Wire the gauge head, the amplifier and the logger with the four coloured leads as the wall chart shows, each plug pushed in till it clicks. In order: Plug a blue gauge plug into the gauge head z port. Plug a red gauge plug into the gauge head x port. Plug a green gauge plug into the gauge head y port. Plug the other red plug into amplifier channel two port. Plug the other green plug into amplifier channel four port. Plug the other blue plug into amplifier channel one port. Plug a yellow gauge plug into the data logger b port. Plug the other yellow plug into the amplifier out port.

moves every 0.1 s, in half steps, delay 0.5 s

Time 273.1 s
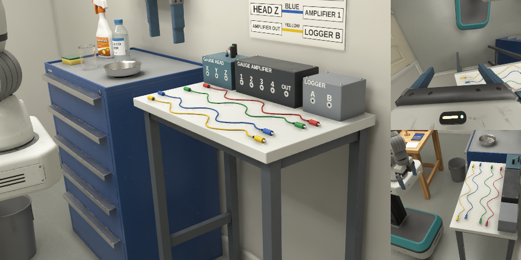C519 R484535501500600500454500589110e396453517

hold
B504500500
B513500500
B525500500
B534500500
B539500500
B540500500
B536500500
B527500500
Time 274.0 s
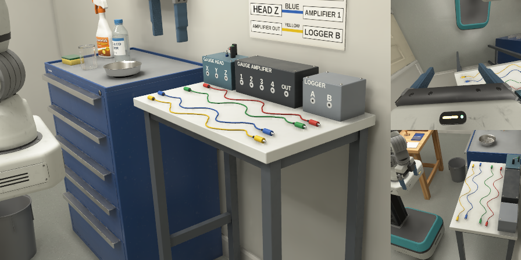C519 R490535504500600500454500589110e400453520

B515500500
hold
hold
hold
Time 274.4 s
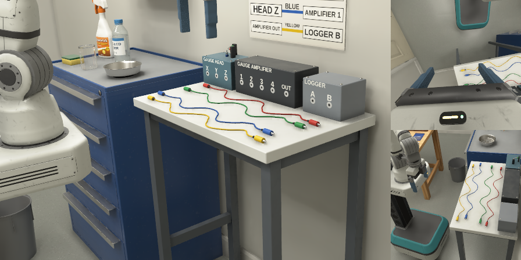C519 R503536510500600500454500589110e415453527

hold
hold
R491510525500492500460
R485522554500482500460
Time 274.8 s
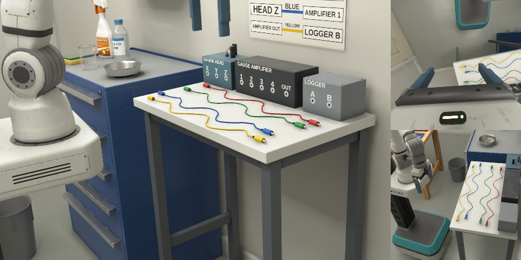C519 R506535512500600500454500589110e418453529

R476532580500474500460
R472536593500470500460
R471540599500468500460
R471540601502468500460
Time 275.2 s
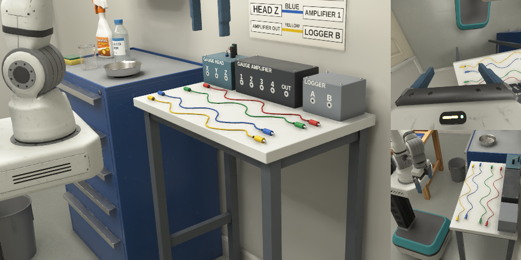C519 R506536514500600500452500588110e417453529

R471540601502466500460
R471540601502466500460
R469542601500466500468
R471542601500468500500
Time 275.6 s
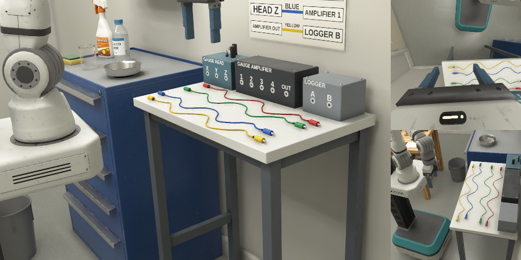C519 R500544532500600499435501576075e413453531

R471540601502468500500
R471540601502466502500
R471542603502466502500
R471542603502468500500
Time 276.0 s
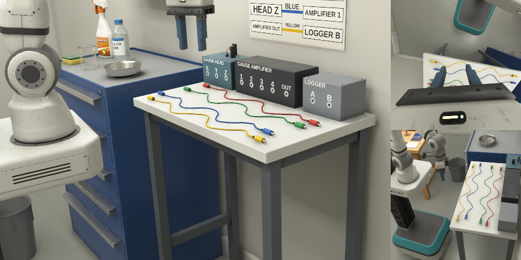C519 R494552553500600499419501558039e413453534

R471542601502468500500
R471540601502466500500
R473542602502466502500
R471542603502466502500
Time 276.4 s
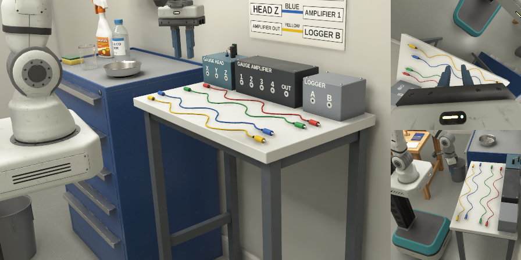C519 R488561574500600499407500537025e418453539

R471542601502468500500
R471540603502468500500
R471540603500466500500
R473542602500466500500
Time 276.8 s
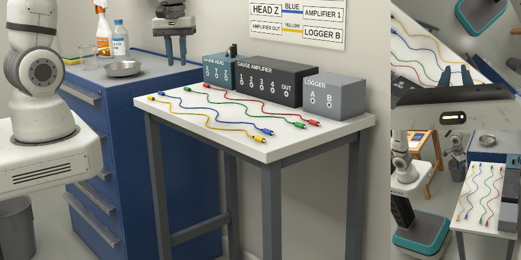C519 R482570596500600499401500514025e425456548

R473542600502468500500
R471542601502468502500
R473540598502468502500
R475540596502468500500
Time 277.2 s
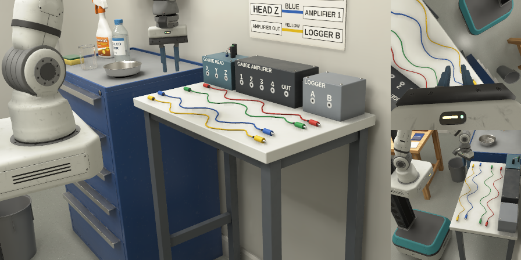C519 R476578617500600499401500490025e430461562

R474538594502470500500
R474536590502472500500
R478532578502474500500
R484524561500480500500
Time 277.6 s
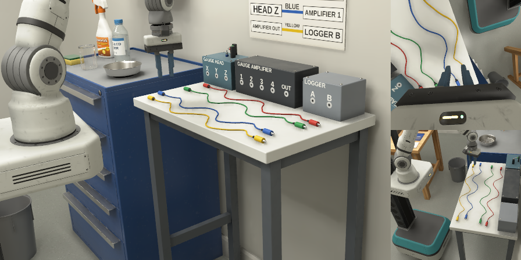C519 R470587638500600499406500467025e433468578

R492512533500488500500
hold
R500500500
hold
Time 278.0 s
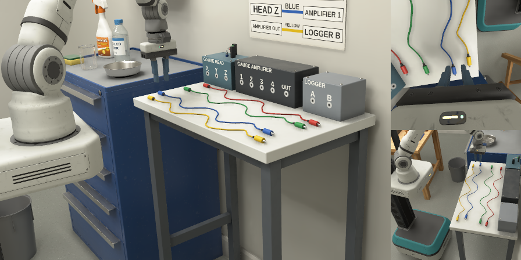C519 R464595656500600500415500448025e433478591

R500504500
R502516498
R502530498
R502540500
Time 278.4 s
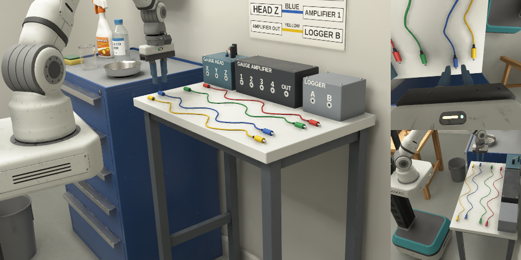C519 R463596660500600500418500443025e433480594

R502540500
R502532498502500500500
R500520500
R500510500
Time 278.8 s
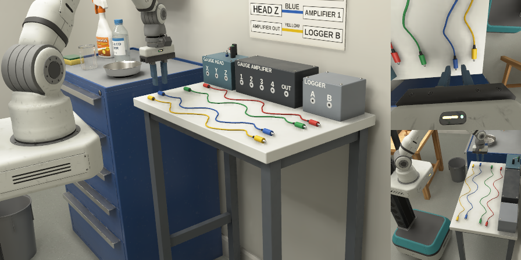C519 R464600660500600500418500443025e434482596

hold
hold
R498498500500500500475
hold
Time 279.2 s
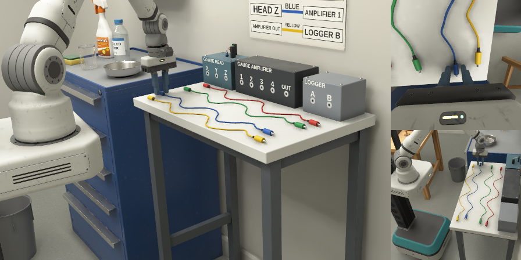C519 R464607660500600500418500443025e435485598

R500500500
hold
hold
hold
hold
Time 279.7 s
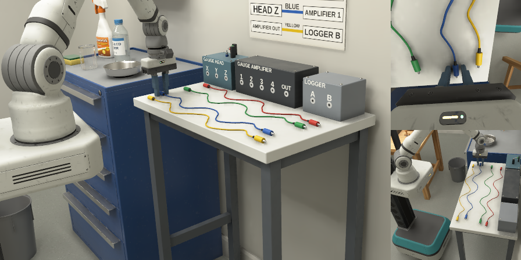C519 R464607660500600500418500443023e435485599

hold
R500478500500510500500
R504458499500518500500
R512448500500526500500
R522456501500532502500
R536472501500536502500
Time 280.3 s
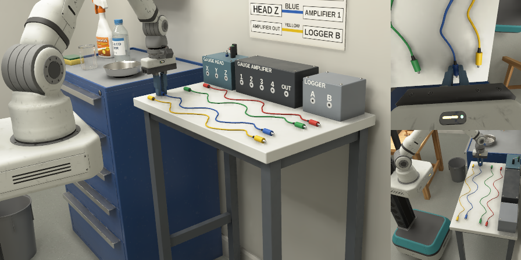C519 R464607660500600500418500443012e435485599

R546486500500538500500
R551494501500538500500
R549496502498538500500
R551496501500540500500
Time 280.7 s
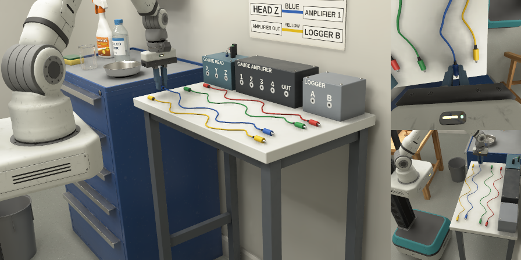C519 R465599660500600501410500456012e435481595

R551498501500540498500
R551498501500538498500
R548500500500538500500
R546500500500538500500
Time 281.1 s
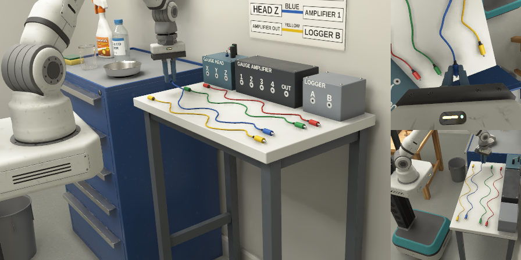C519 R475596661499600501402500482012e440483595

R546502500500538500500
R544504500500538500500
R544504500500538500500
R546502500500538500500
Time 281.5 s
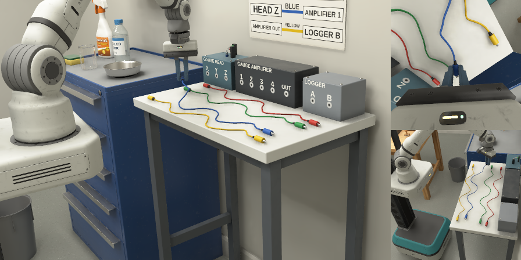C519 R486596661500600500401500511012e445487595

R546502500500538500500
R546504500500538500500
R544504500500538498500
R540504501500538498500
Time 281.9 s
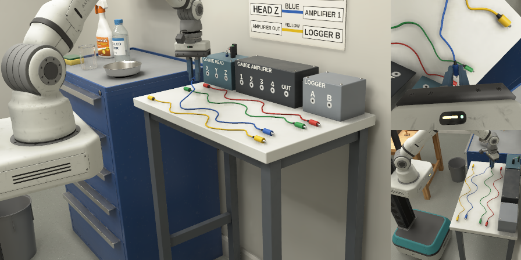C519 R495596661500600500408500538012e450491595

R534506501500538500500
R527508502502534500500
R517508504502526500500
R506504503500514500500
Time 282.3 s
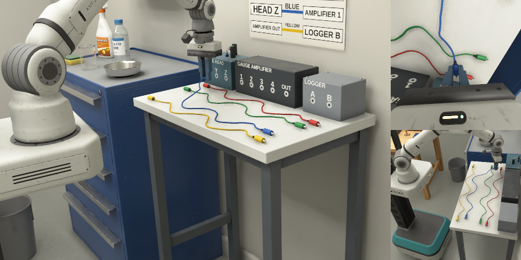C519 R505597661500600500422500562012e455496596

hold
hold
hold
R504498503
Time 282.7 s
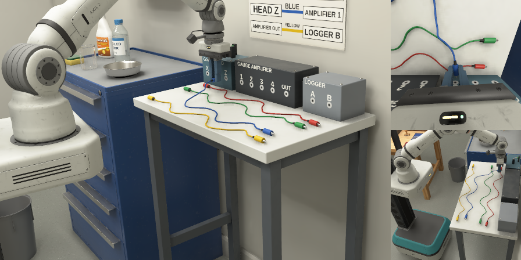C519 R512599661500600501440500580012e459500597

R511498507
R515498508
R515498510
R516500512
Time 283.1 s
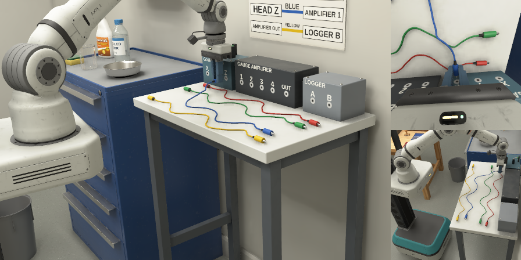C519 R512599662500600500444500583012e459500597

R516500512502500498500
R518500512503500496500
R518500512
R518500512
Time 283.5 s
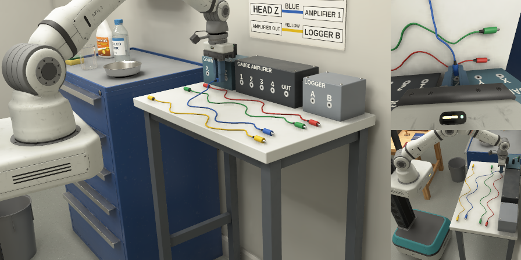C519 R515599663500600500443500582012e460503598

hold
hold
R504500501502500498500
R498500498500500500500
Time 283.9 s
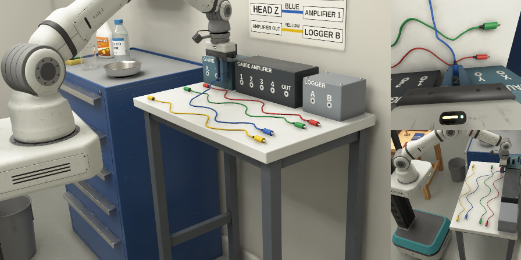C519 R517599665500600500444500583012e462506599

R496500497
hold
hold
hold
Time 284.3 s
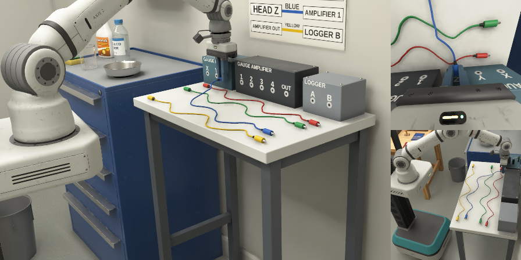C519 R517599665500600500444500583012e462506599

R498500498498500502513
R500500500
R500500500500500500500
hold
hold
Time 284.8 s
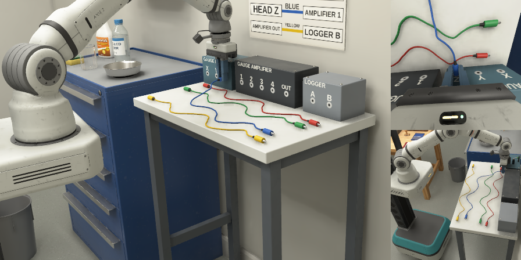C519 R517599665501600501444500583012e461505598

hold
hold
hold
R494482497500498500500
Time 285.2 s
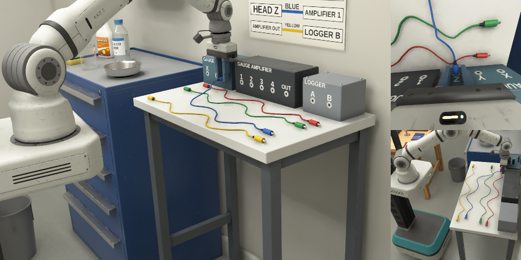C519 R517599665500600500444500583025e461505599

R487466494500494500500
R481460492498486498500
R477470493496478499500
R475482497496470497500
R474490500496464497500
R474492501495460495500
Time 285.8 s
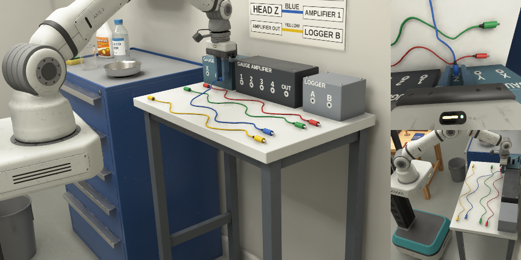C519 R516595664500600500442500581025e460502598

R476494501495460495500
R480494505497460494500
R485496506497462494500
R487498510497462494500
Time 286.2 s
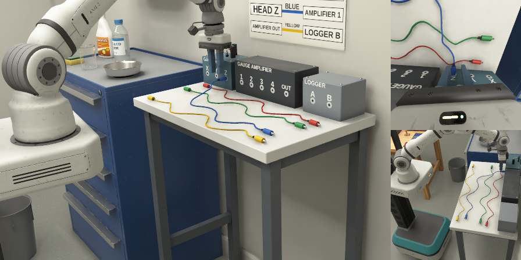C519 R511591663503600498427504568025e456497597

R490500513497460494500
R492498515499460494500
R494498513499462492500
R492498513499462492500
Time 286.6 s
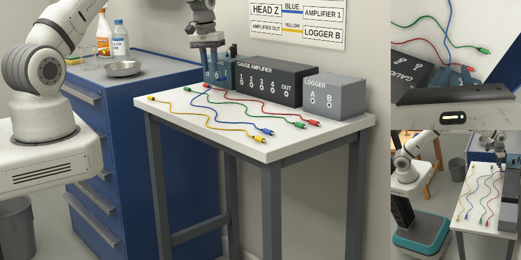C519 R507590664508600497411509544025e452494597

R492500515499460494500
R492500515499460494500
R494500515501460494500
R492502515501462494500
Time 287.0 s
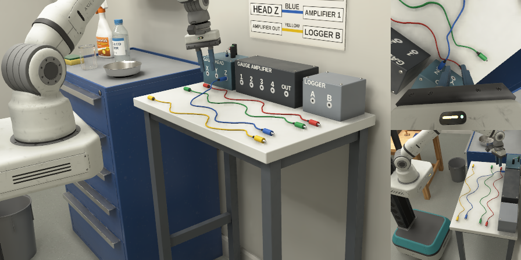C519 R505590667513599498402513517025e450493598

R492506515501462494500
R492514517503460492500
R492518517503462494500
R494518515503468496500
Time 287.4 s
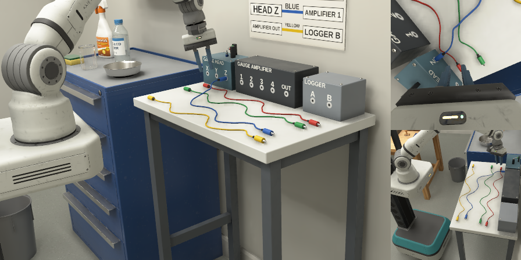C519 R503590670518598502402518487025e448492598

R498514512501474496500
R499508506502484498500
R498502502
R500500500
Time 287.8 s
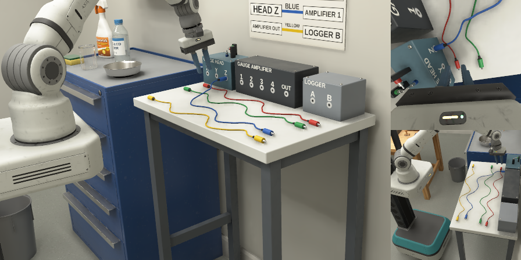C519 R501593674521597509411523461025e446491599

hold
R500502500
R506516503
R511532509
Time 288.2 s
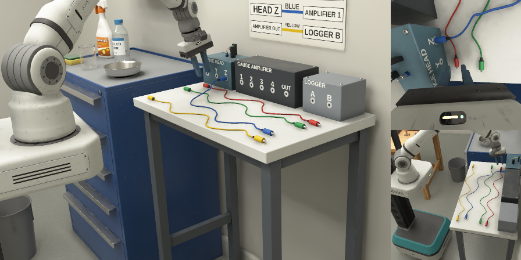C519 R501595675521597513417525450025e446492599

R511544509498500500500
R504542503
R502534500
R498524498
R491512495497500504500
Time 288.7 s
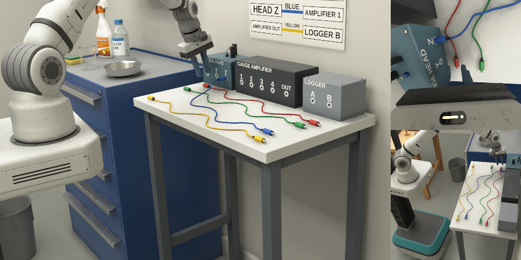C519 R502597676521597513417525451025e448494601

R481502491495500511500
R478496487494500513500
R480498487493500511500
R491502495495500507500
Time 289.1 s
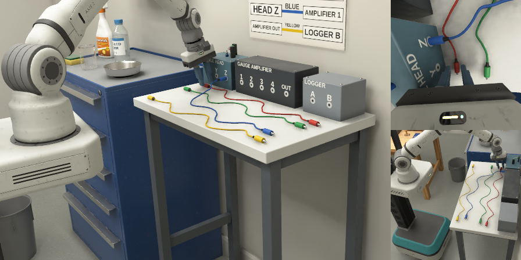C519 R503605677521597512417524450025e449499603

R502506502
R506504503
hold
hold
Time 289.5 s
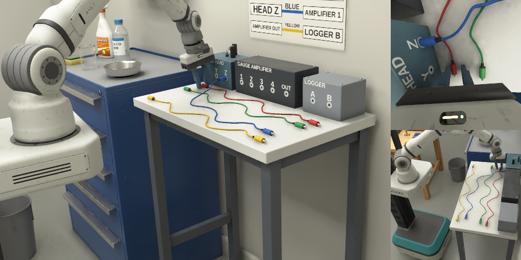C519 R499606675514599509415517450025e449499603

R500500500500500500475
hold
hold
hold
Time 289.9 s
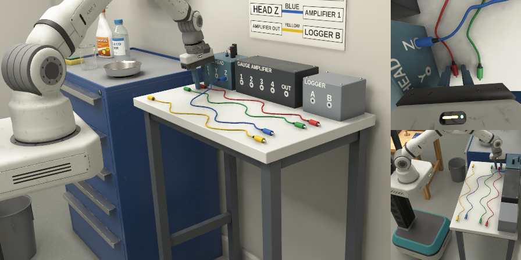C519 R500606675512599507415514449025e450500603

hold
hold
hold
hold
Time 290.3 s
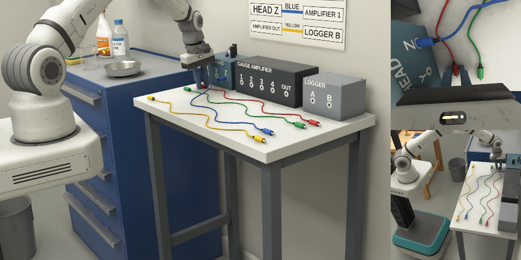C519 R500607675512599507415514449013e450500603

R496480499500508502500
R493458495500516502500
R491448495498524502500
R492456499498530502500
R495472505498534502500
R497484506499536504500
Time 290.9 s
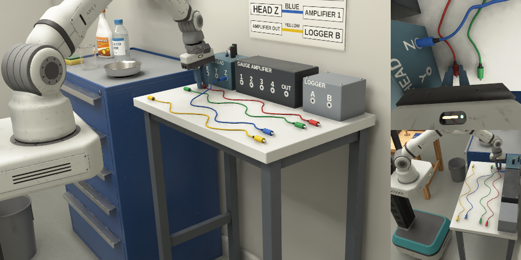C519 R499605675512599507414514451012e450500603

R497492506499538504500
R497496508501538504500
R495498509501536504500
R495496509501536504500
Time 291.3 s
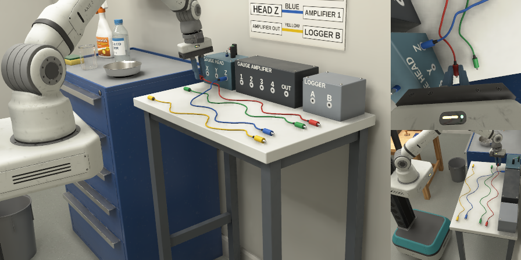C519 R498597675512599504405512470012e448496602

R497498508500538502500
R497498510500538502500
R497500510501536504500
R497502510501536504500
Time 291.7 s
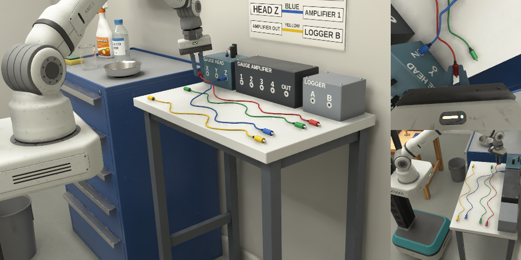C519 R497595676509600501400509497012e448498603

R499504510501538504500
R497502510501538504500
R499504510503536504500
R499502510503536504500
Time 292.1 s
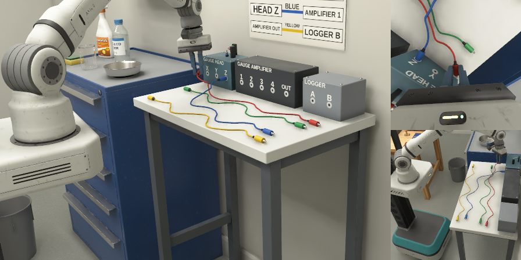C519 R496595678507600499403507524012e449501605

R499502510502538502500
R497504510502538502500
R499506510503536504500
R501506510503536504500
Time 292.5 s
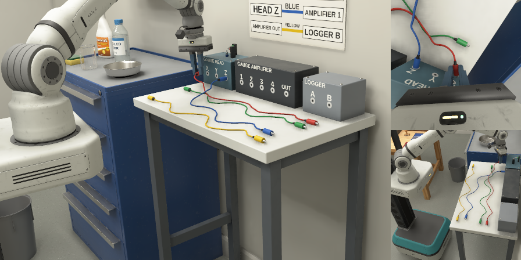C519 R496596680504600498413504549012e450505607

R505508507502532502500
R505508507502524502500
R503504504502514500500
hold
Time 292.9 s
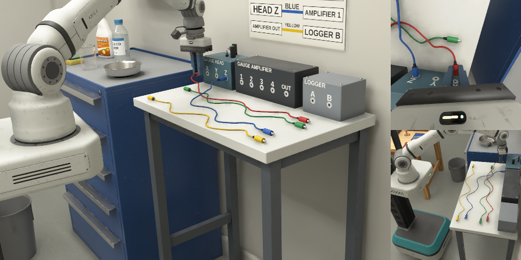C519 R496597683501600499429502571012e450508608

R498498500500500500500
hold
hold
hold
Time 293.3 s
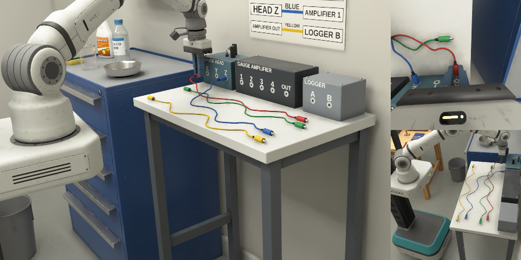C519 R497598684500600500443500582012e452510609

R506498501
R511498505
R513500508
R513500510
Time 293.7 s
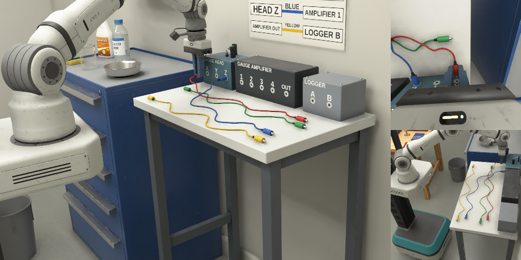C519 R497598684500600500444500583012e451510609

R515500510
R518500512502500498500
R518500512
R520500511503500496500
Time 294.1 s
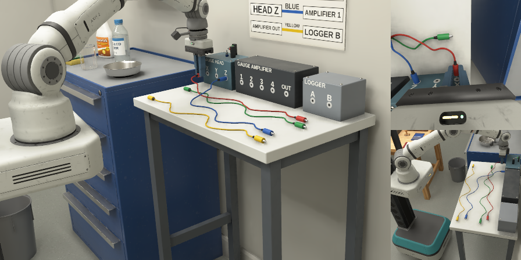C519 R499598685500600500444500583012e452512609

R518500512
hold
hold
R504500503502500498500
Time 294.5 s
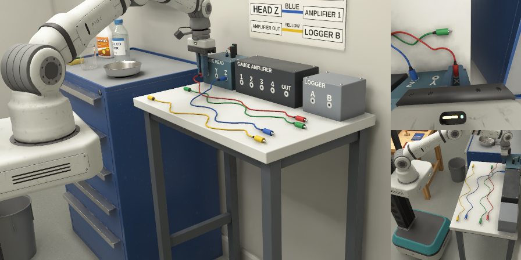C519 R500598687500600500443500583012e454517611

R498500498500500500500
hold
R497500496
hold
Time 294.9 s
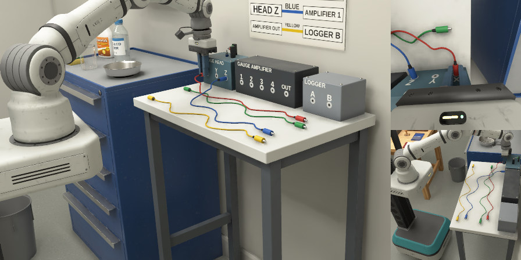C519 R501598687500600500443500582012e454518611

hold
R500500498498500500512
R500500500
R500500500500500500500
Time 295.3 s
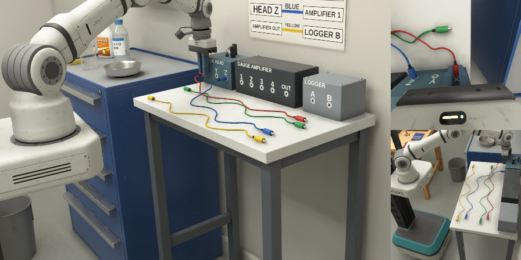C519 R501598687500600500443500582012e454516610

hold
hold
hold
hold
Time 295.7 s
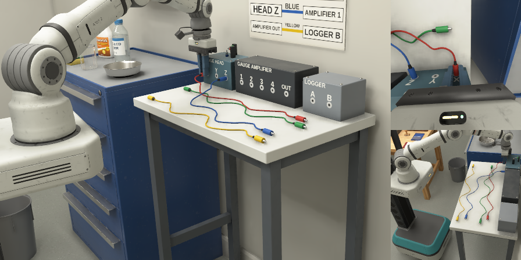C519 R501598687500600500443500582024e454517611

hold
R496484497500498500500
R491470491500496500500
R486464488500488500500
R484470486500480500500
R486480486500470500500
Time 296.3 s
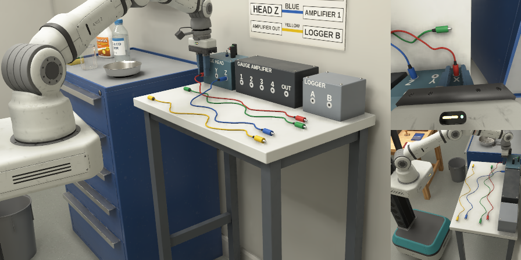C519 R501598687500600500443500582024e454516611

R486488486500466500500
R486494484500464500500
R488496485500462500500
R488496483500462500500
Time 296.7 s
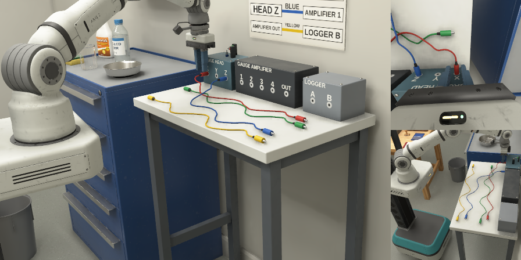C519 R499592685500600500437500577024e452510608

R488496485500462500500
R488496485500462500500
R488498487500462500500
R490500487500464500500
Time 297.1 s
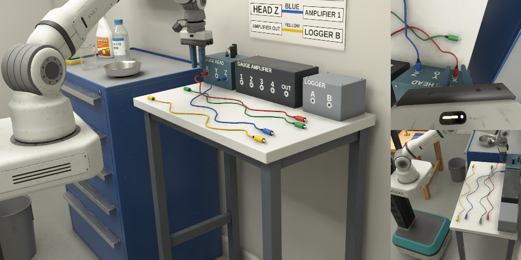C519 R496591682500600500419500558024e450504606

R490500487498464500500
R490498487498462500500
R488498485500462500500
R490500485500462500500
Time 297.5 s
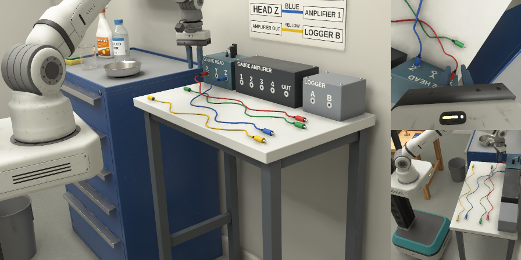C519 R493590679500600500406500533024e448499604

R490500487500464500500
R490500487500464500500
R488500487500462500500
R488504485500462500500
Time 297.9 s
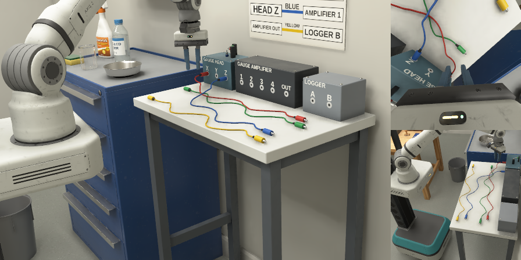C519 R491590676500600500400500503024e447496602

R490510487500462500500
R490516485500464500500
R488522485500464500500
R490520487500468500500
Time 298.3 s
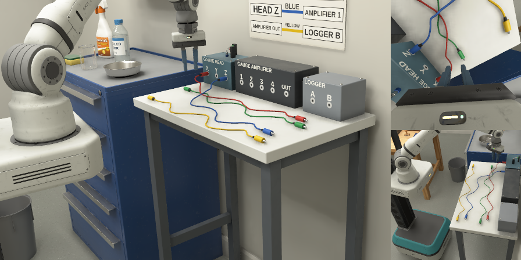C519 R489590673500600500402500479024e446493601

R493516491500476500500
R495510495500488500500
R498504498500496500500
hold
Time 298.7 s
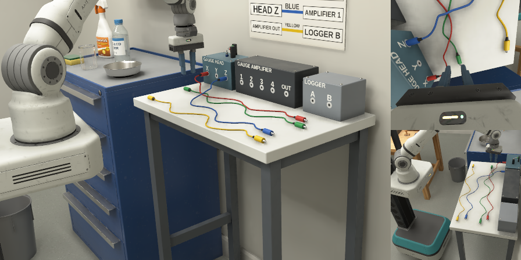C519 R487594670500600500411500454024e445492600

hold
hold
R500516500
R500534500
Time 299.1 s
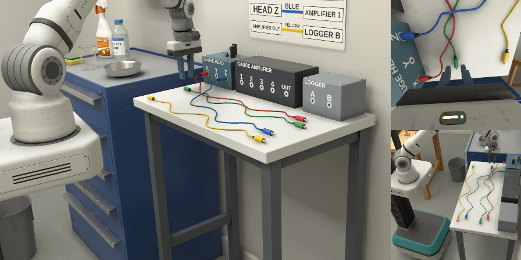C519 R486596669500600500417500444024e445491600

R500544500
R498542500
R498532500
R500524500500498500500
R500512500
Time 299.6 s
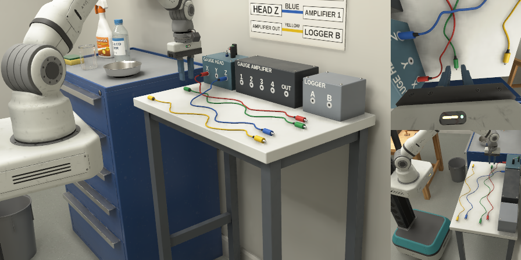C519 R486599669500600500417500444024e446493601

hold
hold
R500498500500500500476
hold
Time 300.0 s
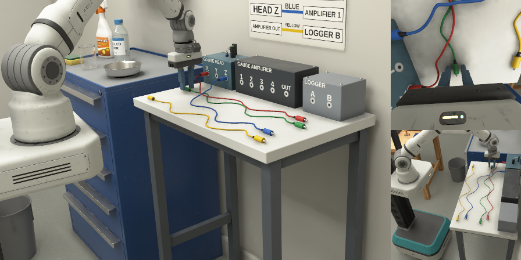C519 R486607669500600500418500443024e447497603

hold
hold
hold
hold
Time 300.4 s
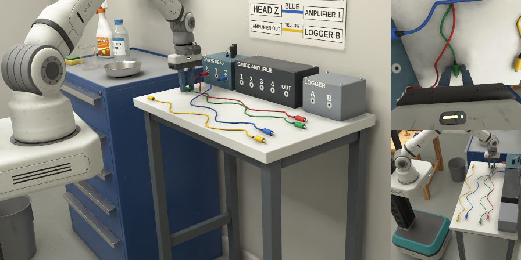C519 R486607669500600500418500443024e447497603

hold
hold
R500478500500510500500
R502458500500518500500
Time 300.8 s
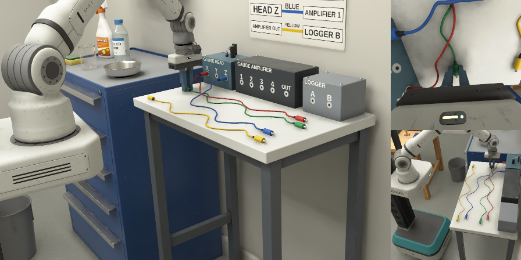C519 R486607669500600500418500443012e447497603

R504446499500526500500
R508454501500532500500
R515468504500536500500
R519480504500538500500
R519488504500540500500
R519490504500538500500
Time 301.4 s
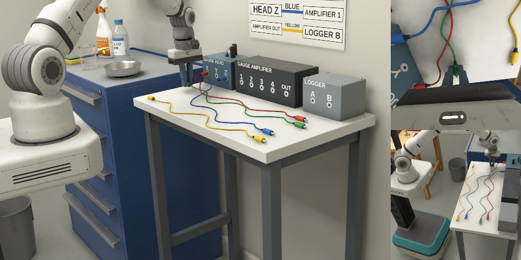C519 R486599669500600500410500456012e446494601

R519490504500538500500
R521488503500538500500
R519492504500538500500
R519494504500538500500
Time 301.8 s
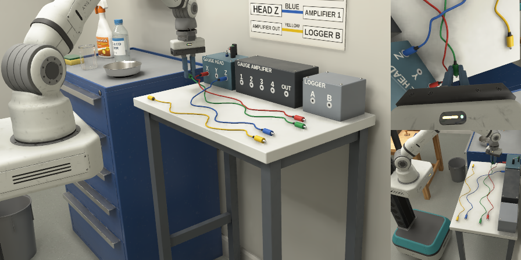C519 R490595670500600500402500479012e447493600

R516498502500538500500
R516500502500540500500
R516502502500540500500
R516504502500538500500
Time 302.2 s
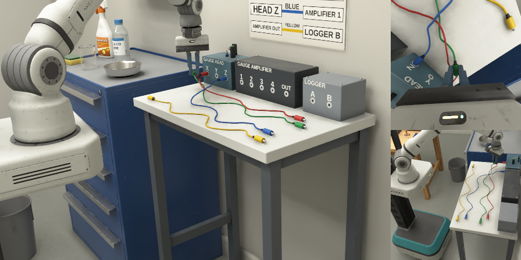C519 R494593671500600500400500507012e449495600

R516504502500538500500
R516502502500538500500
R516502502500538500500
R516502502500538500500
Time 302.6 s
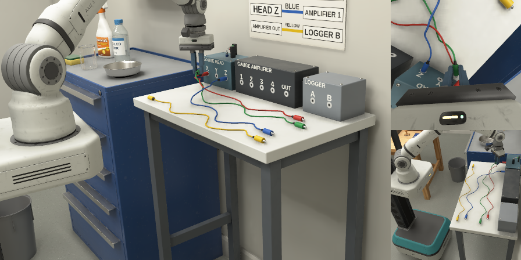C519 R497593671500600500406500535012e451497600

R514508502500538500500
R515514504500538500500
R513522504500532500500
R511524505500524500500
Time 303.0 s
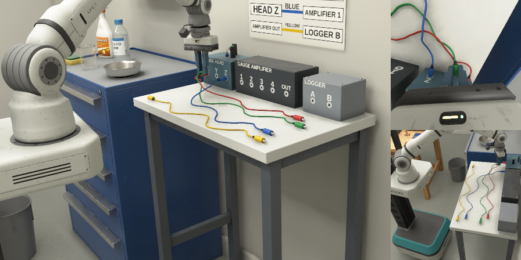C519 R501594672500600500420500560012e453499601

R504516501500514500500
hold
hold
hold
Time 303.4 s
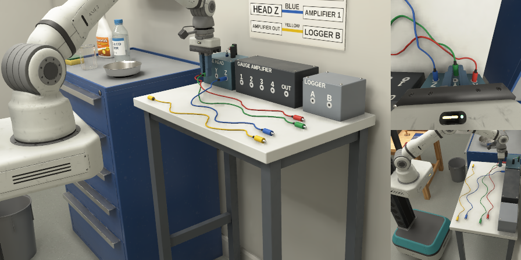C519 R504597673500600500438500579012e455503602

R505500505
R511498509
R515500510
R515500510
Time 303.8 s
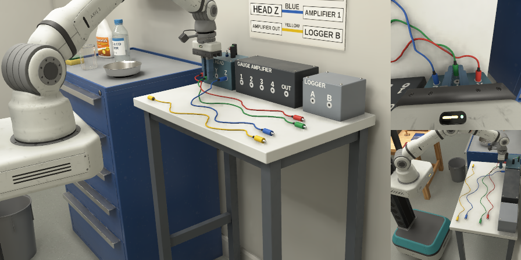C519 R505599673500600500443500582012e455504603

R515500510502500498500
R516500512
R518500512501500496500
R518500514
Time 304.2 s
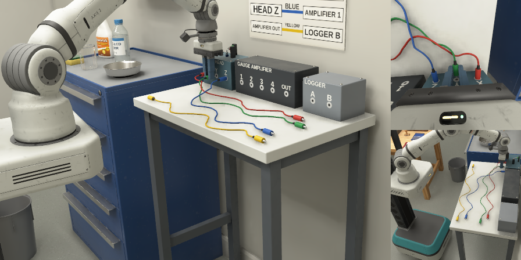C519 R507599674500600500443500582012e456507604

R516500512
hold
hold
R504500503504500497500
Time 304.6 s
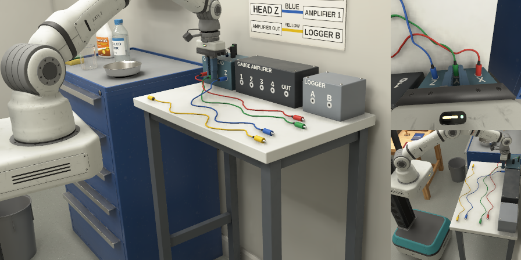C519 R509599675500600500443500582012e458510605

R498498498502500500500
R496498499
hold
hold
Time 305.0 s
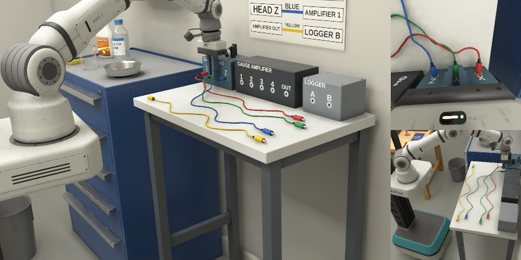C519 R509599676500600499443501582012e458511605

R498498498500500500513
R500498500
hold
hold
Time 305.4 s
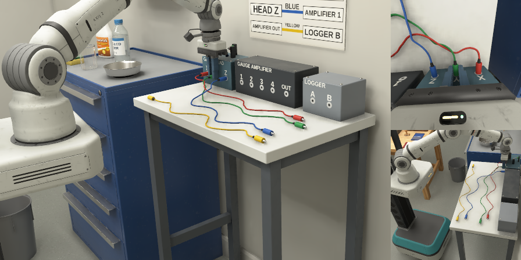C519 R509599676500600500443500582012e458510604

hold
hold
hold
hold
R497484492500502500500
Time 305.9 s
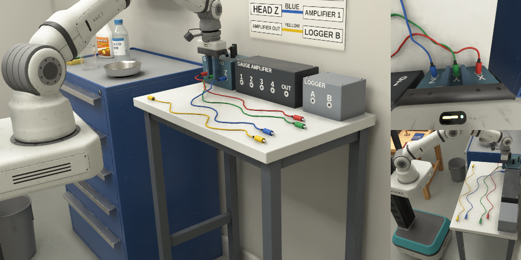C519 R509599676500600500443500582025e458510605

R495468480500506500500
R504464457500514500500
R517472435500524500500
R533482415500532500500
R540488404500538500500
R543492399500540500500
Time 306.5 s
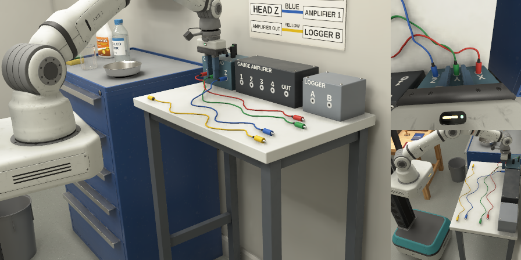C519 R509596674500600500445500583025e457506603

R543494399498540502500
R547496401498540502500
R550498405500540500500
R554498408500540498500
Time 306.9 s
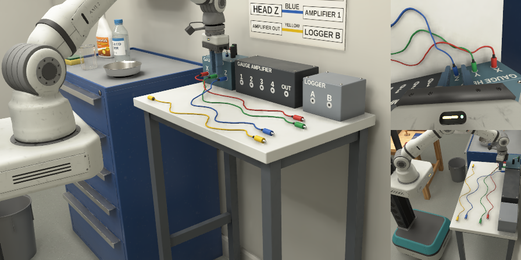C519 R516591655501600501468500595025e458495593

R556498408498540500500
R558498409498540500500
R556500410500540500500
R556500410500540500500
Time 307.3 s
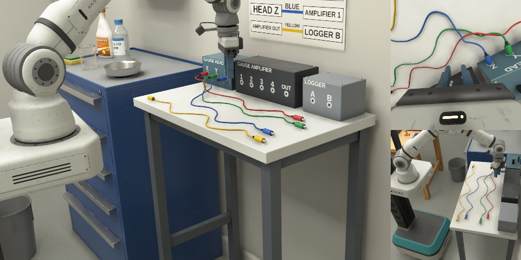C519 R524591637500600501493499600025e463489582

R556500410500540500500
R558500409498540500500
R556500410498540500500
R554504410500540498500
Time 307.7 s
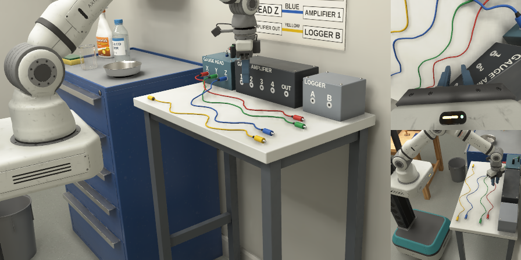C519 R536590618500600500522500597025e468488573

R554508410500540498500
R551516412500538500500
R549524415500536500500
R542522426500532500500
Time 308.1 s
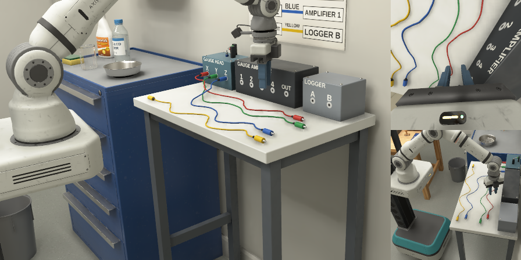C519 R548591599499600500550500587025e474489564

R532518441498526500500
R518508467498514498500
hold
hold
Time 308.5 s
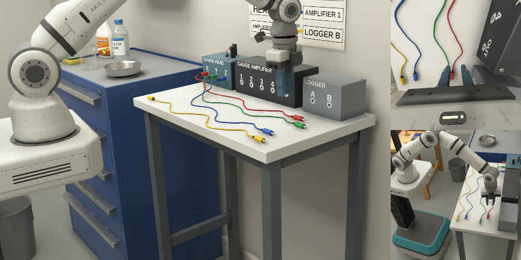C519 R560594580500600501572500569025e481493555

hold
hold
hold
R498518500
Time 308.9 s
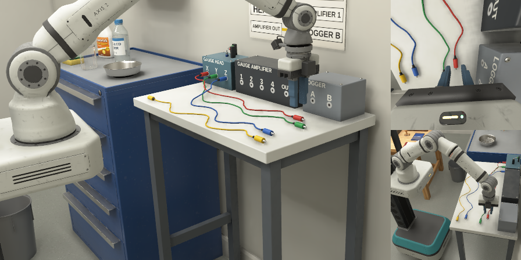C519 R564596572500600500580500560025e484495551

R500536498
R500544498
R500540498
R498532500
R500522500
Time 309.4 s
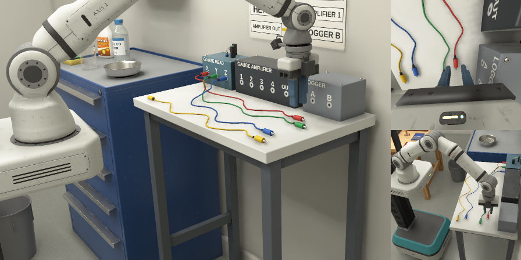C519 R564596572500600500580500560025e484496552

R500512500
hold
hold
R498498500502500500475
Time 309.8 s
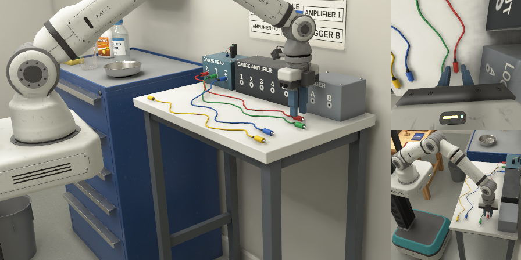C519 R564605572500600500580500560025e487500552

hold
hold
R500500500
hold
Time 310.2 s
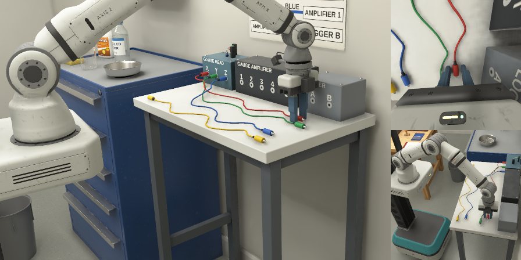C519 R564607572500600500580500560025e487500552

hold
hold
hold
R496480499500492500500
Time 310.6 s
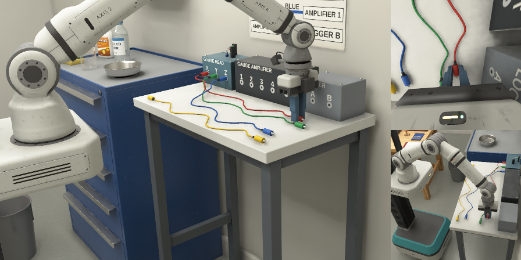C519 R564607572500600500580499560012e487500552

R492458499500484500500
R483444508500476500500
R472448520500470500500
R462462535498464500500
R458472546498464500500
R455478555500462502500
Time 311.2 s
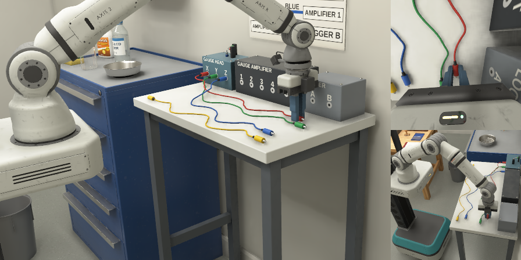C519 R563603572500600500576499565012e485497552

R453480557500462502500
R453482555500462500500
R453484557500464500500
R457488558500462502500
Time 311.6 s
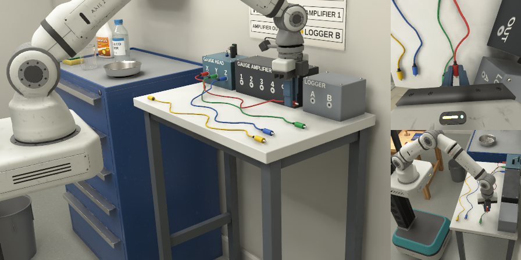C519 R557595577501600500561500579012e479490554

R464494561500462502500
R470502563500462500500
R475508566502462500500
R477514568502464500500
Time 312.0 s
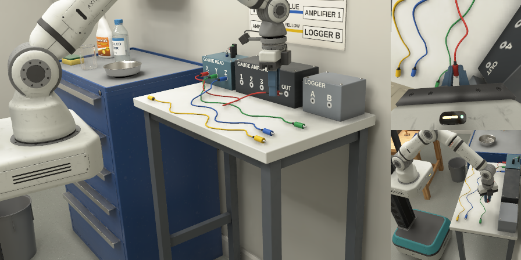C519 R547591589500600500537500593012e472485560

R479516567500464500500
R479514567500462500500
R479512567502462500500
R479514567502462500500
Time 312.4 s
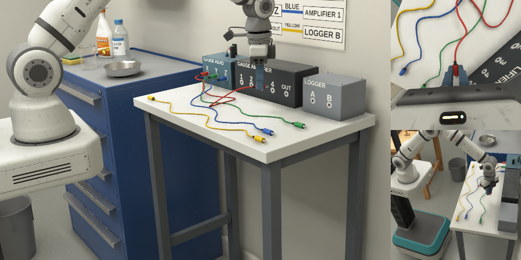C519 R540591602500600500510500600012e469485566

R479514567500462500500
R482514561500462500500
R487514550500464500500
R495512535500470500500
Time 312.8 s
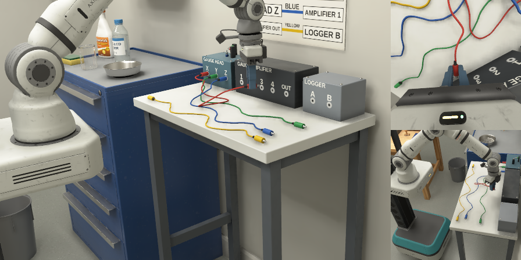C519 R535594616500600500482500598012e468488574

R499512520500476500500
R503506508502486500500
hold
hold
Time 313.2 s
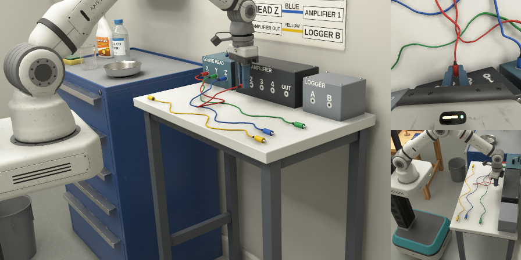C519 R532597630500600500456500590012e468493581

hold
R504500503
R511500507
R513500510
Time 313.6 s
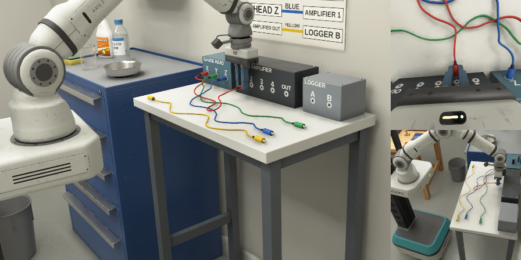C519 R531599634500600500443500582012e468495582

R515498510
R515498510
R516500512502500498500
R518500512501500496500
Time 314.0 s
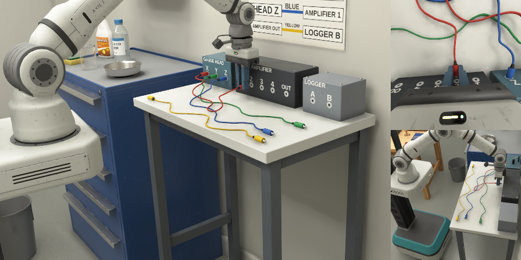C519 R532599634500600500443500582012e469496583

R518500514
R518500512
hold
hold
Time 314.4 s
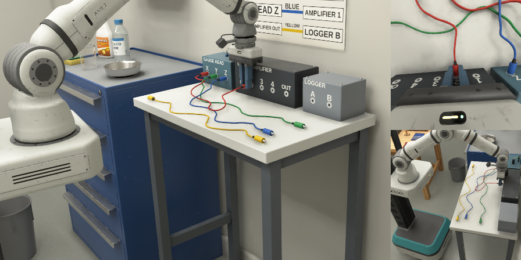C519 R535599636500600500443500582012e471499584

R504500503502500498500
R498500498500500500500
R496498499
hold
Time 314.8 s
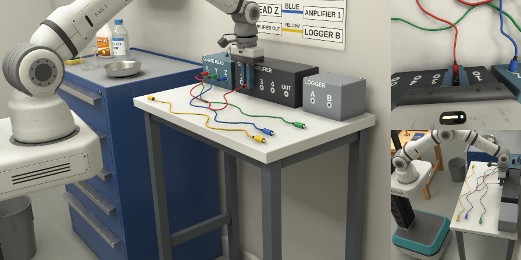C519 R536599637500600500443500582012e471500585

hold
R498500498500500500513
R500500500
hold
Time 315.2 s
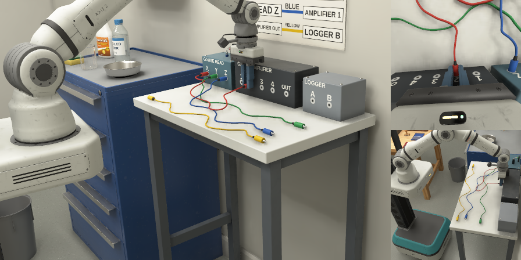C519 R536599637500600500443500582012e471499584

hold
hold
hold
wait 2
R495482495500502500500
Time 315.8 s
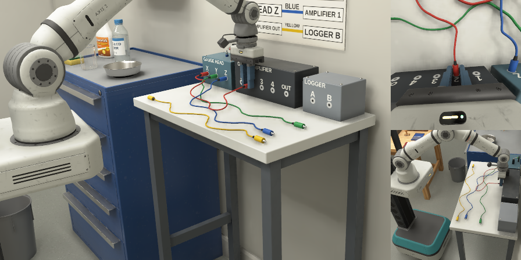C519 R536599637500600500443500582025e471500584

R494466487500504500500
R498460470500512500500
R506468455500522500500
R514480442500532500500
R519490431500536500500
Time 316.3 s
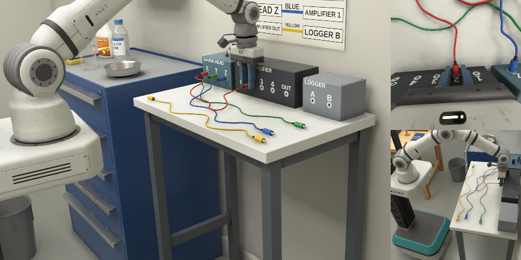C519 R536598636500600500444500583025e470499584

R522494426500538500500
R524494426500540500500
R525494428500540500500
R525496430500540500500
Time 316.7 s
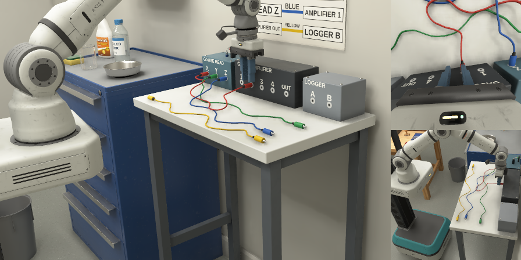C519 R537591628500600500456500590025e469492578

R525498430500540500500
R525500430500540500500
R527500428500540500500
R527500430498538500500
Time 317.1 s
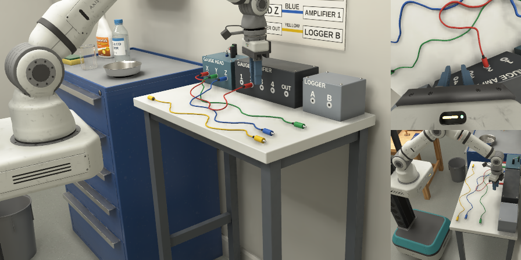C519 R542590612500600500484500599025e471489570

R525500430498538500500
R525500430500540500500
R527498428500540500500
R527500430500538500500
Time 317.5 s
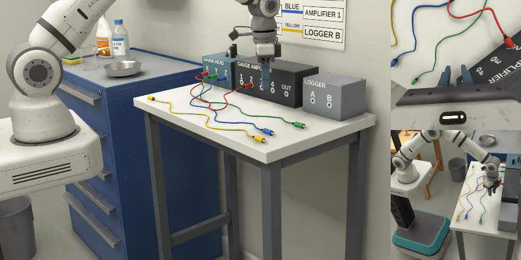C519 R547590598500600500513499599025e473487563

R527504430500538500500
R525508430500540500500
R525516428500540500500
R525522432498538500500
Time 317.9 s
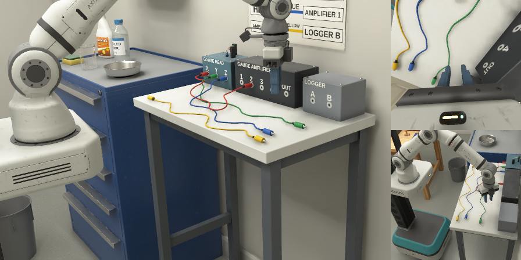C519 R553590583500600500541500591025e476487556

R522522440498532500500
R516518453500526500500
R508510473500516498500
hold
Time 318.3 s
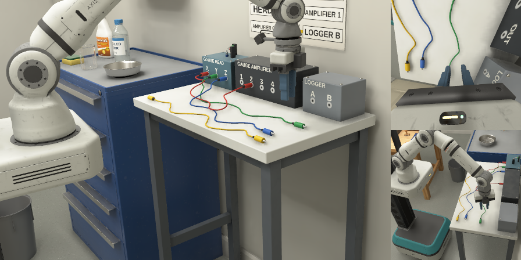C519 R558592568500600500565500576025e479489549

hold
hold
R500516500
R500534500
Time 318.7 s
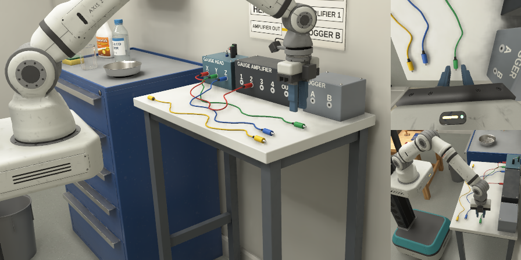C519 R562596558500600500579500562025e482491544

R498546500
R498544500
R498532500
R500522500
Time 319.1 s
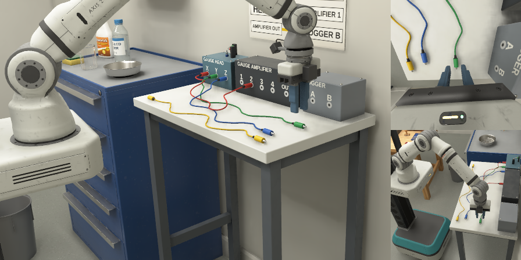C519 R562597558501600500579500562025e483492544

R500510500
hold
hold
R500500500500500502475
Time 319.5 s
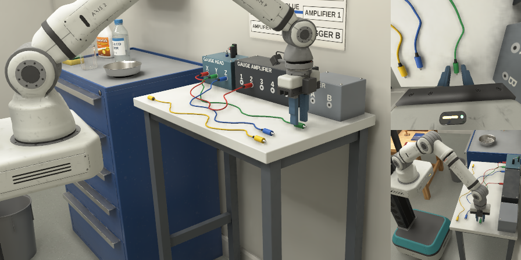C519 R562606558500600500579500562025e485496545

hold
R500500498500500500500
hold
hold
hold
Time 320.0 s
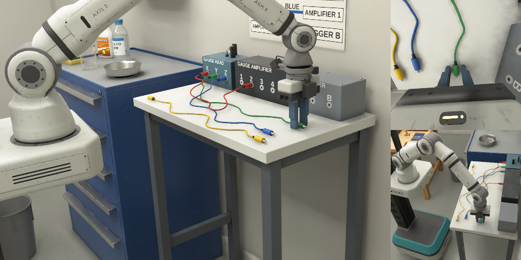C519 R562607558500600500579500562025e486497545

hold
hold
R500478502500492500500
R499458504500484500500
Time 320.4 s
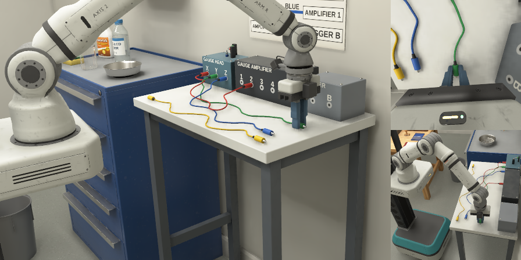C519 R562607558500600500579500562012e486497545

R494446513500476500500
R489450524500470500500
R485462536500464500500
R480474547500464500500
R477480552500464500500
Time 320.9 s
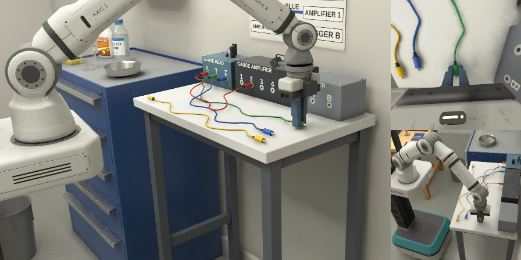C519 R562603558500600500575500566012e485494545

R477480554500462502500
R475480554500462502500
R477482554502462500500
R479490553502464500500
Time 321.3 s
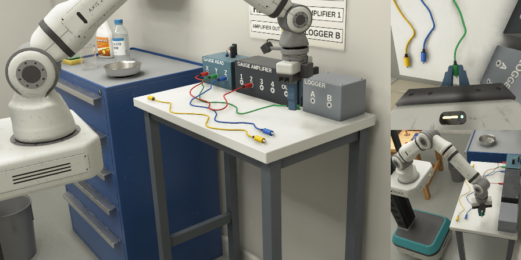C519 R559595565500600500557500582012e480489548

R481496555500464500500
R483502557500462500500
R485508556500462500500
R485512556500464500500
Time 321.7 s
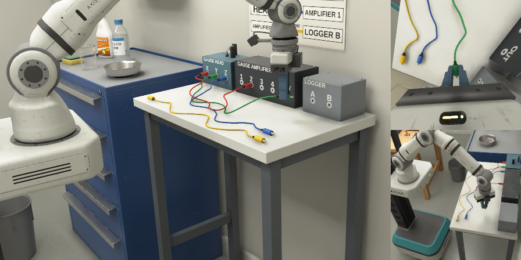C519 R554591576500600500532500595012e476487553

R485514556500464500500
R485514556502462500500
R487514554502462500500
R487514554500464500500
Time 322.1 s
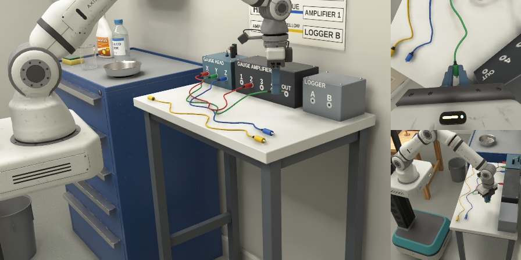C519 R550591588500600500505500600012e475487559

R487514556500464500500
R489514550500462500500
R493514541502464500500
R498514529502470500500
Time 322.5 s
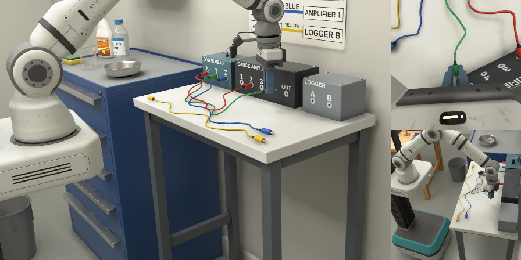C519 R547594600500600500478500598012e475490565

R502510518500476500500
R503504508500486500500
R500502502
hold
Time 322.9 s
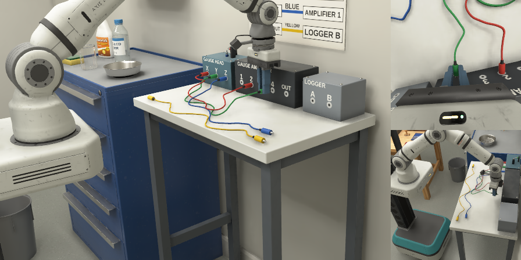C519 R545597611500600500453500588012e475493571

hold
hold
R504500501
R511500507
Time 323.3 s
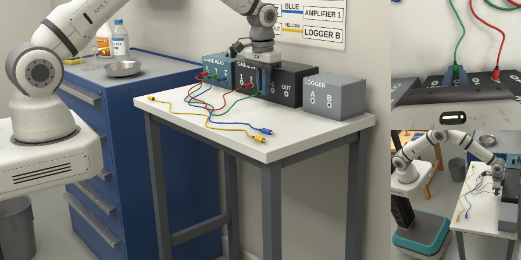C519 R545599613500600500443500582012e475495572

R515500510
R515500510
R515498510500500498500
R515500510
R518500512501500496500
R518500514
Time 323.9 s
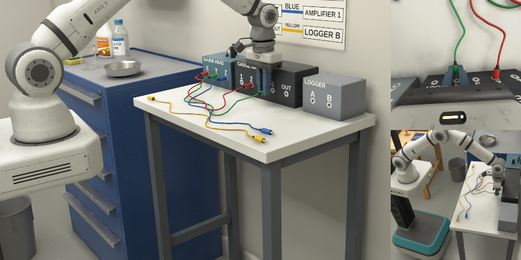C519 R547599614500600500443500582012e476497573

hold
hold
R502500502502500498500
R498500498500500500500
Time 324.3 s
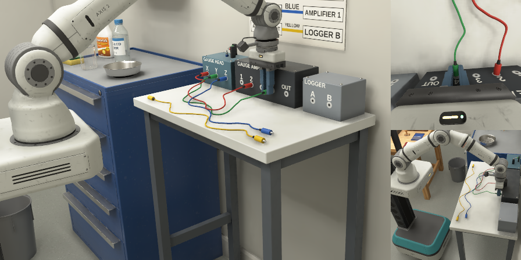C519 R549599615499600499443500582012e478500574

R496500497
hold
hold
R498500498500500502513
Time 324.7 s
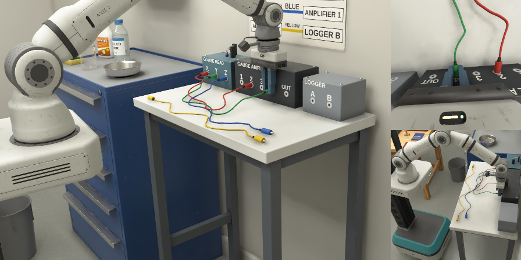C519 R550599616500600500443500582012e478500574

R500500500
hold
hold
hold
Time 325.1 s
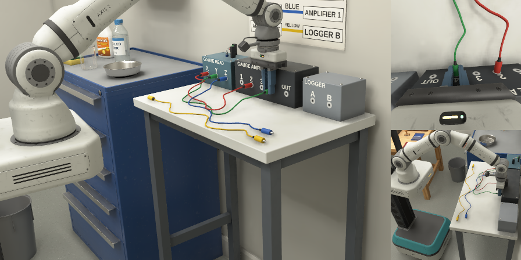C519 R550599616500600500443500582012e478499574

hold
hold
R495482495500502500500
R490466487500504500500
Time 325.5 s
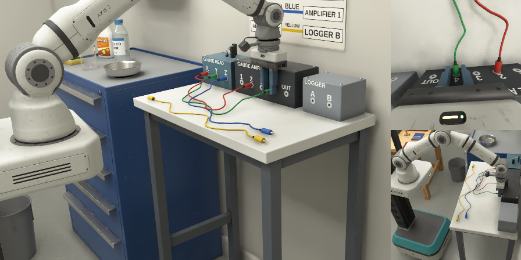C519 R550599616500600500443500582025e478500574

R487460476500512498500
R487468463500520500500
R489480451500528500500
R492488443500534500500
R492492441500538500500
R492494441500538500500
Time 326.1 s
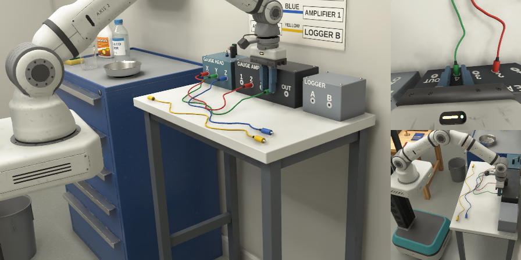C519 R549595614500600500445500584025e476495572

R492496441500538500500
R492496439498538500500
R492496439498538500500
R492500441500538500500
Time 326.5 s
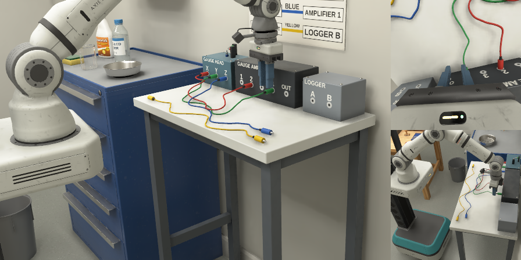C519 R547591604500600500464500593025e473488565

R492500441500538500500
R490500441500538502500
R492498439500538500500
R492498441500538500500
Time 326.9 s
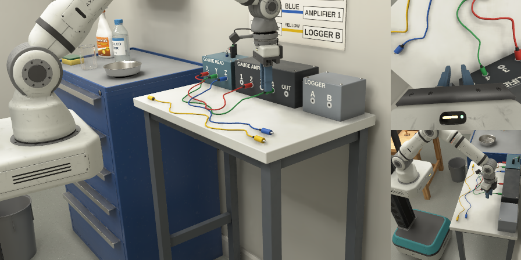C519 R545590591500600500492500600025e471483559

R492498441500538500500
R492500441500538500500
R492504439498538500500
R492508439498538500500
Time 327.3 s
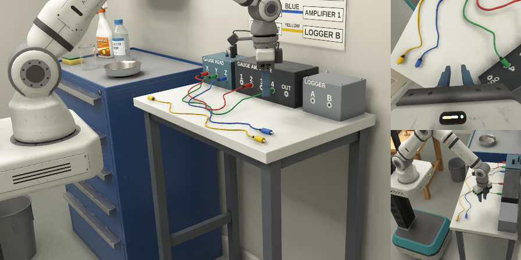C519 R543590579500600500520500598025e470480552

R492516441500538500500
R492522443500536500500
R493522448500532500500
R495518460500524500500
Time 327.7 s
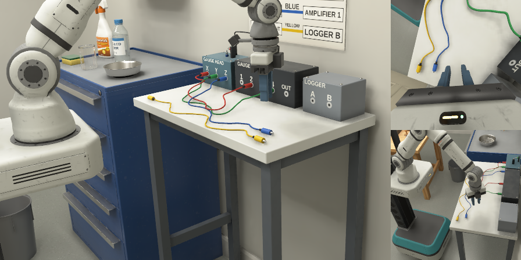C519 R542590566500600500546500589025e468477546

R495510478500514500500
hold
R500500500
hold
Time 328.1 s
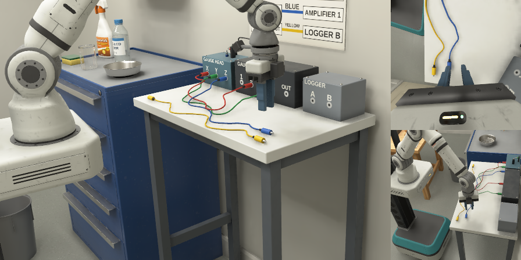C519 R540594553500600500568500573025e469477541

hold
hold
hold
hold
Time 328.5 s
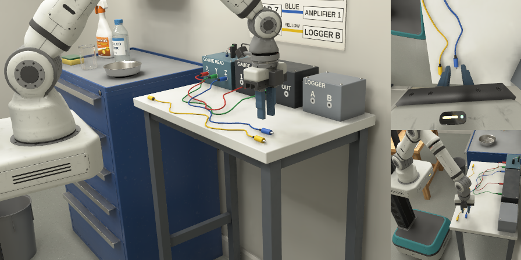C519 R539596549500600500574500567025e469477540

hold
R500516502
R500534502
R500546500
R500544498
R498534498
R498522500
R500510500
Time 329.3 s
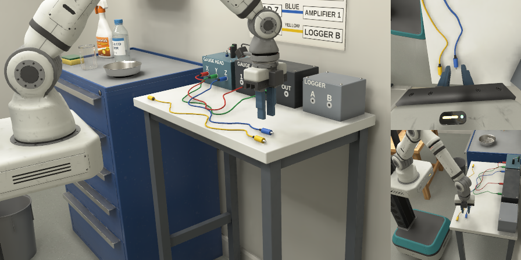C519 R539598550500600500574500567025e471479540

hold
R500500500
R500500500500500500475
hold
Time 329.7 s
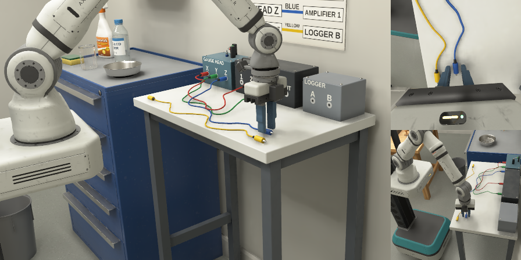C519 R539606549500600500574500567025e475482540

hold
hold
hold
hold
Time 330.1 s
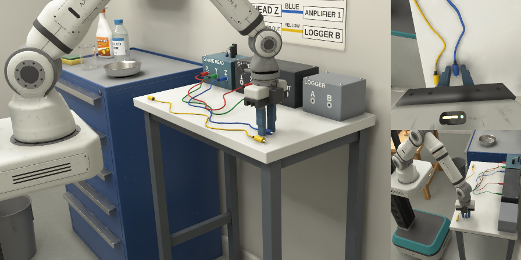C519 R539607550500600500574500567025e475482540

hold
hold
R498478502500494500500
R499458508500484500500
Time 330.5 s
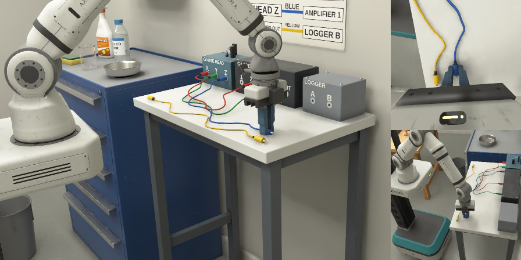C519 R540607549500600500574500567012e475482540

R499446524500476500500
R502450546500472500500
R504462574500468500500
R503474594500466500500
R502482603500466502500
R502484605500468502500
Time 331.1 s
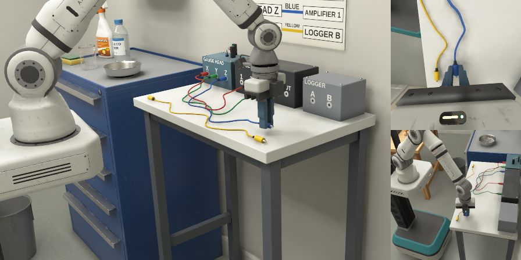C519 R539599553500600500565500576012e472479541

R502484607500466500500
R502482607500466500500
R498486603502466500500
R493492598502466500500
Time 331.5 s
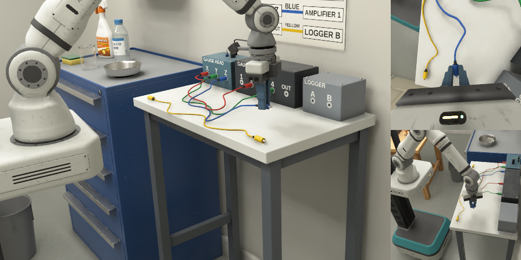C519 R540594570500600500548500588012e469479550

R482496593502464500500
R474502590500464500500
R470508589500464500500
R469508587502462500500
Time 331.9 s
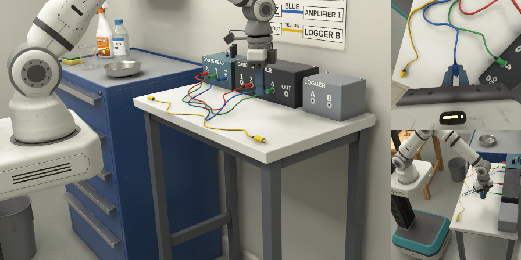C519 R540591592500600499525501597012e469482560

R467510585502462500500
R467508585500462500500
R467510585500464500500
R469510583500464500500
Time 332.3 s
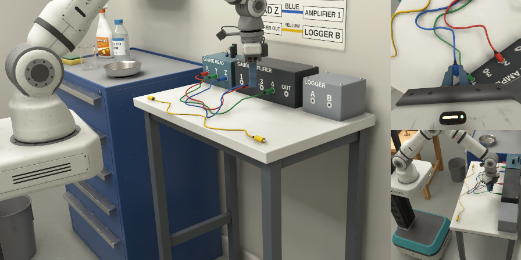C519 R535591611500600499499501600012e467485570

R472514574502464500500
R478520563502464502500
R490524544500470502500
R499524524500476500500
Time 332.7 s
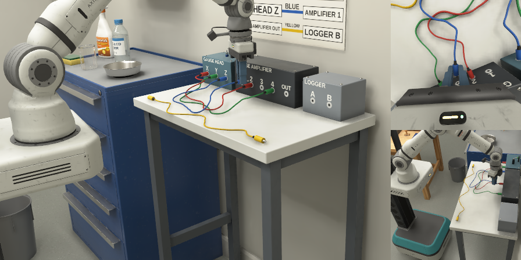C519 R529593629500600499471501596012e465489579

R501516510
R500504502502496500500
hold
hold
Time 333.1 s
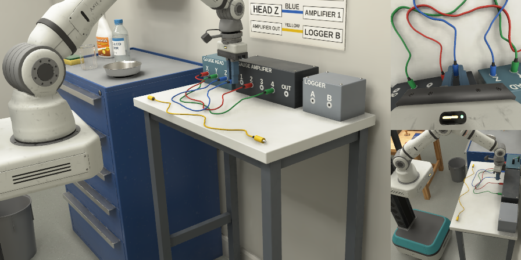C519 R524597643499600499448500586012e464495587

R504500503
R511500507
R515500510
R515500510500500498500
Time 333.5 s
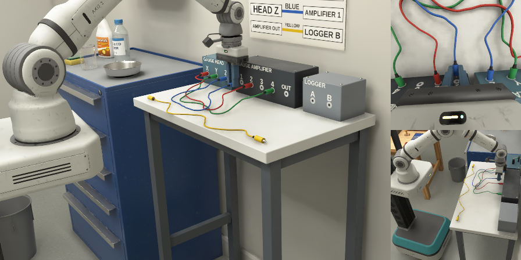C519 R524599644500600500443500582012e465496588

R515498510
R515500510
R518500512502500498500
R518500514503500496500
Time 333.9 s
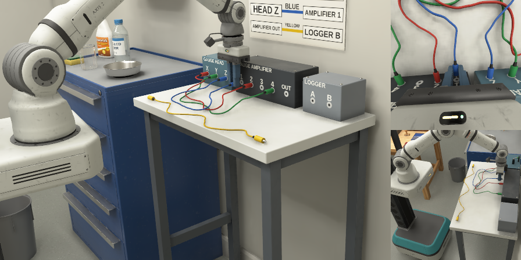C519 R526599645500600500443500582012e466499589

R518500512
hold
hold
R504500503502500498500
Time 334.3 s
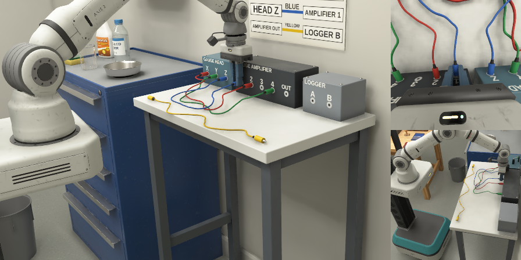C519 R528599647499600499443500582012e467501590

R498500498500500500500
hold
R496500499
hold
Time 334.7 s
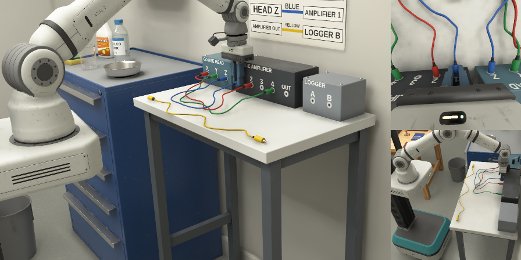C519 R529599647500600500443500582012e468502590

hold
R498500498500500502513
R500500500
hold
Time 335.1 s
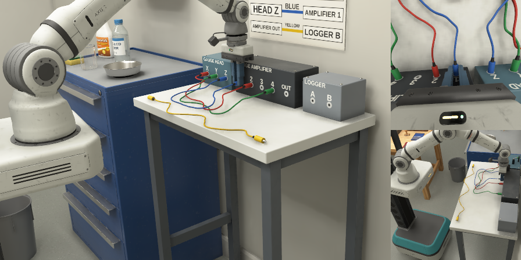C519 R529599647501600500443500582012e467501590

hold
hold
hold
hold
R495484495
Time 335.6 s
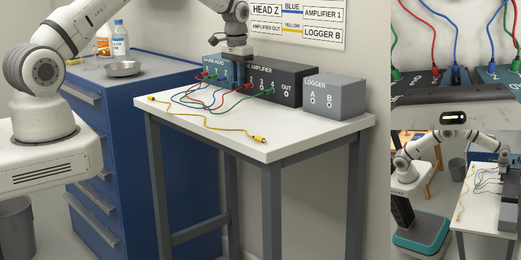C519 R529599647500600500443500582025e467501590

R492468485500504498500
R491462465500512498500
R495468446500520500500
R500480427500528502500
R505488415500534500500
R504492407498538500500
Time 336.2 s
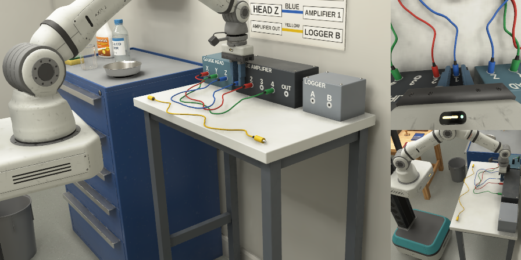C519 R528597646500600500443500582025e466498588

R504494407498538500500
R506496408500538500500
R506496408500538500500
R506496408500538500500
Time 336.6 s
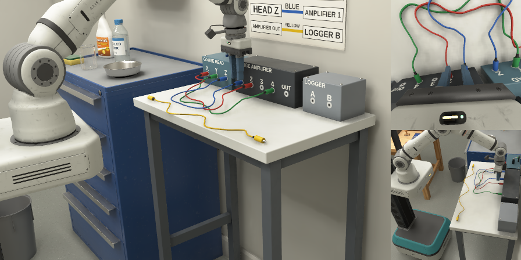C519 R528592634500600500458500591025e464489580

R506498408500538500500
R504498409498538500500
R506498408498538500500
R504498409500538500500
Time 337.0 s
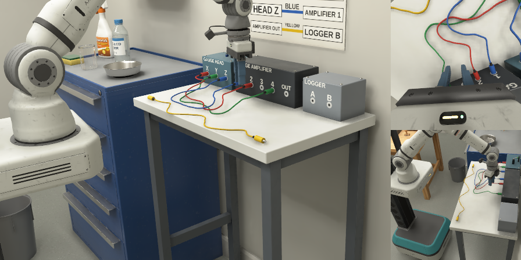C519 R529590615500600500485500599025e464481569

R506500406500538500500
R506500406500536500500
R506500408498536500500
R504498409498538500500
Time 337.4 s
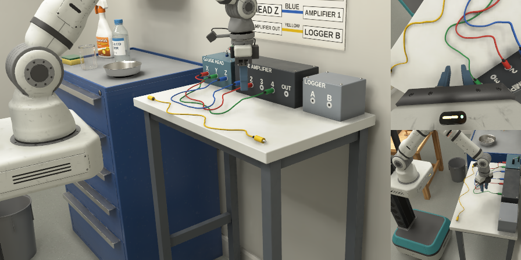C519 R530590595500600500512500599025e463477560

R504500409500538500500
R504504409500538500500
R506510408498538500500
R506518408498538500500
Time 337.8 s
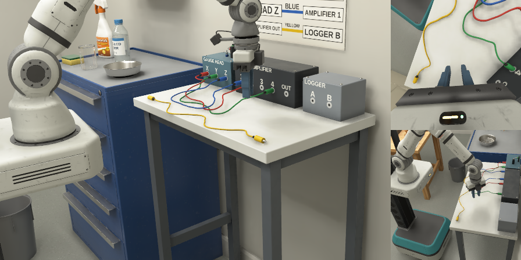C519 R531590576500600500539500592025e463473550

R504522413500536500500
R504520423500530500500
R504516439500524500500
R501510466498514500500
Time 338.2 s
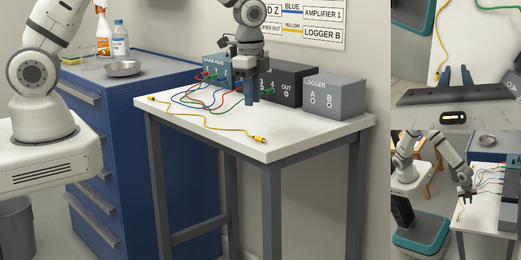C519 R532591556500600500563500578025e463472541

hold
hold
hold
R500516500
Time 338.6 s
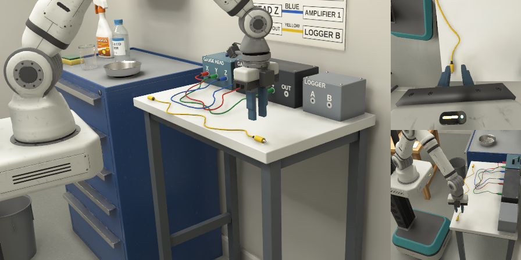C519 R533595539500600500580500560025e466473534

R500534500
R500546500
R500544500
R498534500
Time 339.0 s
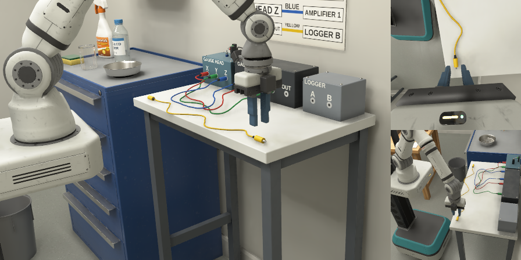C519 R533596536500600500582500557025e466474534

R500522500
R500510500
hold
hold
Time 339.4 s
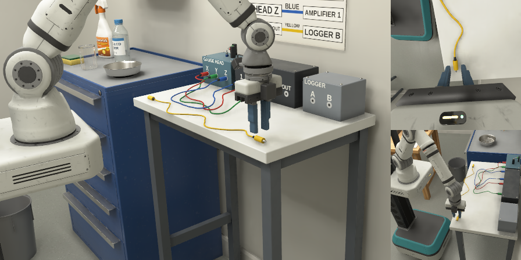C519 R534603536500600499582501557025e471478534

R500500500502500500475
hold
R500500498500500500500
hold
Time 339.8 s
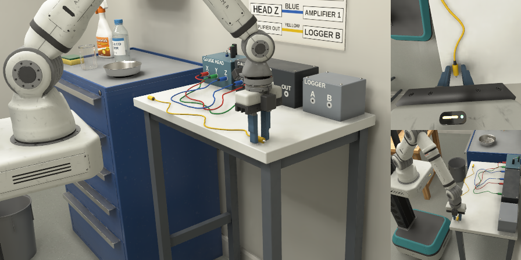C519 R533607536500600499582501557025e472479534

hold
hold
hold
hold
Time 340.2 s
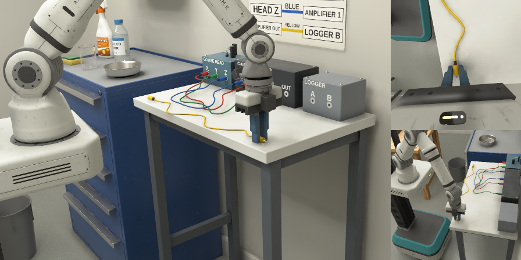C519 R534607536500600500582500557012e472479534

R500478502500492500500
R503456504500482500500
R511448509500472498500
R520458513500468500500
R533474522500464500500
R542486527500462500500
R544494530500462500500
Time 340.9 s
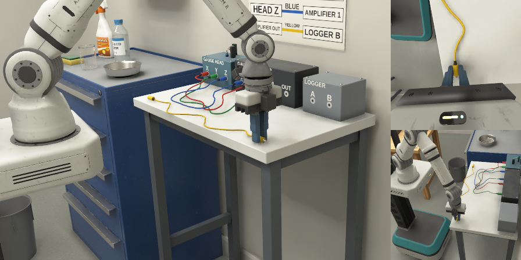C519 R534604537500600500580500560012e470477534

R547496532500462500500
R547496532500462500500
R544496530500462500500
R544498530500462500500
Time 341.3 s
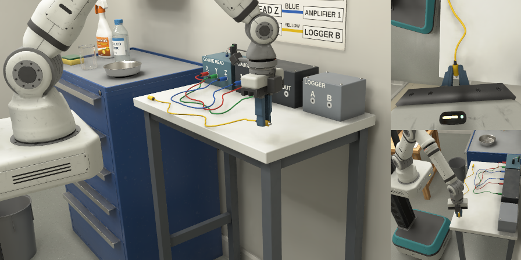C519 R539597540500600500563500578012e470477536

R544498530500462500500
R542502529502462500500
R540502529502462498500
R540502527500462498500
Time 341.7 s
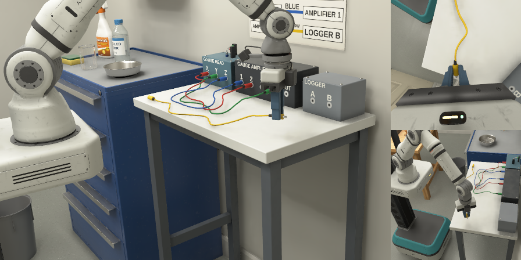C519 R548596547500600500539500592012e475482539

R542502529500462500500
R542504529500462500500
R542504529500462500500
R540504527500462498500
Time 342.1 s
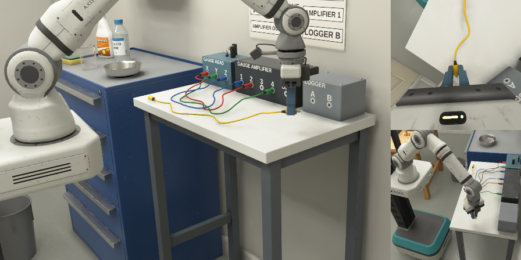C519 R558596553500600500512500599012e480488542

R540504527500462498500
R538506525500462500500
R533506524500462500500
R524508517500468500500
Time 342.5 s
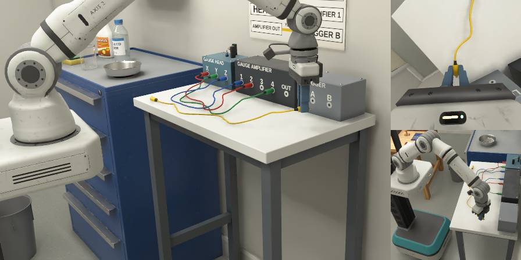C519 R566596559500600500484500599012e486496545

R513508510500474500500
R506506503502486500500
hold
hold
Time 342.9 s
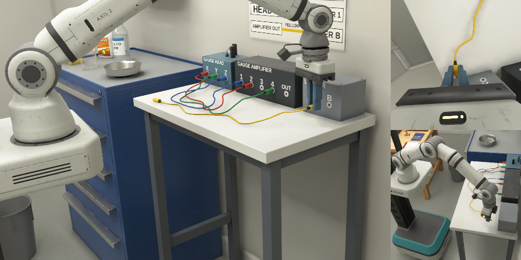C519 R575597564500600500457500590012e491505548

hold
R504498503
R509498509498498500500
R512500511
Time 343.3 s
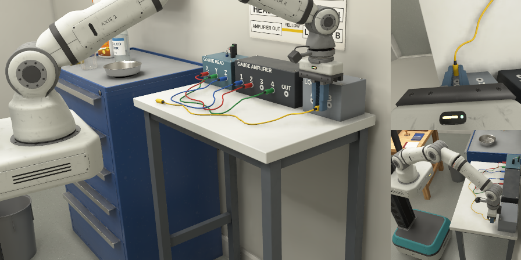C519 R577599566500600500444500583012e492508549

R514500512
R515498510502500498500
R518500512
R518500512501500496500
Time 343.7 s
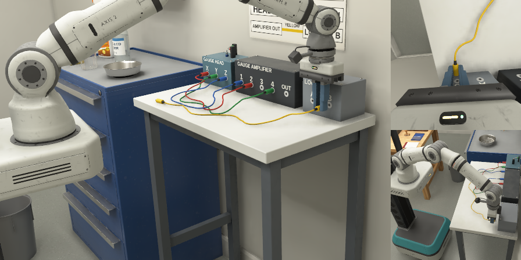C519 R578599567500600500444500583012e493509549

R520500513
hold
R511500509503500496500
hold
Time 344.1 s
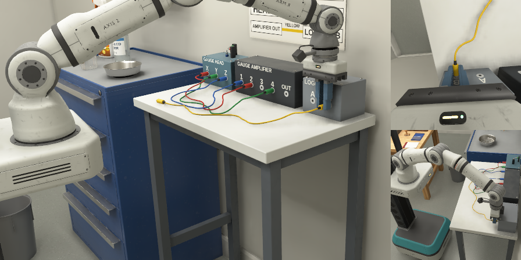C519 R580599569500600500443500582012e494514550

hold
R504498503500500498500
R498498498500500500500
R496498499
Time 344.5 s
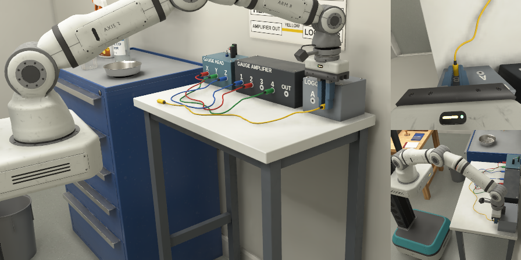C519 R582599570500600500443500582012e495515551

hold
hold
R498498498500500500513
R500498500
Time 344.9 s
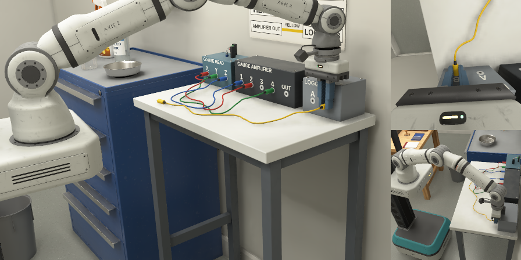C519 R582599570500600499443501582012e495514550

hold
hold
hold
hold
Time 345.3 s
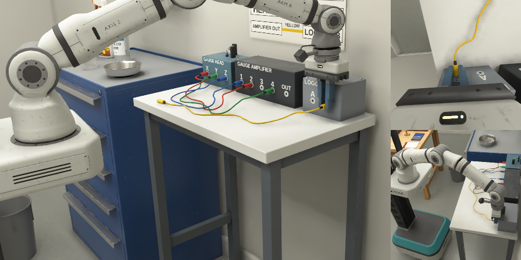C519 R582599570501600500443500582012e494514550

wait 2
R492484499
R482468500500496500500
R463462509500488500500
R444468522500480500500
R426480538500472500500
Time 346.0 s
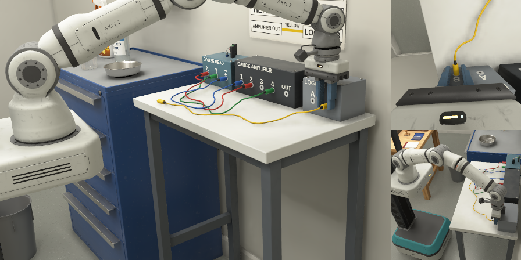C519 R582599570500600500443500582025e494514550

R416488548500464500500
R410494550498462502500
R410494550498462502500
R410494552500462500500
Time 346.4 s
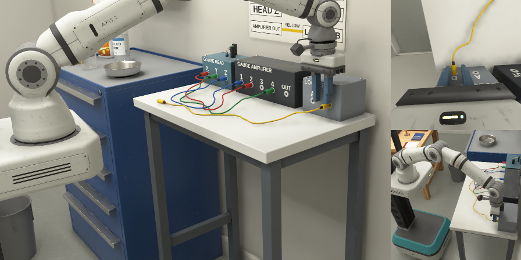C519 R576593571500600500438500579025e489503551

R410494552500462500500
R412496550500462502500
R412500550500462502500
R412500550500460502500
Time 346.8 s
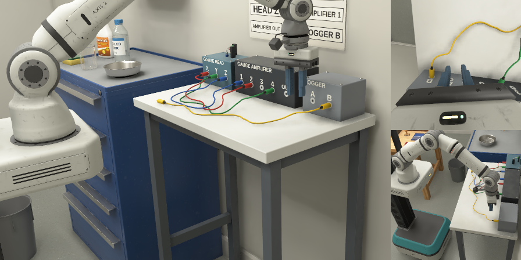C519 R559591581500600499421501561025e478490556

R410498552500460500500
R410498552500462500500
R410500552500462502500
R412500550500462502500
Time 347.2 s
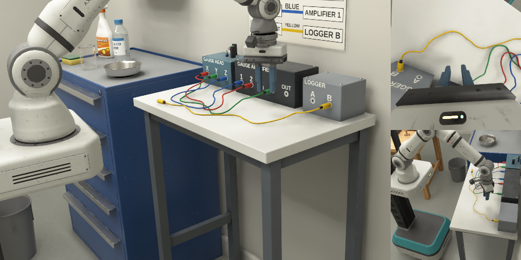C519 R540590591500600499407501536025e467480560

R412500550500462502500
R410498550500462500500
R410500552500462500500
R412500552500462502500
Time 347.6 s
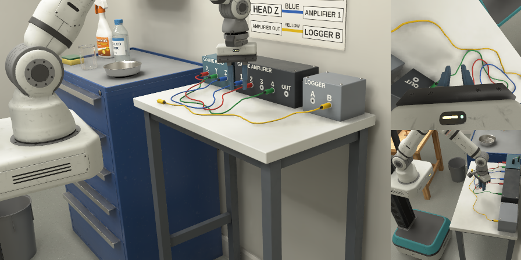C519 R521590602501600499400501508025e457474565

R412502552500462502500
R414506550502462502500
R414512550502462500500
R416518548500464500500
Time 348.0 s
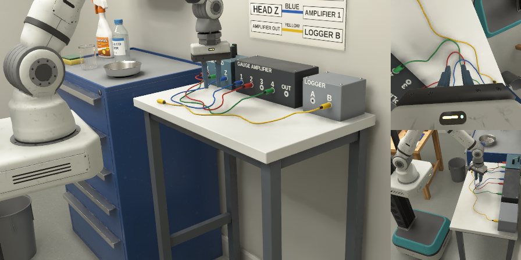C519 R502590613501600499402501480025e447470569

R420522547500466502500
R431520540500470502500
R446516532500476500500
R468508518500486500500
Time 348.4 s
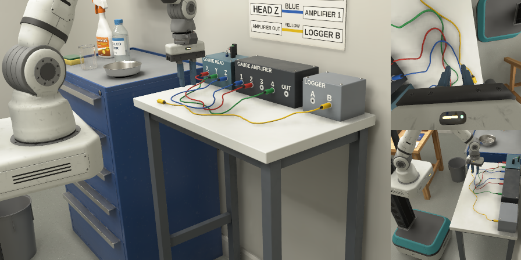C519 R484591624500600500411500454025e439469574

hold
hold
hold
R500516500
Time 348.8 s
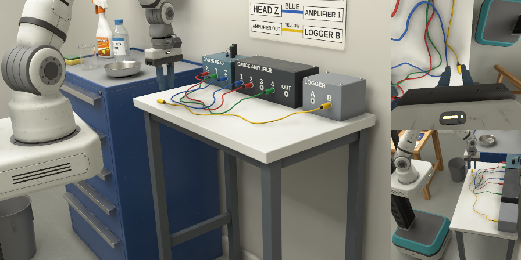C519 R468596633501600499425500434025e434470580

R500534500
R500544500
R500542500
R500534498
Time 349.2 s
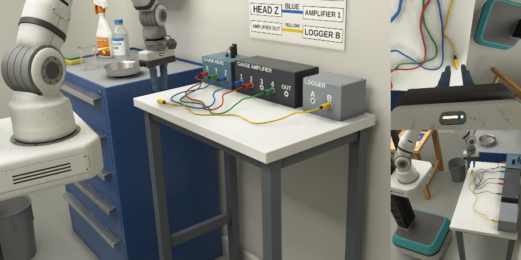C519 R466596635501600499427500431025e433470580

R500522498
R500510500
R500502500
hold
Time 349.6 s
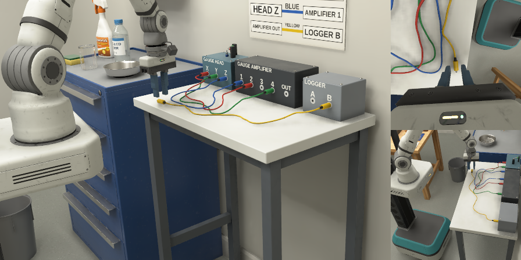C519 R466603635500600499427500431025e436474585

R500500500502500502475
hold
R500500500500502500500
hold
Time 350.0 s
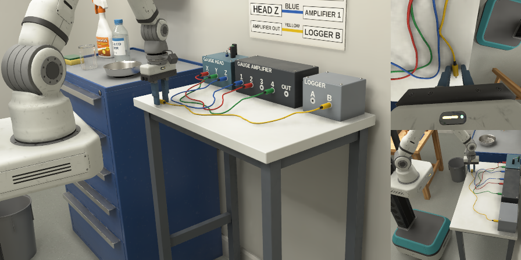C519 R466607635500600499427500431025e437475586

hold
hold
hold
hold
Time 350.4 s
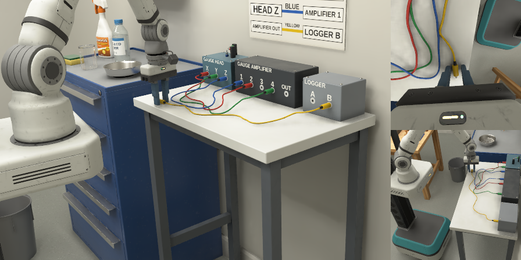C519 R466607635500600500427500431017e437475586

R502478500500508500500
R508456499500518500500
R526446495500528500500
R547452490500534500500
R573464484500538500500
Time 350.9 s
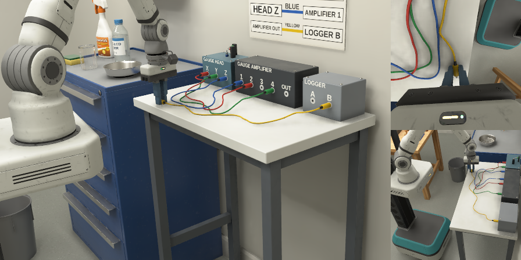C519 R466607635500600500427500432012e437475586

R590474482500538500500
R598482479500538500500
R600484478498538500500
R600484478498538500500
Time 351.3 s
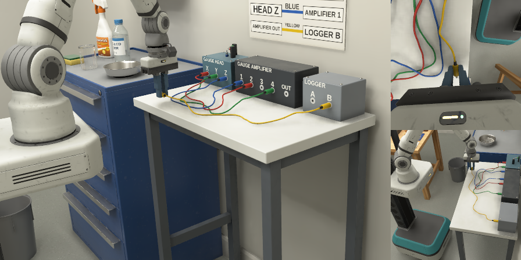C519 R469599634500600500417500444012e436471581

R600484480500538498500
R598488477500540498500
R594490475500540498500
R583496471500538500500
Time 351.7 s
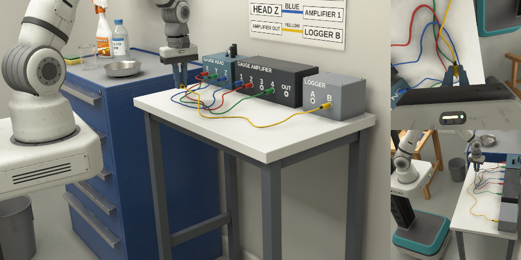C519 R488594630500600500405500469012e445473577

R574500464500538500500
R567504461500538500500
R565506459500538498500
R563508459500538498500
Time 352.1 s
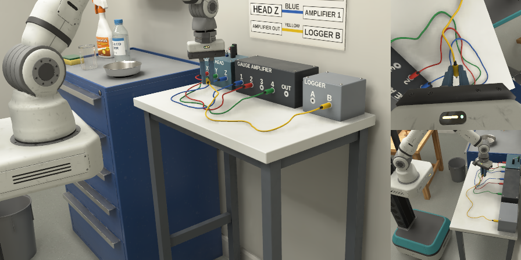C519 R509591625500600500400500497012e455478575

R563508459500538500500
R563508459500538500500
R563508459500538500500
R563508457500538498500
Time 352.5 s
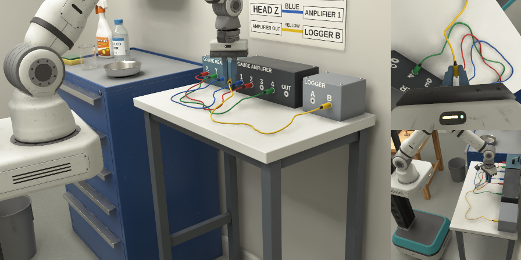C519 R524591618499600500403499525012e463482572

R561510459500538498500
R556514466500538500500
R547518474500538500500
R532522484500532500500
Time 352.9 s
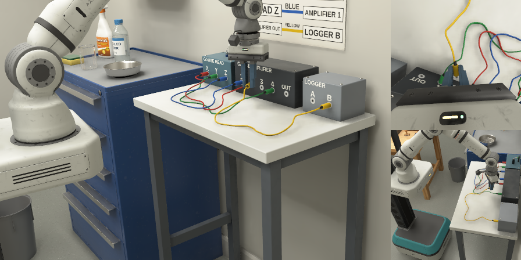C519 R538593609499600500414499551012e470487568

R518524496500524500500
R506516501500514500500
hold
hold
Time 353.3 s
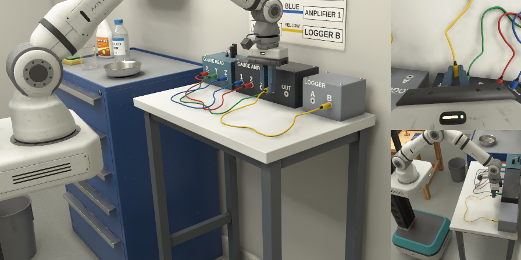C519 R550595602500600500431499573012e478494566

hold
hold
R504500503498500498500
R511498507
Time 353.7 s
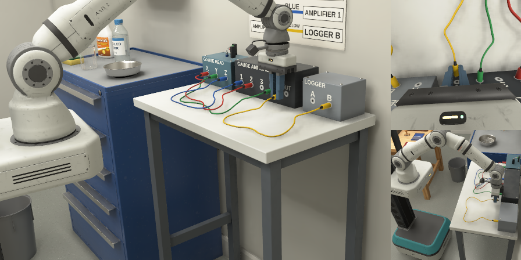C519 R554599600499600500443499582012e480497566

R513498510
R515500510
R515500510502500500500
R516500512502500498500
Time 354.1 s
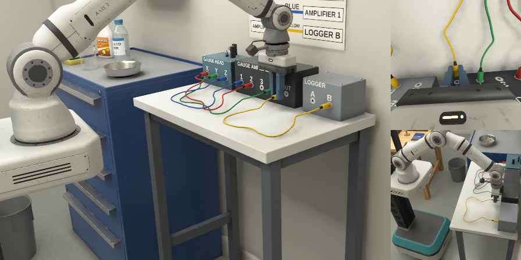C519 R554599601500600500443500582012e480497566

R518500512
R518500512501500496500
R518500512503500496500
hold
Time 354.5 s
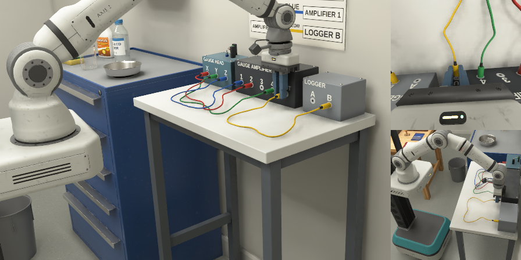C519 R557599602500600500443500582012e482500567

hold
R504500501500500498500
R498500498500500500500
R496500497
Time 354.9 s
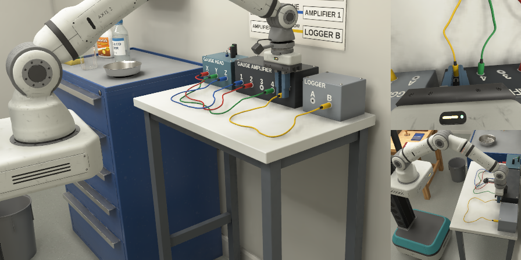C519 R558599604500600500443500582012e482502568

hold
hold
R498500498498500502513
R500500500
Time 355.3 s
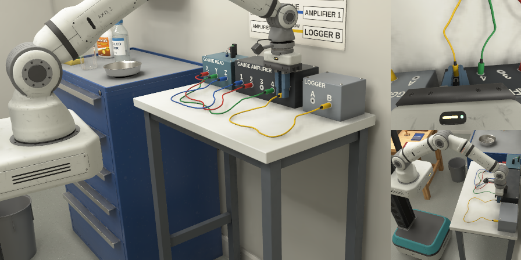C519 R558599604500600500443500582012e482501568

R500500500500500500500
hold
hold
hold
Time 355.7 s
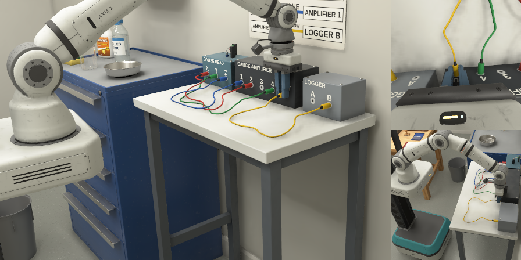C519 R558599604500600500443500582012e482501567

hold
hold
R496480497
R489456491
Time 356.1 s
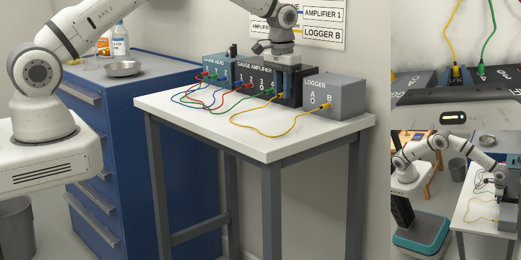C519 R558599603500600500443500582025e482501567

R478432485
R469418480500500500535
R462408475
R460406471
R462416475
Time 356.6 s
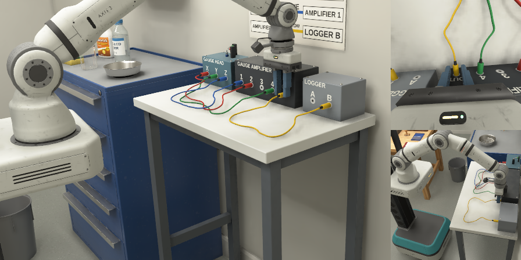C519 R557595603500600500443500582025e480498567

R471434480
R482464488
R493488495
hold
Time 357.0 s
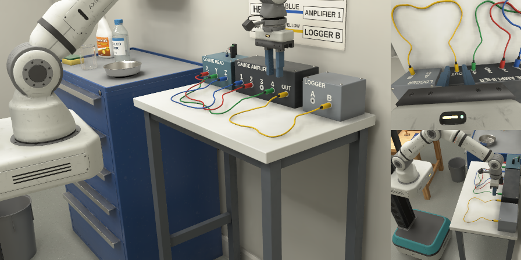C519 R550577598501600500443500582037e471484562

hold
hold
hold
hold
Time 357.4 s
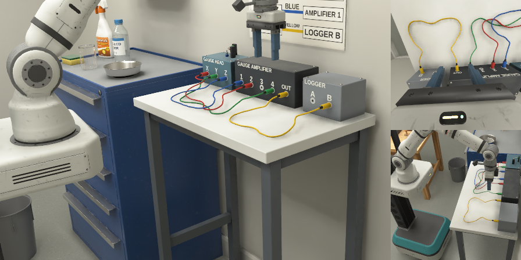C519 R546568595501600500443500582060e466478559

hold
hold
hold
hold
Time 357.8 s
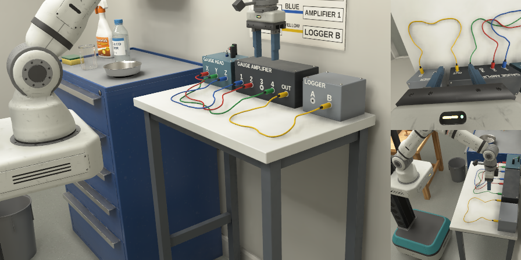C519 R546568595500600500443500582060e466479559

hold
hold
hold
hold
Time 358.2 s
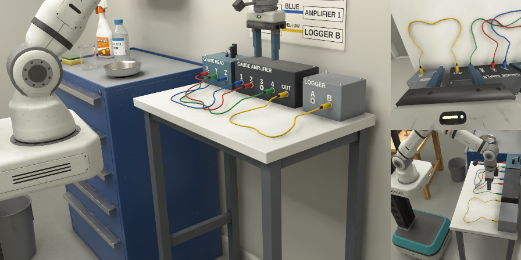C519 R546568595500600500443500582060e466479559

done
